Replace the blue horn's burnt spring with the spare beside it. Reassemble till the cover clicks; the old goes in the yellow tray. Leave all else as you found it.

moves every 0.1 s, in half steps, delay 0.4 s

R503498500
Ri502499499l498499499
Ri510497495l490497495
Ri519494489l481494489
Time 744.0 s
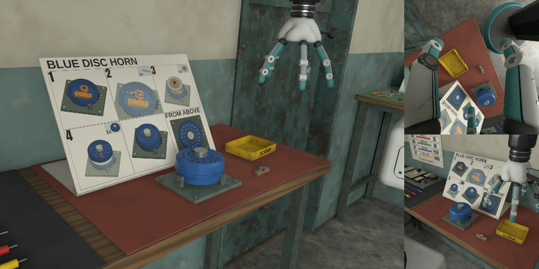C518 R561533473500600500439500420158t500410647i585472647m553573647r447573647l415472647e604416398

Ri518494489l482494489
Ri516495489l484495489
Ri512496491l488496491
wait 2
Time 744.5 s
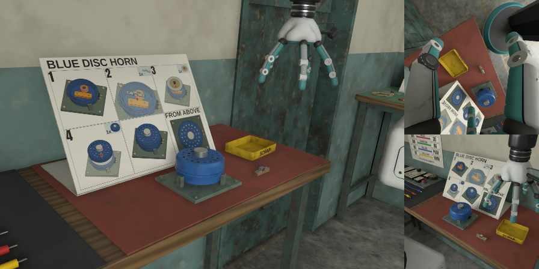C518 R561533473500600500439500420158t500410647i601467638m553573647r447573647l399467638e604416398

R501500498
R496500495500504500500t500504500m498497500r502497500
R492502491500510500500t500507500m496494500r504494500
R481506485500520500500t500510500m494492500r506492500
R470510477500528500500t500510500m494492500r506492500
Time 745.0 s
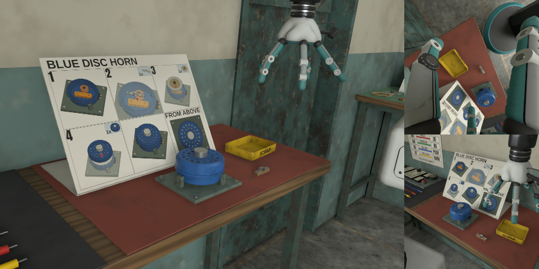C518 R561533473500600500439500420158t500410647i612463630m553573647r447573647l388463630e604416398

R464512472500534500500t500509500m494492500r506492500
R460512469500538500500t500506500m494492500r506492500
R460514469500540503500t500505500m494491500r506491500
R462514468500540503500t500505500m494491500r506491500
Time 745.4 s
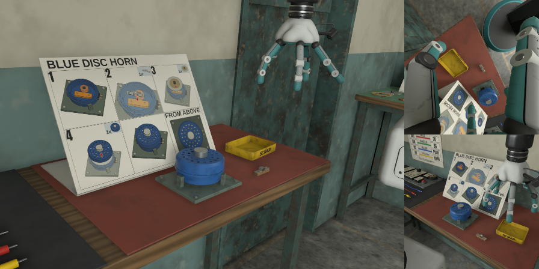C518 R558534471500600500431500427145t500419647i612463630m547565647r453565647l388463630e603416398

R462512468500538500500t500507500m494491500r506491500
R459512468500538500500t500508500m493491500r507491500
R458512470499540502500t500508500m493491500r507491500
R460514469499540502500t500508500m493491500r507491500
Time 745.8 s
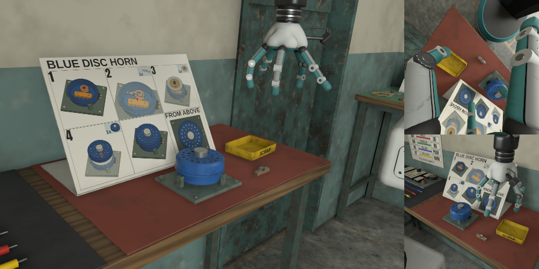C518 R549537464500600500413500450122t500428647i612463630m540555647r460555647l388463630e600417398

R460514469499538502500t500508500m493491500r507491500
R462512468500538500500t500508500m493491500r507491500
R462512468500540500500t500508500m493490500r507490500
R460514469500540503500t500509500m493490500r507490500
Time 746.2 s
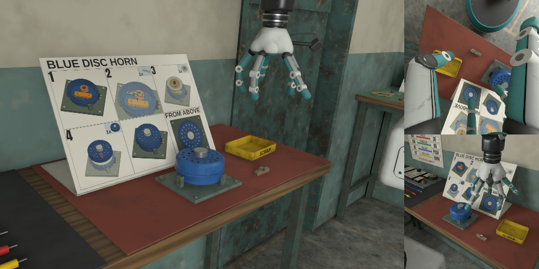C518 R541540458500600500404500474101t500437647i612463630m533546647r467546647l388463630e597417398

R460514469500538503500t500510500m493490500r507490500
R460512469499538502500t500511499m496495499r504495499
R460512469500538500500t500511499m497495499r503495499
R460512469500540500500t500511500
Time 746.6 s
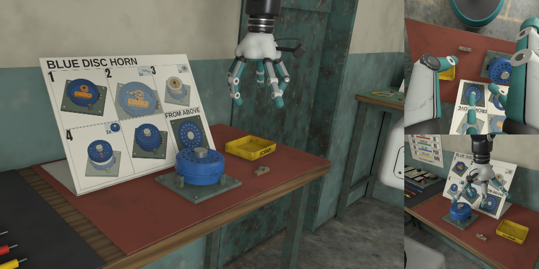C518 R533543451501600500400501503076t500447647i612463630m525535647r475535647l388463630e593418398

R462514468499540502500t500506500m500499500r500499500
R462512471499538502500t500507497i499500500m495493497r505493497l501500500
R462512471499538502500t500501500i501500499m499500500r501500500l499500499
R465512470500536500500t500503501m500501501r500501501
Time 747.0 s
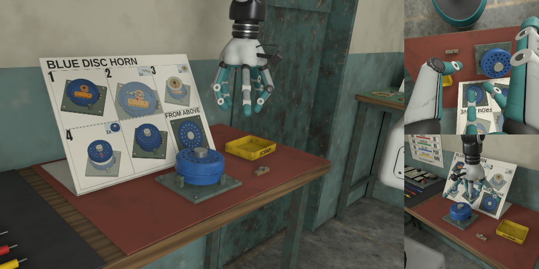C518 R522547443501600500406501535051t500462646i612463630m519525646r481525646l388463630e586420398

R470508477502530501500t500507498i502500498m497496498r503496498l498500498
R479506484500522503500t500499501i503499497m501501501r499501501l497499497
R490502490499514502500t500499500
R496500495499508502500t500498502
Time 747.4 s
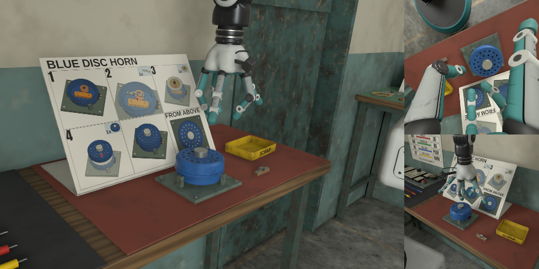C518 R514550437501600500420501560042t500468646i610464632m516522645r484522645l390464632e581422398

R500500497i504499496l496499496
R501500498500500500500
hold
hold
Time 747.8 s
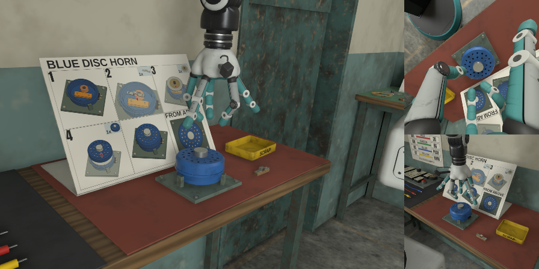C518 R509551433500600500430500572042t500469646i610464632m517523646r483523646l390464632e579423398

hold
hold
hold
R506496502
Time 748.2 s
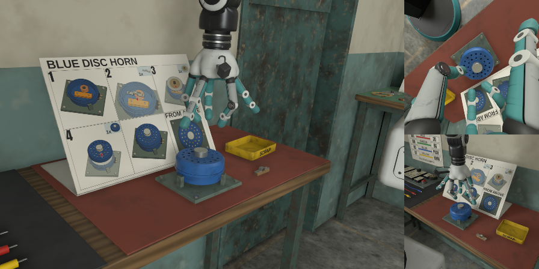C518 R509552433500600500431500572043t500470647i611464631m517524647r483524647l389464631e578423398

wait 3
R500508500
R496520502
R490542503
R485558503
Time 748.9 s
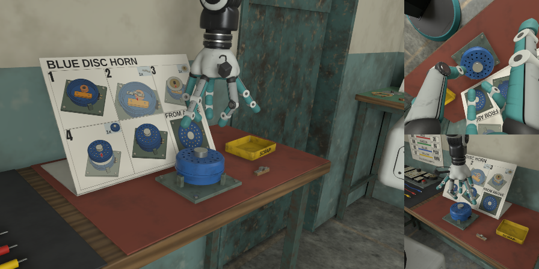C518 R509551433500600500431500572043t500470647i611464631m517524647r483524647l389464631e579423397

R485564503
R489556501
R496538502
R500522500
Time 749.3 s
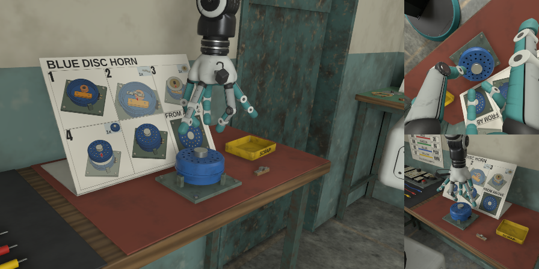C518 R507558433500600500431500572043t500470647i611464631m517524647r483524647l389464631e573427400

R503512500
R503508500
hold
R503502500
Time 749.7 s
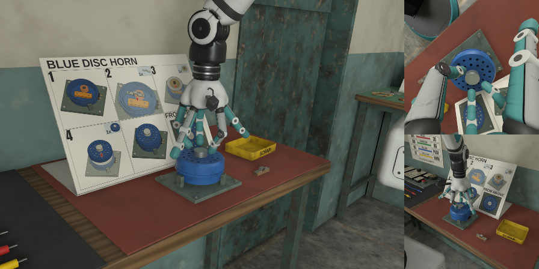C518 R505569434500600500431500572043t500470647i611464631m517524647r483524647l389464631e567432403

hold
hold
hold
hold
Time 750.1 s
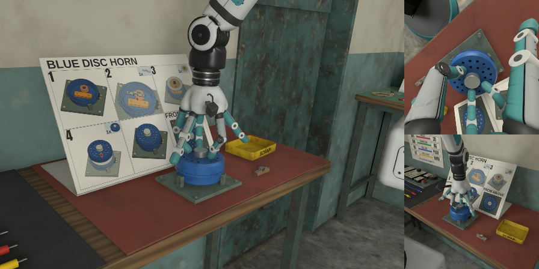C518 R505571434500600500431500572043t500470647i611464631m517524647r483524647l389464631e566432403

R504500501
R503504502
R502506501
R503498500
Rm500501500
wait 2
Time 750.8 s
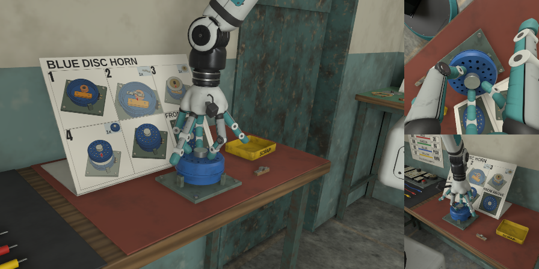C518 R505571434500600500431500572043t500470647i611464631m517524647r483524647l389464631e566432404

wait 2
R502498501t500502500i502499498m499498500r501499500l498499498
Rt500506498m498496498r503496498
R502498501t500517492i499500500m492488494r509488494l501500500
R502498501t500526485i497501503m486481488r514480488l503501503
Rt500495502i503499497m502503502r498503502l497499497
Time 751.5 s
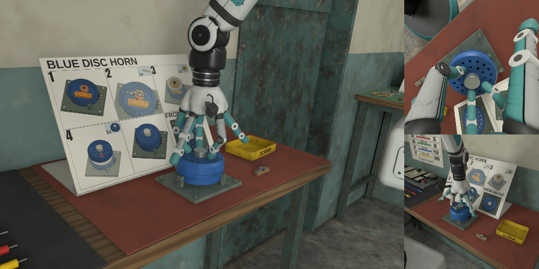C518 R505571434500600500431500572043t500470647i611464631m517524647r483524647l389464631e566432403

Rt500503499i504499497m499498500r501499500l496499497
Rt500515492i501500499m492490494r507490494l499500499
Rt500527483i495501504m486481486r514481486l505501504
Ri493502506l507502506
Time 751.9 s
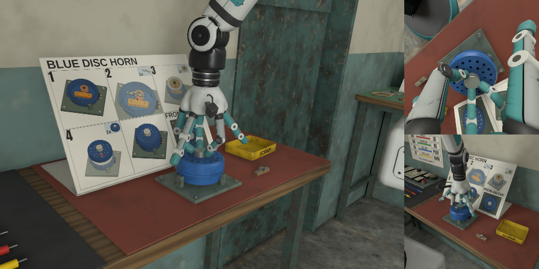C518 R505571434500600500431500572026t500479644i608465634m513517644r488517644l392465634e566432404

R502496501t500525483i494502505m487482487r513482487l506502505
R502486501i496501503l504501503
R500476500i497501502l503501502
R501466498m487481487
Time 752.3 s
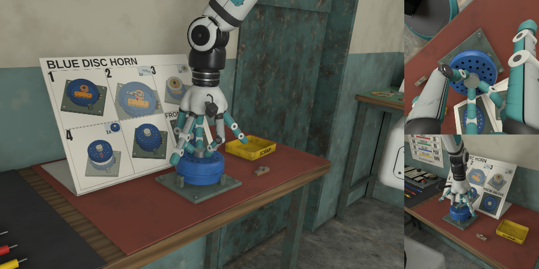C518 R505571434500600500431500572025t500479644i606466635m513517644r488516644l394466635e566432404

R496466495
R474470478i497501502l503501502
R449476461
R429484448
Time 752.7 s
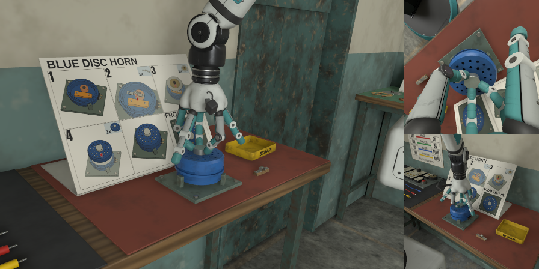C518 R504569434500600500431500572025t500480644i601467639m513517644r488516644l399467639e567431403

R420490440
R415496437
R416498435
R418500436
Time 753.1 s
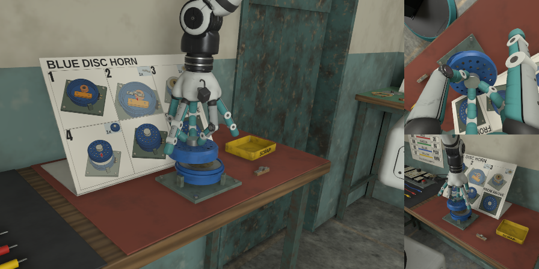C518 R496562428500600500431500572025t500480644i598468641m513517644r488516644l402468641e565431398

R418504436
R421522442
R429542448
R451564462
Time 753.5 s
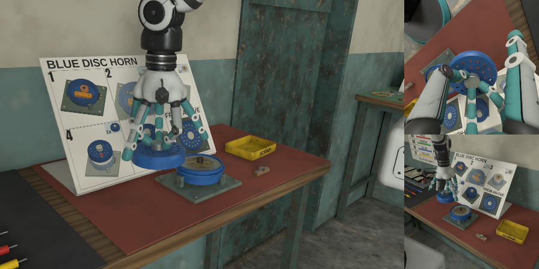C518 R478562414501600500431500572025t500480643i597468641m513517644r488516644l403468641e555438393

R472574478
R490564490
R498542496
R503522500
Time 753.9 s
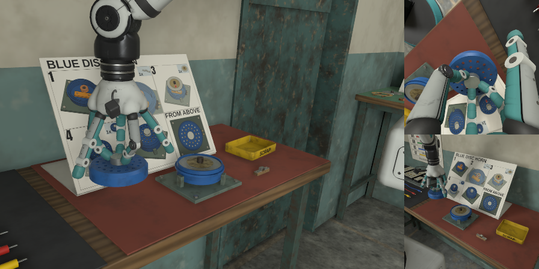C518 R463567402501600500431500572025t500480643i597468641m513517644r488516644l403468641e546447390

R502512501
hold
hold
R504498501
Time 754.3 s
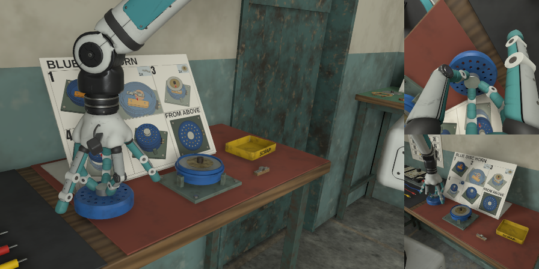C518 R459581399501600500431500572025t500480643i597468641m513517644r488516644l403468641e539456389

hold
Rt500519489i499500500m490485490r510486491l501500500
Rt500507497m496495497r504495497
Rt500499500i501500500m500500501r499500500l499500500
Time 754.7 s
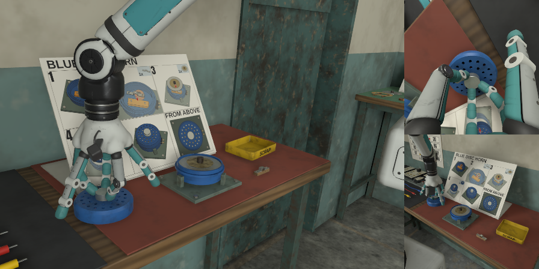C518 R459582399500600500431500572025t500480644i597468641m512517644r488516644l403468641e539457389

Rm500501500
R503500500r500501500
Rt500500499m500500499r500501499
Rt500498500m502502500r499502500
Rt500496500m503503500r498503500
hold
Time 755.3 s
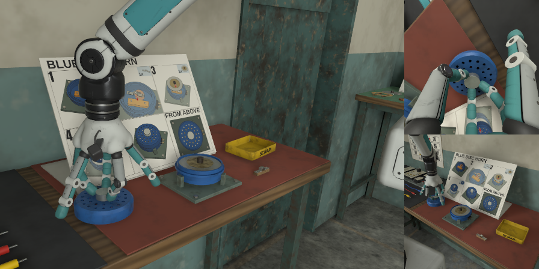C518 R459582399500600500431500572029t500477644i598468641m514519645r487518644l402468641e539457389

Rt500497501i505498496m502503501r497504501l495498496
R502496501t500496502i509497493m502503502r497504502l491497493
R502488501t500496502i510497492m502503502r497504502l490497492
R504474501t500498501i511496490m501501501r499501501l489496490
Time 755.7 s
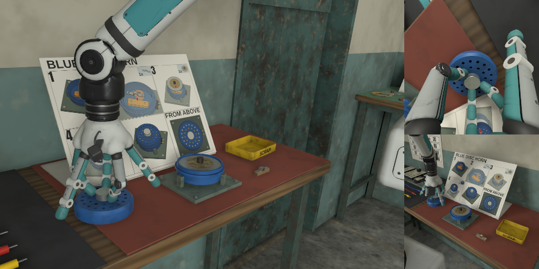C518 R459582399500600500431500572036t500474644i598468641m516521644r486521644l402468641e539457389

R508452503t500503501m498497501r502497501
R515434509t500507500
R538434527t500504500m497496500r502496500
R558444542t500505500m496495500r503495500
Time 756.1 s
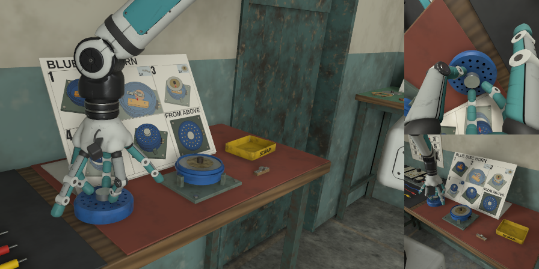C518 R459581399500600500431500572043t500470646i606466635m518524646r483524646l394466635e539457389

R575462553t500502499m498497499r502497499
R583480559t500512494i499501502m493490494r507491494l501501502
R585492560t500501501i500500501m499498500r501498500l500500501
R585496560t500505498i498501502m496495498r504495498l502501502
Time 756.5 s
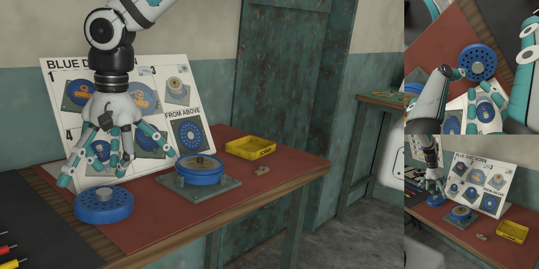C518 R466568404500600500431500572033t500476646i612463629m515520647r485520647l388463629e548445391

R586498562t500512493i496501504m493490494r507490494l504501504
R586498562t500497501i501500499m501502501r498502501l499500499
R583500559t500493505r496505504
R577506554t500490506
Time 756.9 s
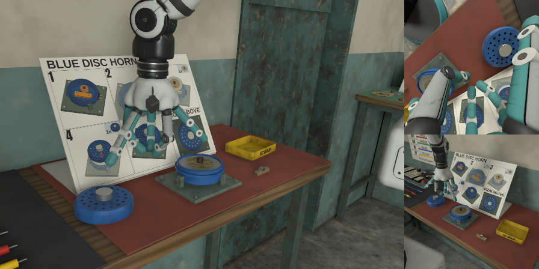C518 R483565417500600500431500572021t500482645i612464630m511515645r489515645l388464630e558436396

R557524541
R536538525
R517536511m501501501
R508526503
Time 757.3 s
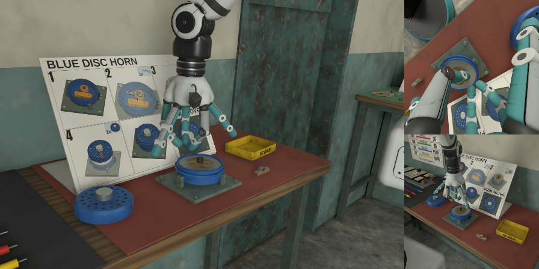C518 R500566430500600500431500572023t500480646i612464630m511515646r488516646l388464630e566431401

R503518500
R503510500
R503504500
hold
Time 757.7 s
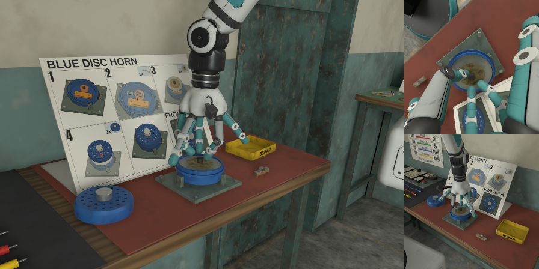C518 R504573434500600500431500572025t500479647i613463629m512517646r488516647l387463629e565433404

hold
hold
Rt500504500m498497500r503497500
R502498501t500505500m497496500r503496500
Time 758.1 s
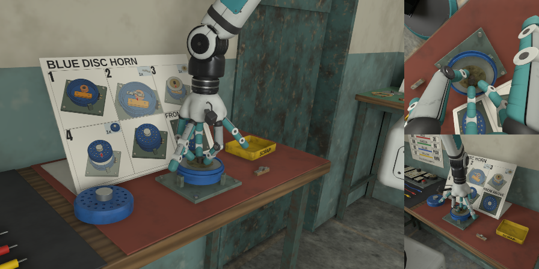C518 R504575434500600500431500572026t500479647i613463629m512517647r488516647l387463629e563434405

Rt500505500m497496500r504496500
Rt500505500m497495500r504495500
Rt500505500m497495500r503495500
Rt500506500m496495500r503495500
Rt500502498m498498498r502498498
Rt500506496i497501503m496495496r504495496l503501502
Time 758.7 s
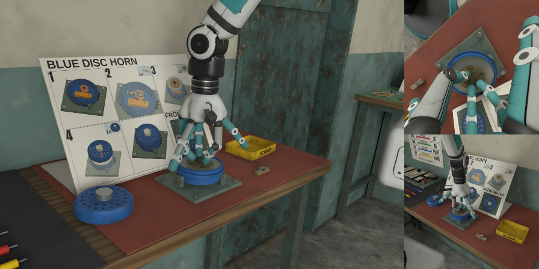C518 R504575434500600500431500572017t500483647i613463629m510514647r490513647l387463629e563434405

Rt500510493i494502505m494492494r506492494l506502505
Rt500512493i494502505m494492494r506492494l506502505
R503492500i494502505m494492494l506502505
R503482500i494502505l506502505
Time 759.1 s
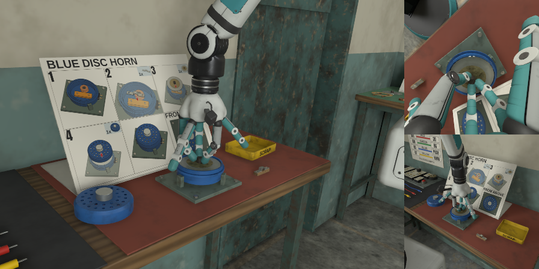C518 R504575434500600500431500572011t500486648i613463629m508511648r492511648l387463629e563434405

R501474496i494502505l506502504
R495468486i494502504l506502504
R484468465i494502504l506502504
R469476436i495501503l507502504
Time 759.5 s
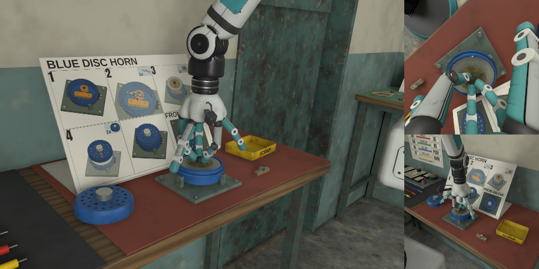C518 R504574434500600500431500572010t500487646i606466635m508511647r493510647l394466635e564434404

R460486418i495502503l507502504
R456494413l507502504
R456508416i496501502r506493495l506502503
R458528417
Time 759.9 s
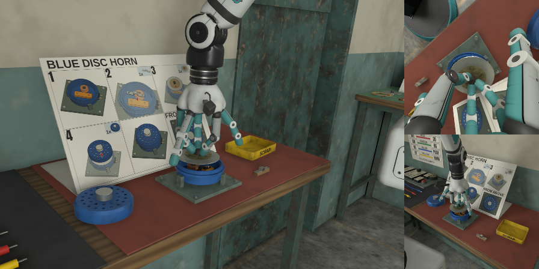C518 R502568429500600500431500572010t500487646i599468640m508511646r493510646l402468640e565431399

R467552432499500502500i497501501
R477570454
R490568477i497501501
R497550490
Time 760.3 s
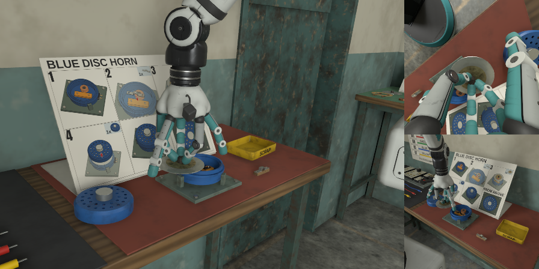C518 R492569410500600501431500572010t500487646i594470643m508511646r493510646l410471644e559434392

R502530497
R504518501
R503508502
hold
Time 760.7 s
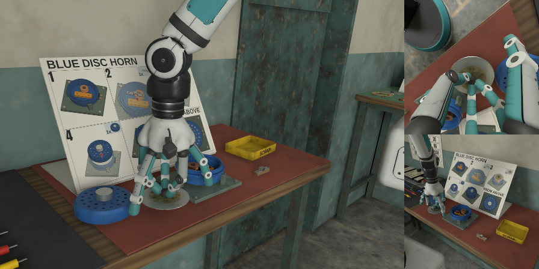C518 R487583401500600500431500572010t500487646i590471644m508511646r493510646l411471645e551442390

R503498500
hold
hold
Rt500505497m497496497r503496497
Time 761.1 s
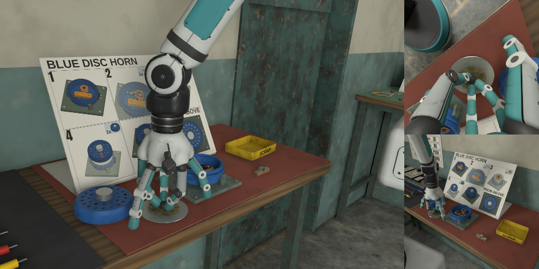C518 R487587401500600500431500572010t500487646i590471645m508511646r493510646l411471645e549443390

Rt500501500m500499500r500499500
Rt500499500m500501500r500501500
Rm500501500r500501500
Rt500499499m500501499r500501499
Rm501501499r499501499
Rt500495500i501500499m503504500r497504500l498500499
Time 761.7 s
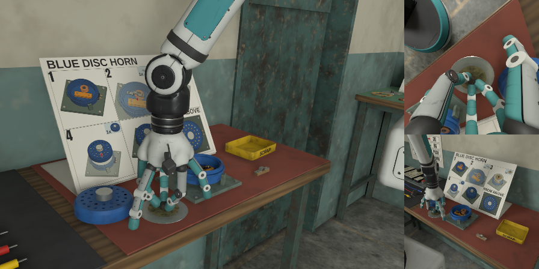C518 R488587401500600500431500572012t500486647i590471645m509512647r492511647l411471645e549443390

Ri511496494r496505500l489496494
Ri516495490l484495491
Rm501501500l487495492
R502492501i511497492l488496491
R503482500i507498495l491497493
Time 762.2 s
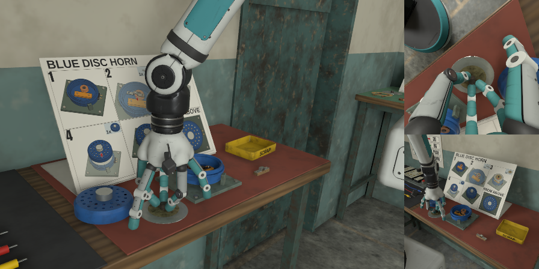C518 R488587401500600500431500572018t500482646i590471644m510514646r490513646l410471644e549443390

R505462504t500504500i507497494m498497500r502498500l493498494
R508436506t500502499i504498497m499498499r501499499
R518422522503500502500t500506497i500500501m497496498r503496498l502501501
R534422541505500504500t500501500i501500499m499499500r501498500l499500499
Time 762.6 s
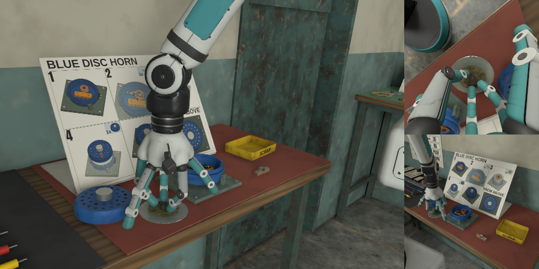C518 R487586401500600500431500572024t500480647i607466634m512516647r488516646l393465634e550442390

R548438562505500506500t500501500m499499500r500499500
R558462578507502508500t500504498i499500500m498497498r502498498l502500502
R562482583509502507500t500500501i503499497m500500501r500500501l499499499
R563494582509500507500t500501500i503499497m499499500r501499500l500500501
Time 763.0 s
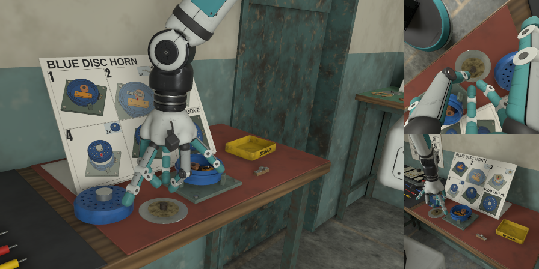C518 R490573404498600502431498572017t500484645i612464630m510513645r490514645l390464631e560433390

R556498571508500506500t500504498i502500499m497497498r502497498l504502503
R544500557506500505500t500498501i504499496m500501501r500500501l499500499
R531498539506500502500t500497502i504499496
R520498523504500501500l496499497
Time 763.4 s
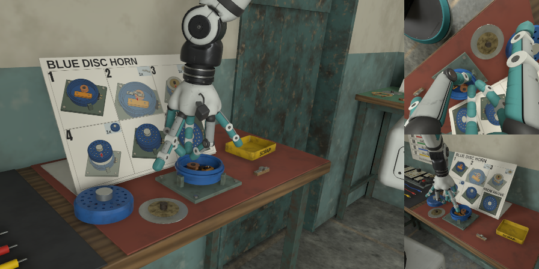C518 R501566421493600507432490572014t500486645i608465633m509512646r491513645l389464630e571427395

R511498511i502499498l496499496
R506498505502500501500l497499497
hold
hold
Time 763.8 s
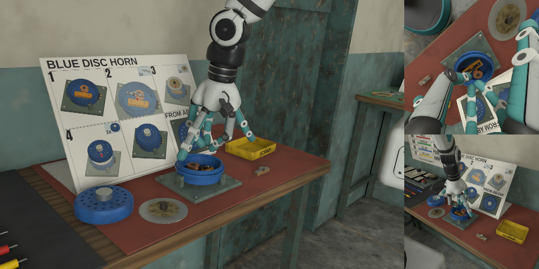C518 R509566432489599510432485572015t500485646i611464630m509513647r491513646l391465632e575425398

hold
hold
hold
hold
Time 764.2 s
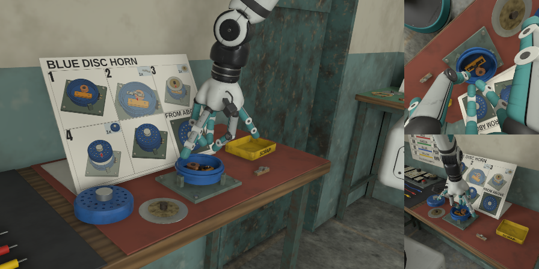C518 R510566433489599511432484571016t500484647i613463629m509513647r490513647l387464629e575425398

R500508500
R496518499
R488536496
R485548496
R487544497
R494534498
R501522498
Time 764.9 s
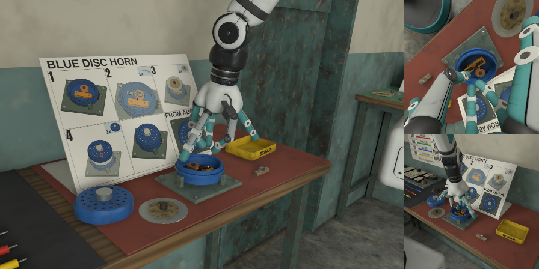C518 R509569433489599511432484571016t500484647i613463629m509513647r490513647l387464629e571427399

R503514500
R502508501
R503504500
hold
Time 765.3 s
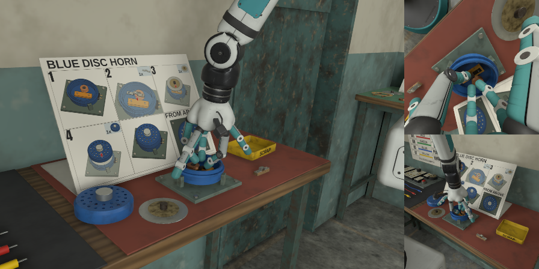C518 R506577432489599511432484571016t500484647i613463629m509513647r490513647l387464629e566431401

R502500501m501501500
Rt500502500m499499500r501499500
Rt500505500m497496500r503497500
Rt500505500
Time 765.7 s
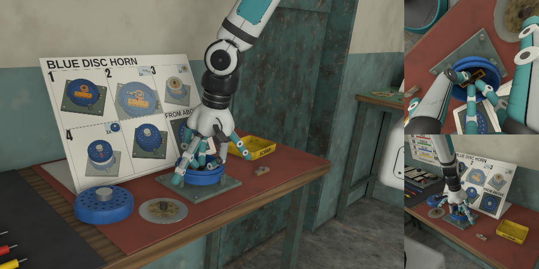C518 R506580432489599511432484571015t500484647i613463629m509512647r491512646l387464629e564433402

R503500500t500500499m497496500r503496500
Rt500503498i499500501m499499499r501499499l501500501
Ri496501504m499499498r501499498l504501503
Ri495502505l505501504
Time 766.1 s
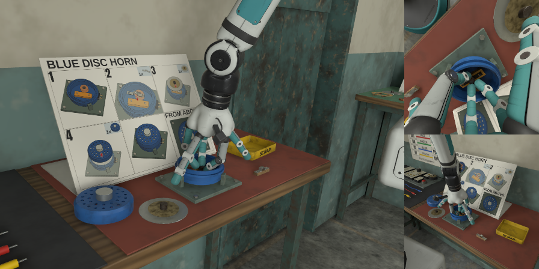C518 R506580432489599511432484571012t500486647i613463629m508511647r491511647l387464629e564433402

Rl505501504
Ri499501501l504501503
hold
hold
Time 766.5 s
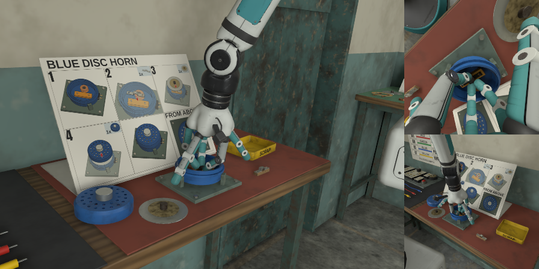C518 R506580432489599511432484571010t500487646i610464632m508511646r492511646l391464632e564433402

R502496501i501499499
R500492503m499499500r501499500
R500488503l499500500
R502482501t500501499
R503470502i501500499m499499499l499500499
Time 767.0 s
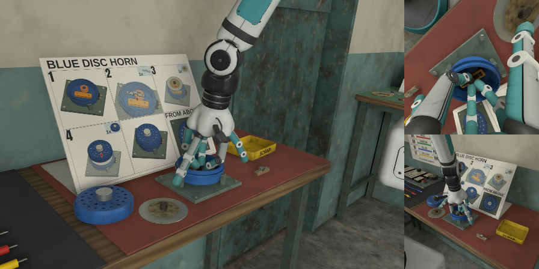C518 R506580432489599511432484571010t500487646i607466634m508511646r492511646l395465635e564433402

R507460508l499500499
R522460530498500499500
R539466558495500496500i502499498
R553480579494500495500
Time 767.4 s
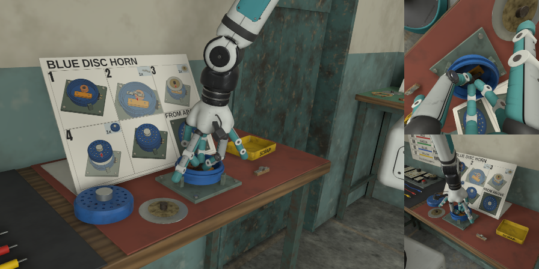C518 R506578432489599511432484571010t500487646i609465633m508511647r492511647l393465634e566432401

R559490591495500496500
R562496593496500495500i503499497
R562498593495500494500
R562498593495500494500
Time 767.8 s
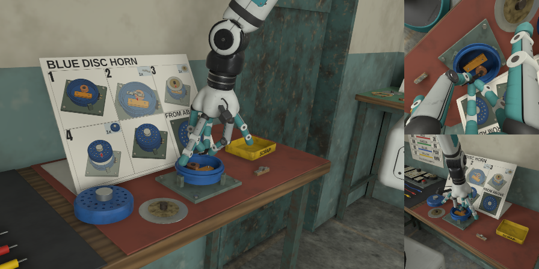C518 R511569441490599509432487572010t500487646i607465635m507511646r492511647l393465634e573428404

R562500593496502495500l499500499
R560498592496502495500
R560500592496500495500
R558506588496500495500
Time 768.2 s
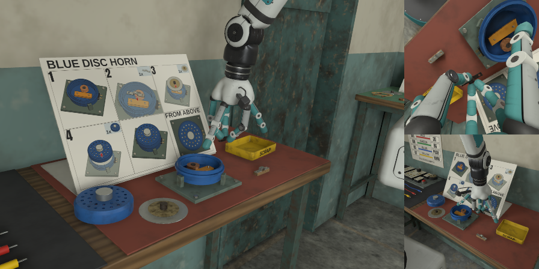C518 R523569461494600505431492572010t500487646i606465635m507511646r492511647l393465634e577430414

R553516579496500495500
R537530554
R521540529
R508536509501500498500
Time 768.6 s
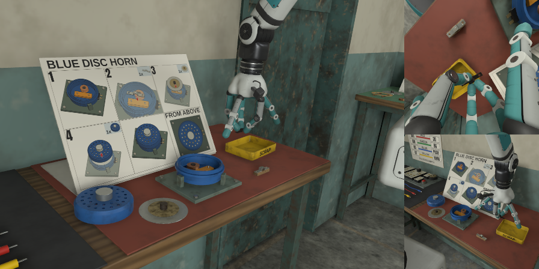C518 R536569481497600501431497572010t500487646i606465635m507511646r492511647l392465633e581434425

R502522501
R501510498
hold
hold
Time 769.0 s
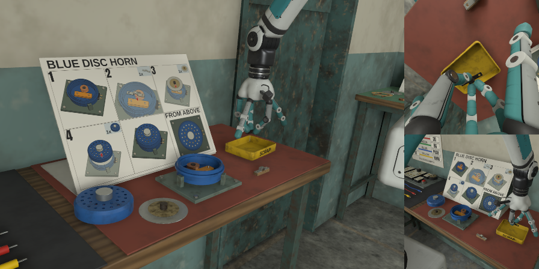C518 R542576492499600500431500572010t500487646i606465635m507511646r492511647l392465633e580440433

hold
hold
hold
R500498497
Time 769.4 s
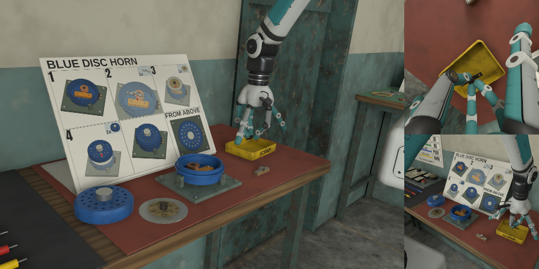C518 R542578492500600500431500572010t500487646i606465635m507511646r492511647l392465633e580441433

hold
hold
R501498498
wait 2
R501506498
R501514498
R501524498
R502530501
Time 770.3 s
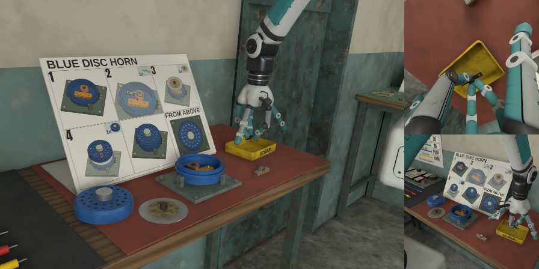C518 R542578491500600500431500572010t500487646i606465635m507511646r492511647l392465633e580441433

R502528501
R501520498
R501512498
R501508498
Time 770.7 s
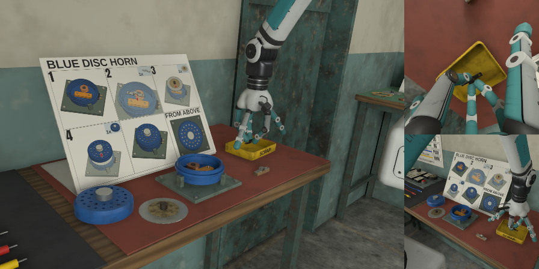C518 R542582491500600500431500572010t500487646i606465635m507511646r492511647l392465633e579443434

hold
hold
hold
Rt500501500i502499498m500499500
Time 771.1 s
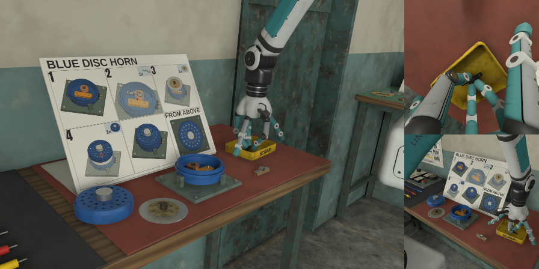C518 R542587491500600500431500572010t500487646i606465635m507511646r492511647l392465633e577446437

Rt500499500i501500500m500499500r500499500
Rm500501500r500501500
Rm500501500r499501500
Rt500499500i500500501m501502500r499502500
Rt500498500i498500502r499502500
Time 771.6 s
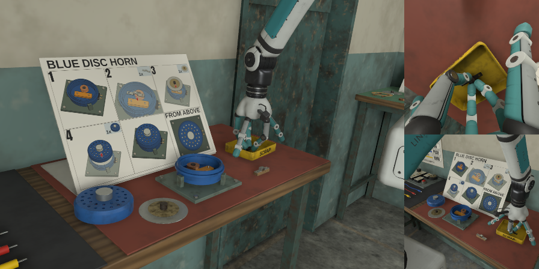C518 R542587491500600500431500572010t500487646i606465636m508511647r492511647l392465633e577446437

Ri503499498m502502500r499502500l498499498
Ri505498496r499501500l497499497
R501494498t500499500l497499497
R501484498i504499496l497499498
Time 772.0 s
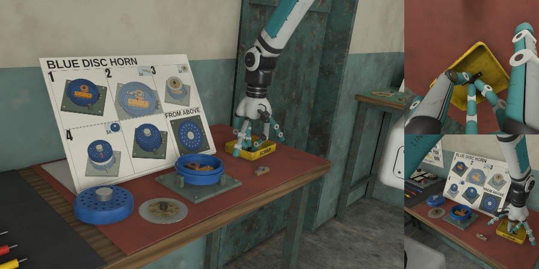C518 R542587491500600500431500572012t500486646i607465635m508512647r492512647l392465633e577446437

R502468497i503499497
R503450492
R506442472
R512448441i501500499
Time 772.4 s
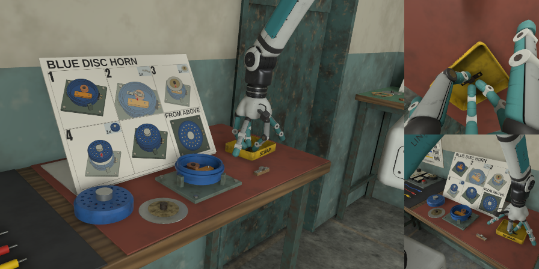C518 R542587491500600500431500572017t500484646i609464632m510513647r491513647l389464630e577446437

R516464417502500501500
R520480402
R520492399500500503500
R520496402500500503500
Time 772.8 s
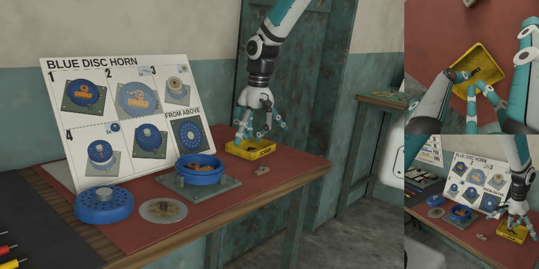C518 R542578489500600500431500572017t500483646i612463630m510514647r490513647l387463629e580439431

R518498415
R515498435502500501500
R510500457
R508498473
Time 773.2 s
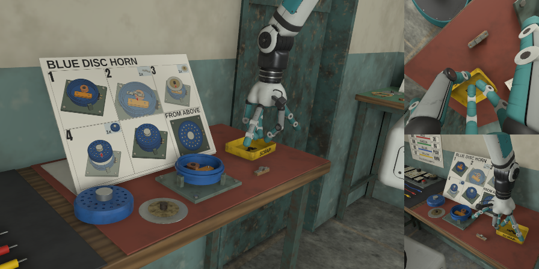C518 R546573469499600502431498572017t500483646i613463629m510514647r490513647l387464629e584429419

R505498484
hold
hold
hold
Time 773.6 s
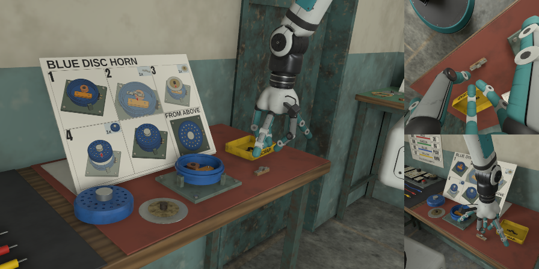C518 R550573454498600503431496572017t500483646i613463629m510514647r490513647l387464629e587424411

hold
hold
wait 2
R499506502
R493516499
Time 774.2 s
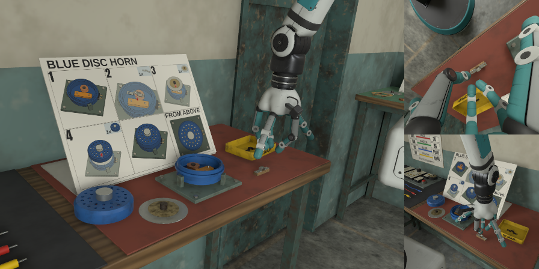C518 R550573453498600503431496572017t500483646i613463629m510514647r490513647l387464629e587424411

R484534501
R476544502
R479544501
R487536500
R496524499
R501516498
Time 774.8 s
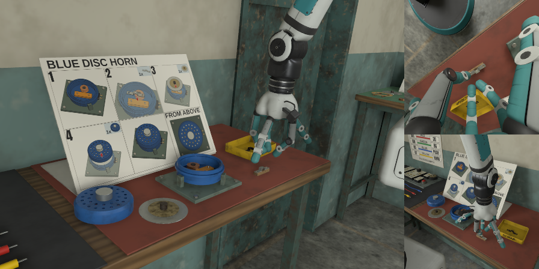C518 R547578453498600502431497572017t500483646i613463629m510514647r490513647l387464629e582428415

R503508500
R503504500
hold
hold
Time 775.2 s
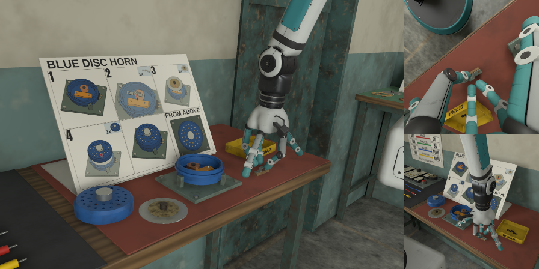C518 R544585453498600502431497572017t500483646i613463629m510514647r490513647l387464629e578432418

Rt500501500m499498500r501498500
Rt500504500m497496500r503496500
Rm497496500r503496500
Rt500504501m497495500r503495500
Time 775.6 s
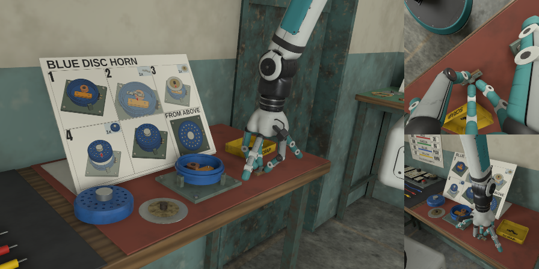C518 R544586453498600503431497572017t500483646i613463629m510514647r490513647l387464629e577432419

Rt500501500m497495499r504495499
Rt500501499i499500501m499498499r501498499
Ri498501502r501499498l501500501
Ri497501503l502500501
Rm499500499l502500502
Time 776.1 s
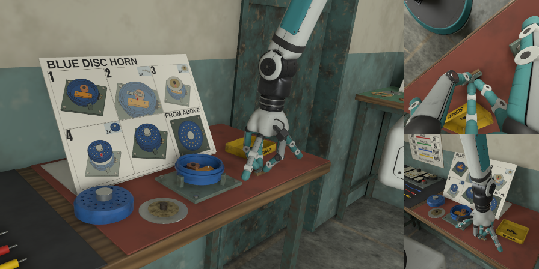C518 R544586453498600503431496572009t500486648i613463629m507510648r493510648l387464629e577432419

hold
Ri498501501l502501502
Rt500502499l501501501
R503488500
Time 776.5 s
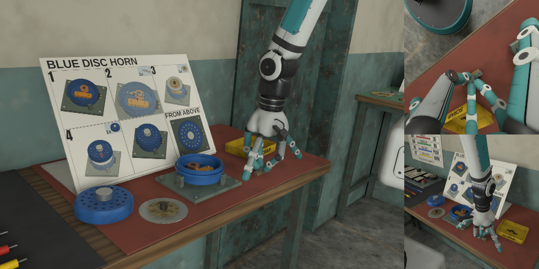C518 R544586453498600503431496572009t500486647i610464631m508510647r493510647l389464631e577432419

R503476500l501500500
R501458498
R495446496
R475436486
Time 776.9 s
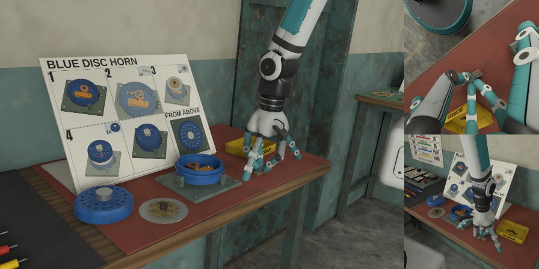C518 R544586453498600503431496572010t500486647i608465633m507510647r493510647l390464632e577432418

R451436475
R427452464500498500500
R411474454
R405490449
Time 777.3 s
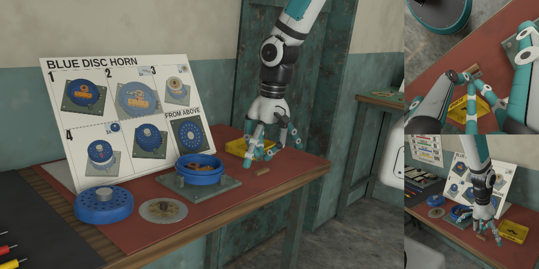C518 R543577453497600503431496572010t500486647i608465633m507510647r493510647l392464632e581428414

R405496449499498502500
R410500453
R419502458
R445516470
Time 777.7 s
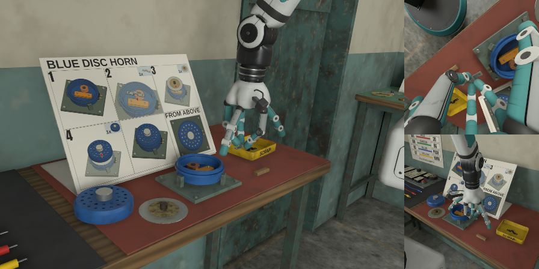C518 R524568443498600503430496572010t500486647i608465633m507510647r493510647l391464632e578426405

R469528484
R489526494499498502500
R498518499
hold
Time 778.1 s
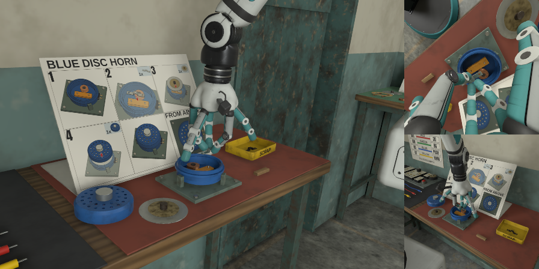C518 R507570433498600503430496571010t500486647i608465633m507510647r493510647l391464632e568430402

R504502501
hold
hold
hold
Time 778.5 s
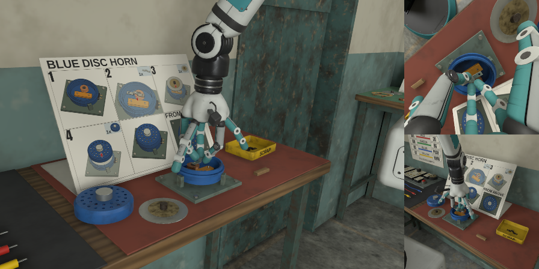C518 R505574432498600502429497571010t500486647i608465633m507510647r493510647l391464632e565433403

hold
hold
R503498502
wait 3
R504504498
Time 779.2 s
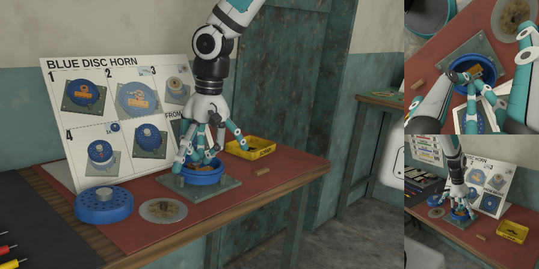C518 R505574433497600502429496571010t500486647i608465633m507510647r493510647l391464632e565433403

R504510498500498500500
R503512500
R502510501
R504508501
R504506501
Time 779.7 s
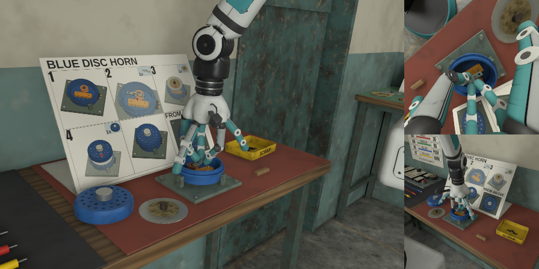C518 R506576432498600502429497570010t500486647i608465633m507510647r493510647l391464632e564433404

R502504501
hold
R503500500
R505502496
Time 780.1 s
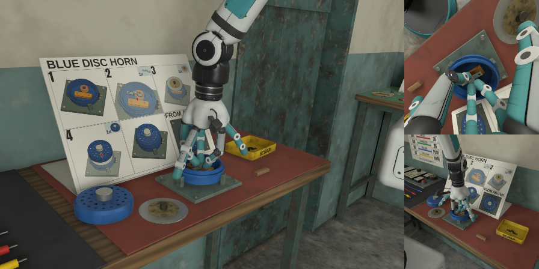C518 R506578433498600502429497570010t500486647i608465633m507510647r493510647l391464632e563434404

R504502498
R502502501
hold
hold
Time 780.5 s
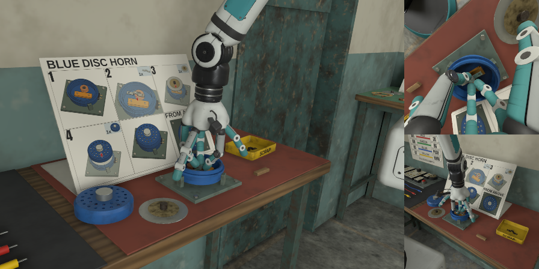C518 R505579433498600502429497570010t500486647i608465633m507510647r493510647l391464632e563435404

hold
Rt500501500
Rt500499500m500500501r501500500
Rm500501500r500501500
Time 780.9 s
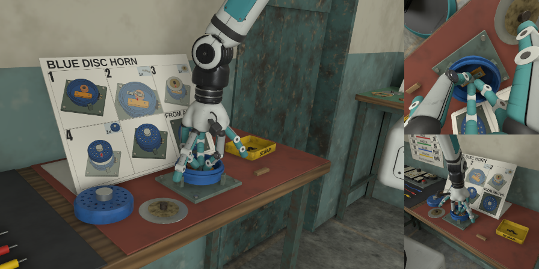C518 R506579432498600502429497570009t500486647i608465633m508510647r493509647l391464632e562435404

Rm501501500r499501500
Rt500499500m501502500r499502500
Rm501502500r498502500
Rt500498499m502503500r498503500
Rt500499500
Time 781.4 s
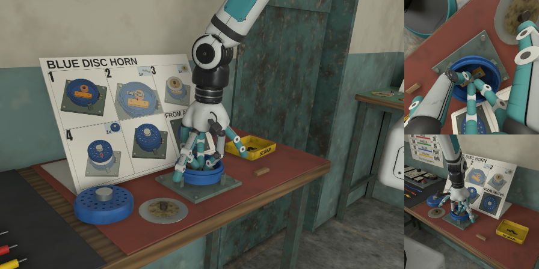C518 R506579432497600502429497570010t500485647i608465633m508510647r493510647l391464632e562435404

R503492500t500499500m503504501r498504501
R503482500t500499500m502504501r498504501
R501468496t500497500i501500499m503505501r497505501l499500499
R497454488t500496500i503499498m502504500l497499498
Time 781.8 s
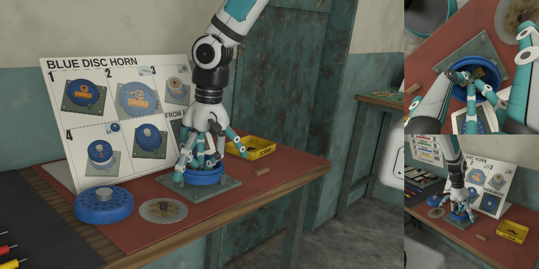C518 R505579432497600502429497570013t500483646i608465633m509511646r491511646l391464632e562435404

R488454463m501502500
R475468430498502499500r499501500l497499498
R465482407497504498500i502499499l499500499
R463492401497504498500
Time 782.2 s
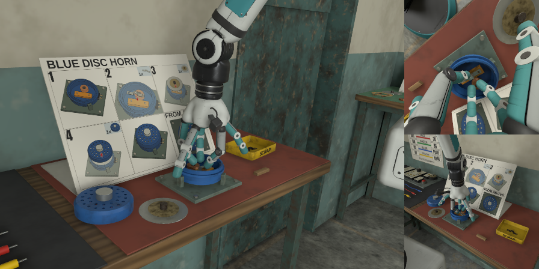C518 R505576432497600502429496570020t500482647i608465632m511515647r489515647l391464632e564433403

R466496413497502498500
R476498433
R486502456497502500500i501499498
R494504478i502499498
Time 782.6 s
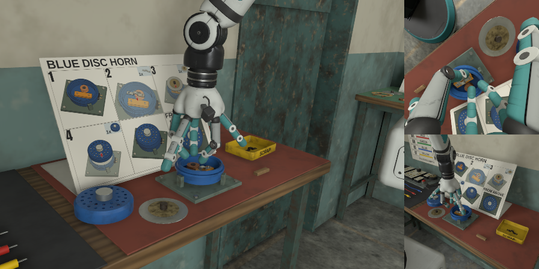C518 R499569416499600502430498571026t500479647i613464629m512517647r488517647l388463630e565430394

R499504492i503499497
hold
Ri501500499
Ri501500499
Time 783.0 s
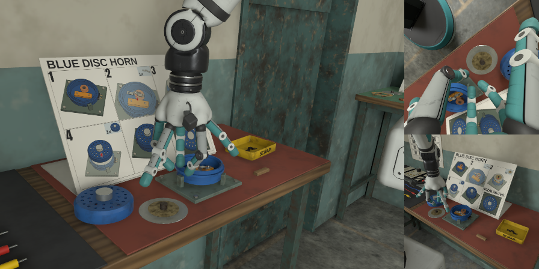C518 R494569403500600501431499572026t500479647i611464631m512517647r488517647l388463629e562431389

hold
Ri502499498
hold
hold
R498506499i501500499
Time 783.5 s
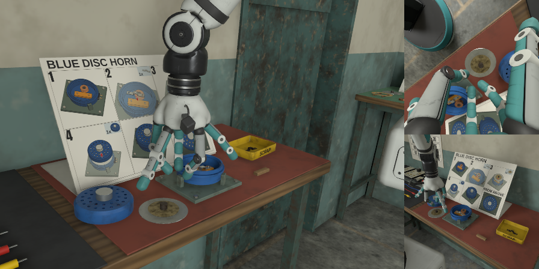C518 R494570402499600500431500572026t500479647i611464631m512517647r488517647l388463629e562431389

R494516498
R485532496
R478546493
R475554493
R479552494
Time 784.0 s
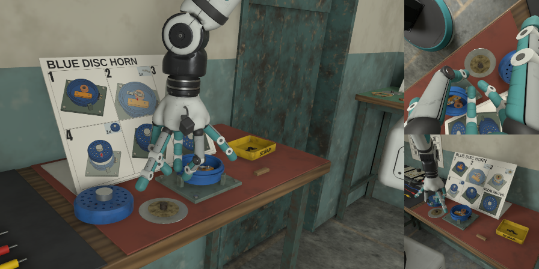C518 R493571402499600500431500572026t500479647i612464630m512517647r488517647l388463629e561433390

R490538497
R497524500
R502514501
R503508500500500500500
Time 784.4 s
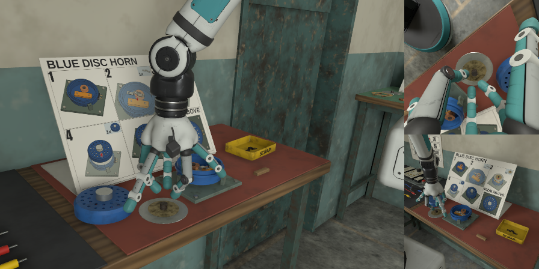C518 R488582401500600500431500572026t500479647i611464631m512517647r488517647l388463629e552440390

R503504500
hold
hold
Rt500502500m499498500r501498500
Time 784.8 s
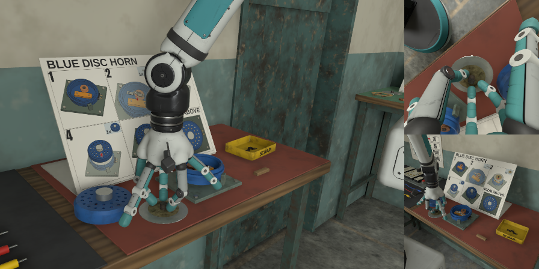C518 R487587401500600500431500572026t500479647i611464631m512517647r488517647l388463629e549443390

Rt500505500m497495500r503496500
Rt500505500m497495500r503496500
Rt500505500m496495500r504495500
Rt500505500m496495500r504495500
Rt500505500m496495500r504495500
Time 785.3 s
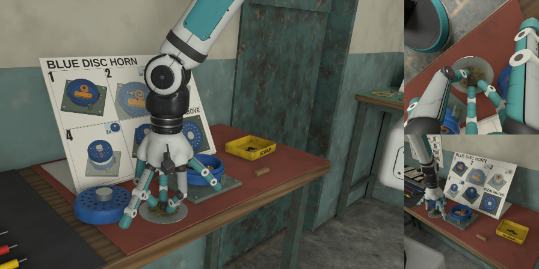C518 R487587401500600500431500572022t500481647i611464631m511515647r488516647l388463629e549443390

Rt500500499m499499499r504495499
Rt500504497m497496497r503497497
Rt500509495i499500501m495493495r504494495l504501503
Rt500512494i496501504m493492494r505493494l506502505
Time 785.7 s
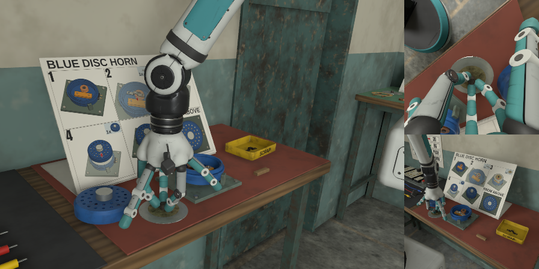C518 R487587401500600500431500572012t500485648i611464631m508511648r492511648l388463629e549443390

Rt500509495i493502506m495493495r504495496l506502505
Ri493502506r504494496l506502505
Ri493502505l506502505
Rt500509496i495502504r505494496l506502504
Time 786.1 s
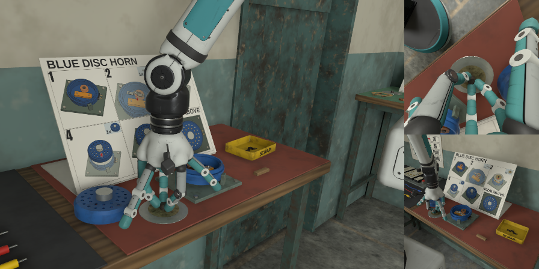C518 R487587401500600500431500572010t500486647i610464631m508510647r493510647l390464631e549443390

Rl506502504
R503494500t500509495i496501502m495492495l506502504
R503486500t500510495i499501501r505493496l507502504
R502474501i499500501l507502504
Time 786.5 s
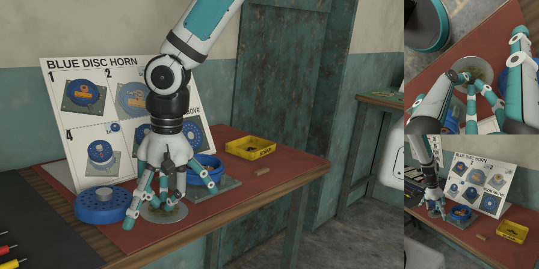C518 R487587401500600500431500572010t500486647i601467639m507510647r492510647l398467638e549443390

R502456501i497501501r506493495l507502504
R505440504t500510494i499500500m494491495l505502503
R514432518t500511493i499500501m494490494r507492494
R525432540502500501500i496501502
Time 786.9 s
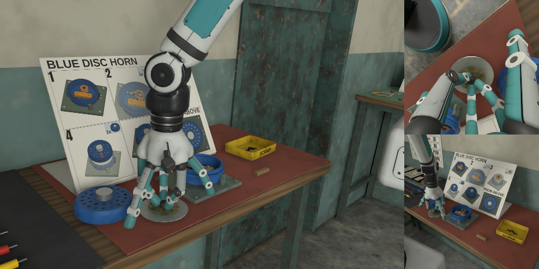C518 R487585401500600500431500572010t500486647i600468640m508510647r492510647l406469642e550442390

R538450565505500504500i496501502
R548470585506500505500t500511494i499501500
R552486593506500505500i498501501
R552494593506500505500i497501502
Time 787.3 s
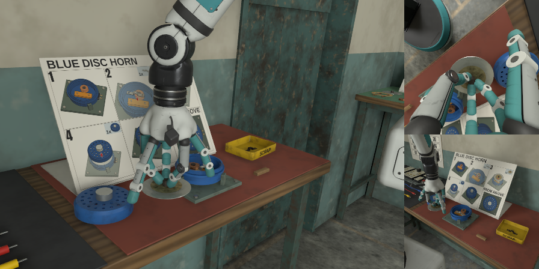C518 R489571405499600501431499572009t500487646i597468642m508510647r493510647l410471645e559434391

R546502581506500505500
R540506566506500505500
R527514541
R512522517i501500499m493490494r506492495
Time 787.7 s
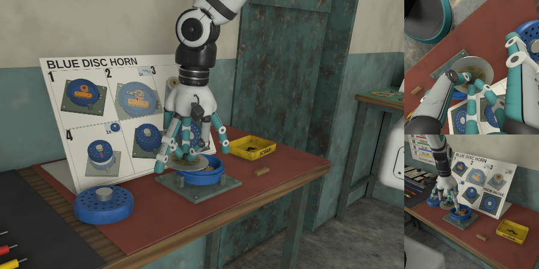C518 R499568424495600505431493572009t500487646i593470644m508510647r493510647l410471645e567430397

R504522505
R502514501
R507506498i498500500
R509500495
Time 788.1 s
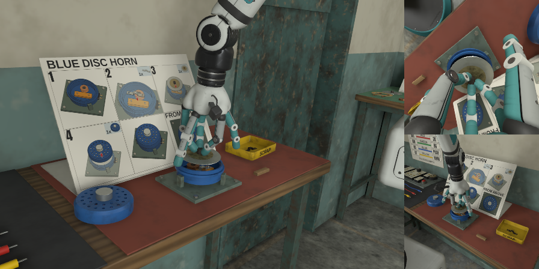C518 R504571434493600507431490572009t500486647i591470645m508510647r493510647l410471645e568430401

R505502496497500498500
R502504501492500491500
R500508503489500489500
R500506503489500491500
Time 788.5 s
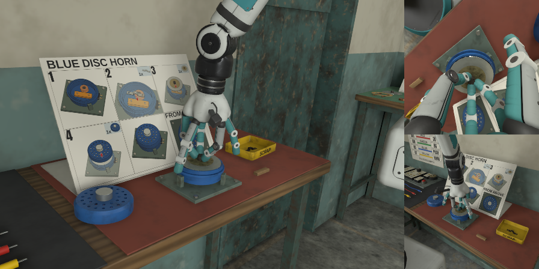C518 R505573433493599507431490572009t500486647i590470644m507510647r493510647l410471645e567431402

R502502501
hold
hold
R503500500t500506497m497495497r503496497
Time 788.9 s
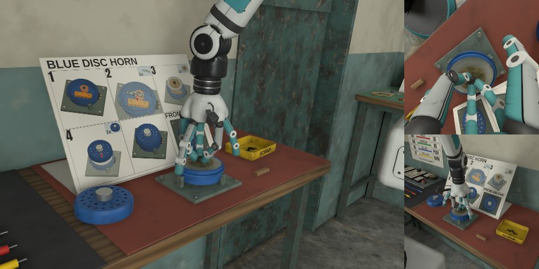C518 R504575434500600501431499572009t500487647i590470644m508510648r493510647l410471645e564434404

Rt500499500m500499500r501500500
Rm500501500r500501500
Rm501501500r500501500
Rt500500499m501501500r499501500
Rt500499500i502500499m501502500r499501500l498500499
Rt500495500i503499499m504505500r497505500l497499499
Rt500494500i512496493m505507499r495507499l488496493
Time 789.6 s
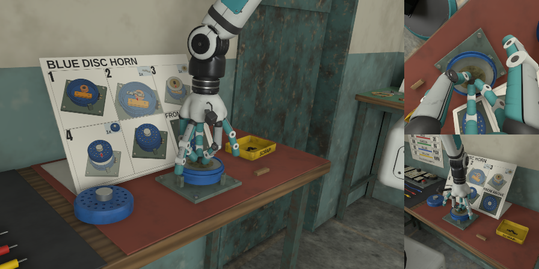C518 R504575434500600500431500572013t500485647i590470644m508511647r492511647l410471645e564434405

Rt500496500i516495491m505507499l487495492
Rt500498500i515495490m503504500r498503500l484495489
R502492501t500497500i511497492r499502500l488496491
R502482501t500492500m502503500r498503500l492497493
R496470495t500491500m504505500r496506500
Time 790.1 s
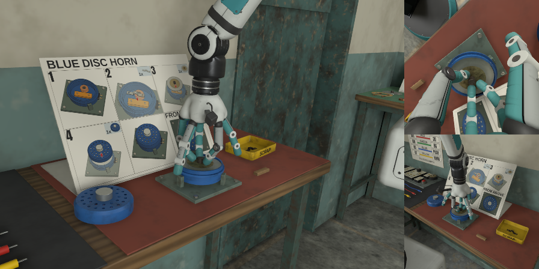C518 R505575434500600500431500572025t500480647i600467639m512517646r488517646l401468640e563434405

R485462486i504499496m504506500r496506500l498499498
R463462469m503504500l497499497
R439474451
R425484437i503499497
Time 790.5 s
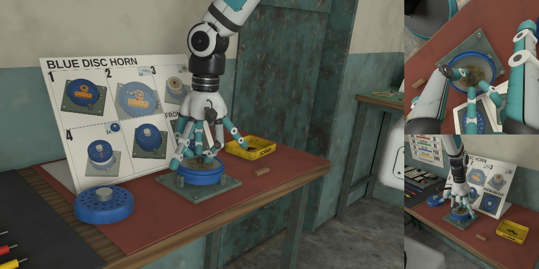C518 R504572433500600500431500572035t500473647i610464632m515520646r486520646l390464632e565433404

R422492434
R422496434
R422498434
R422498434
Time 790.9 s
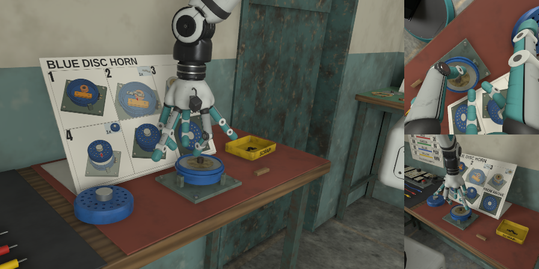C518 R492566423500600500431500572044t500470647i610464632m517524646r483524646l389464631e562433398

R423498436
R436498445
R455498460
R473500476
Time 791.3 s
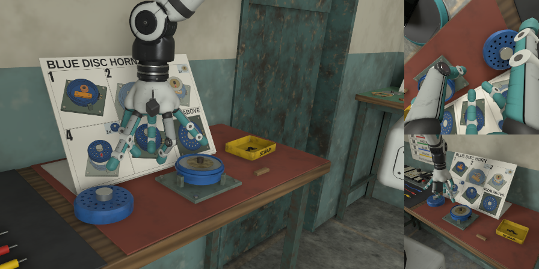C518 R477566411500600500431500572044t500470647i611464631m517524646r483524646l389464631e555438394

R487504487
R496504495
R501502498
hold
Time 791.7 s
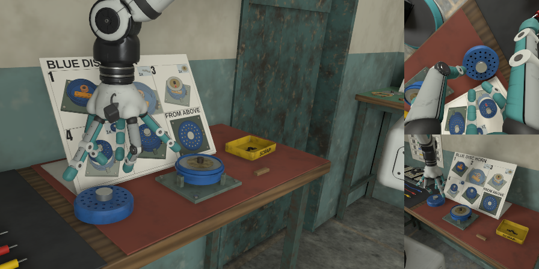C518 R464566399500600500431500572044t500470647i611464631m517524646r483524646l389464631e547445388

hold
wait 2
R499508502
R493522502
R485540503500502500500
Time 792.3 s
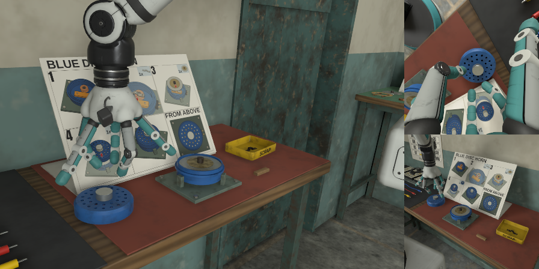C518 R463567398500600500431500572044t500470647i611464631m517524646r483524646l389464631e546446388

R479552504
R483550502
R494536501
R500520500
R502510501
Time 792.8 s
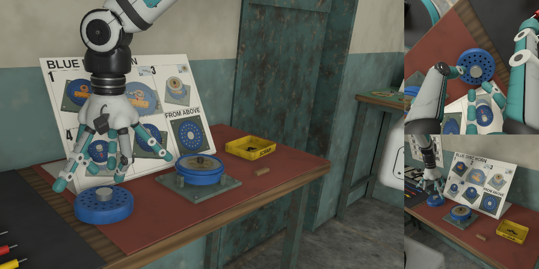C518 R460574399500600500431500573044t500470647i611464631m517524646r483524646l389464631e542453389

R502504501
hold
hold
Rt500502500i502499498m499499500r500499500
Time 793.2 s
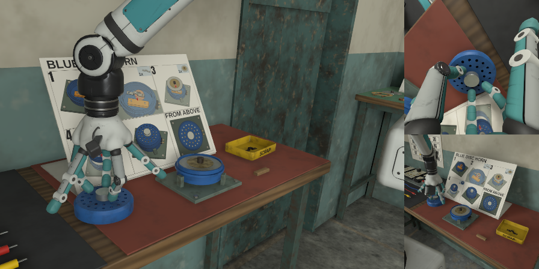C518 R458581399500600500431500573044t500470647i611464631m517524646r483524646l389464631e539457389

Rt500505500m497496500r502496500
Rt500508500m495494500r505493500
Rt500510500m494492500r506492500
Rt500503499m499498499r501498499l498500498
R503498500t500508495i499500501m496494496r504495496l500501500
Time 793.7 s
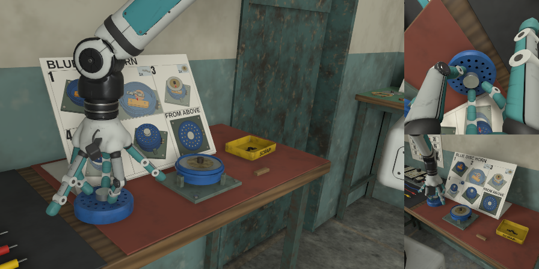C518 R458582399500600500431500573042t500471647i611464631m517524646r483524646l389464631e539457389

Rt500517489i496501504m491488491r509488491l503501502
Rt500523485i493502506m488483488r512484488l505501504
Rt500521487i493503506l505501504
Rt500521487i494502505m488483489r512484489l504501503
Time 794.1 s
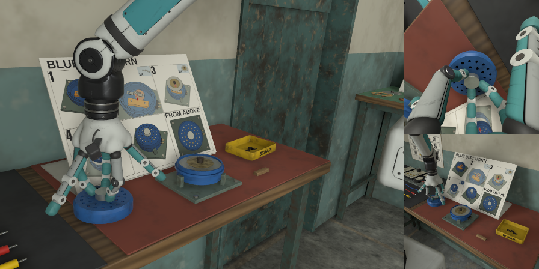C518 R458582399500600500431500573029t500478647i612464630m513519647r487518647l389464631e539457389

Ri494502505
Ri494502504l502501501
Ri497501502
R503494500i498501501
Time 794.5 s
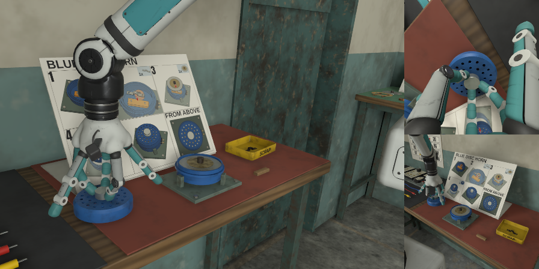C518 R458582399500600500431500573026t500480645i605466636m512518645r488517644l398467638e539457389

R503486500i497501502
R504472501
R504450501i496501502
R508432506
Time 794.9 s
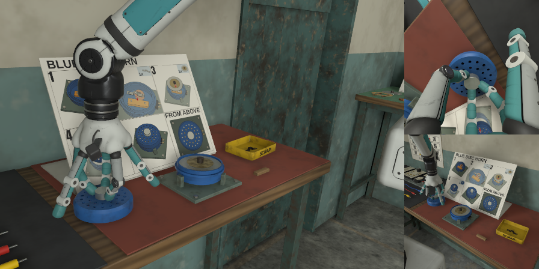C518 R458582399500600500431500573026t500480645i599468640m512518645r488517645l404469642e539457389

R530428520
R553432536i497501501
R574452552
R585474560i496501502r511484490
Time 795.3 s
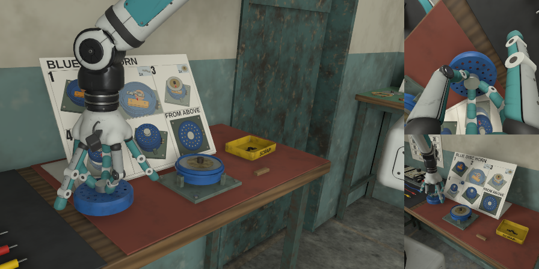C518 R458575399500600500431500573026t500480645i595469642m512518645r488517645l405469643e542451389

R591490565
R594494565
R594498565
R592498564
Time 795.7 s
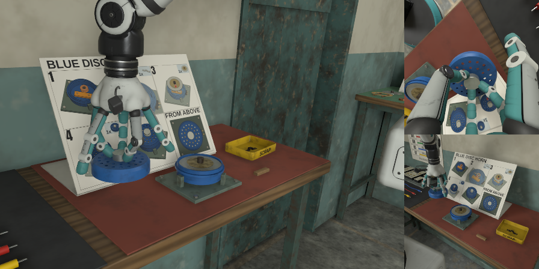C518 R470563408499600500431500573026t500480645i592470644m512518645r488517644l405469643e553439393

R589498561501498498500
R583502556
R558516540
R533528523
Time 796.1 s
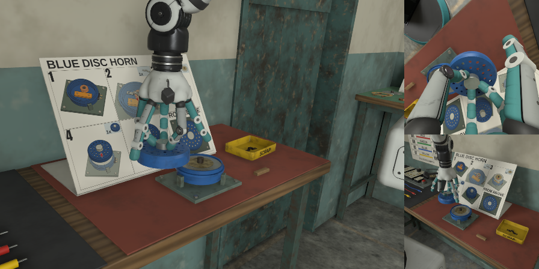C518 R489562422499600500431500573026t500480645i590471645m512518645r487517645l405469643e564432398

R514528511
R506520502
R503514500
R503510500
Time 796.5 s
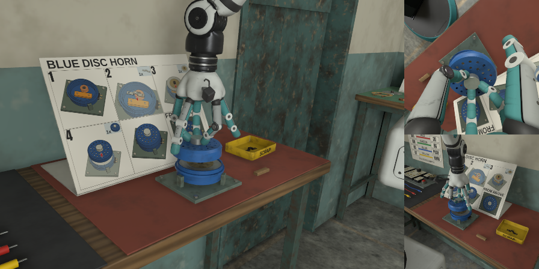C518 R504565433500600500431500572026t500480645i590471645m512518645r487517645l405469643e568430402

R503508500
R503508500
hold
Ri499500500m489482488r513485489
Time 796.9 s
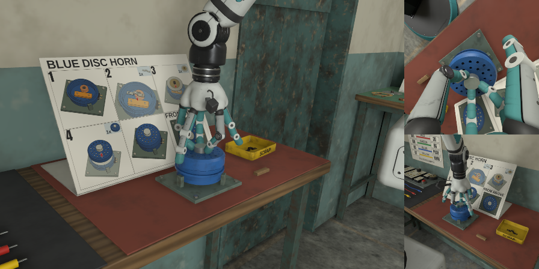C518 R505569434500600500431500572026t500480645i590471645m512518645r487517645l405469643e566432403

hold
hold
R503506500
R503514500
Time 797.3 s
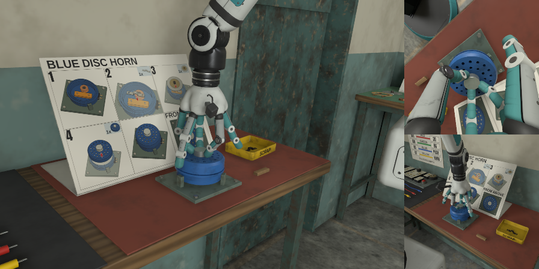C518 R505571434500600500431500572026t500480645i590471645m512518645r487517645l405469643e566432403

R503520500
R503524500t500522486m488484489r511484489
R502524501
hold
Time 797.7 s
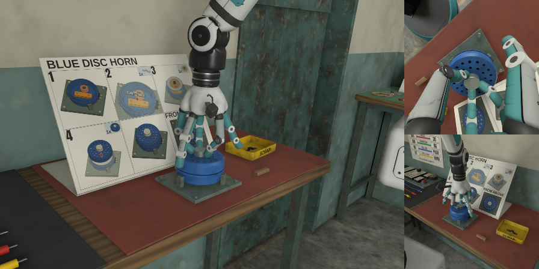C518 R505571434500600500431500572025t500480645i589471645m512517645r488517645l405469643e565433404

R502514501
R503502500
R503494500
R503488500
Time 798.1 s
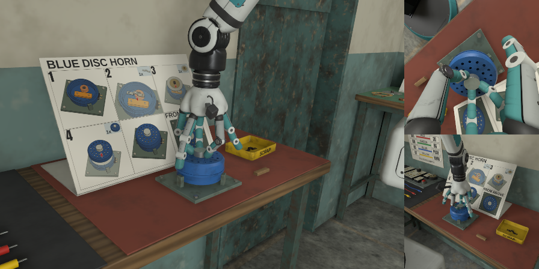C518 R505572434500600500431500572025t500480644i589471645m512517644r488517644l405469643e565433404

hold
hold
R502492501
R502496501t500517490m491487492r509487492l496499498
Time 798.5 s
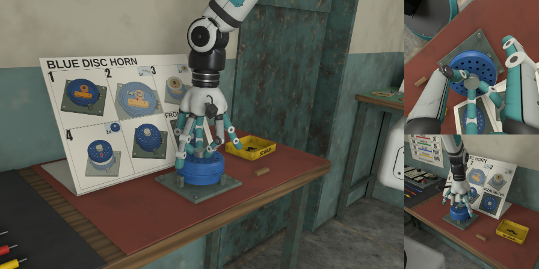C518 R504571434500600500431500572026t500480644i589471645m512517645r488517644l405469643e565433404

Rt500506497m497495498r503496498l499500499
Rt500499500m500501500r500501500l501500500
hold
Rt500500499m500501499r500501499l503501502
Rt500500499m501501499r500501499l501500501
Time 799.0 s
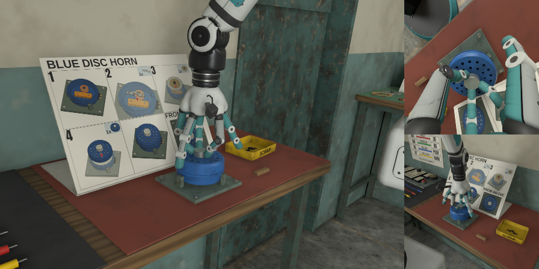C518 R504571434500600500431500572026t500479645i589471645m513518645r487517645l403469642e566432403

Rt500497500i504499498m502503500r498503500l499500500
Rt500496500m503503501r497503501l497499499
Rl496499498
R504500501t500497501i511497494m502503501r498503501l492498495
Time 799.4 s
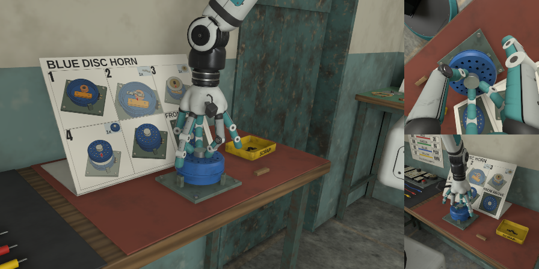C518 R504571434500600500431500572030t500477645i589471645m513519645r487519645l406469644e566432403

R504498501t500497501i515495490m502503501r498503501l488496491
R503488500t500493501i515495490m504506501r496506501l492497493
R503472500t500491501i510497492m506508501r494508501l495498496
R505444496t500489500i507498494m507509500r493509500l494498495
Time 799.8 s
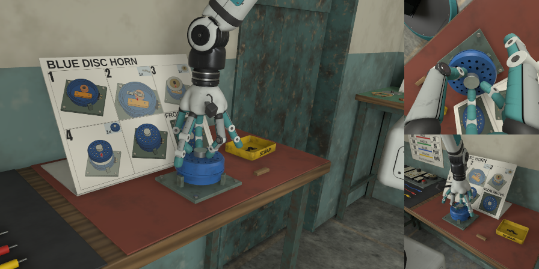C518 R504571434500600500431500572038t500473645i593470643m516522645r484522645l403469642e566432403

R512418491t500491500m506508500r494508500l493498494
R528410474
R544416456
R554432446
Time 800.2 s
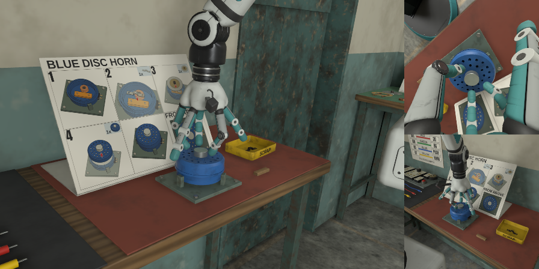C518 R505565433500600500431500572058t500463646i610464632m522530647r479530647l392465634e569430402

R556450444
R544468456
R529478472
R517488485
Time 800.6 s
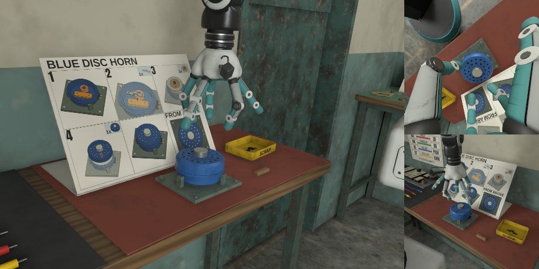C518 R511549427500600501431499572069t500457646i612464630m525535647r475535647l388464630e580422395

R510494490
R505496496
hold
hold
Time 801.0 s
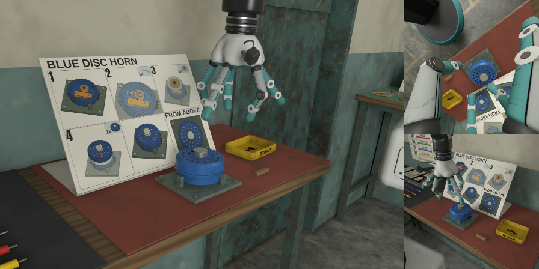C518 R520543418500600501431500572070t500457646i612464630m525535647r475535647l387464630e593417388

hold
hold
hold
hold
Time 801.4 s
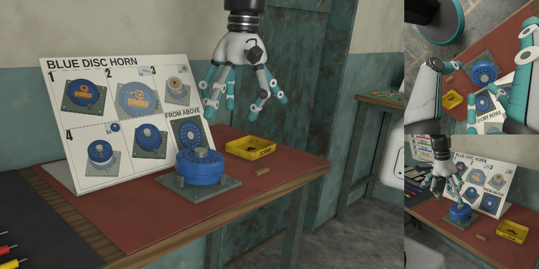C518 R520542418500600500431500572070t500457646i612464630m525535647r475535647l387464630e594416387

hold
hold
hold
hold
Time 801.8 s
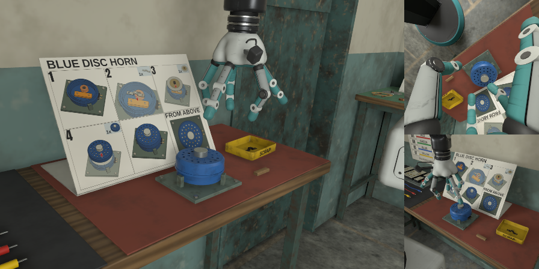C518 R520542418500600500431500572070t500457646i612464630m525535647r475535647l387464630e594416388

hold
hold
hold
hold
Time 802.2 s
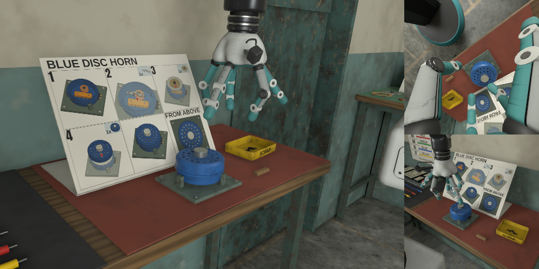C518 R520542418500600500431500572070t500457646i612464630m525535647r475535647l387464630e594416388

done
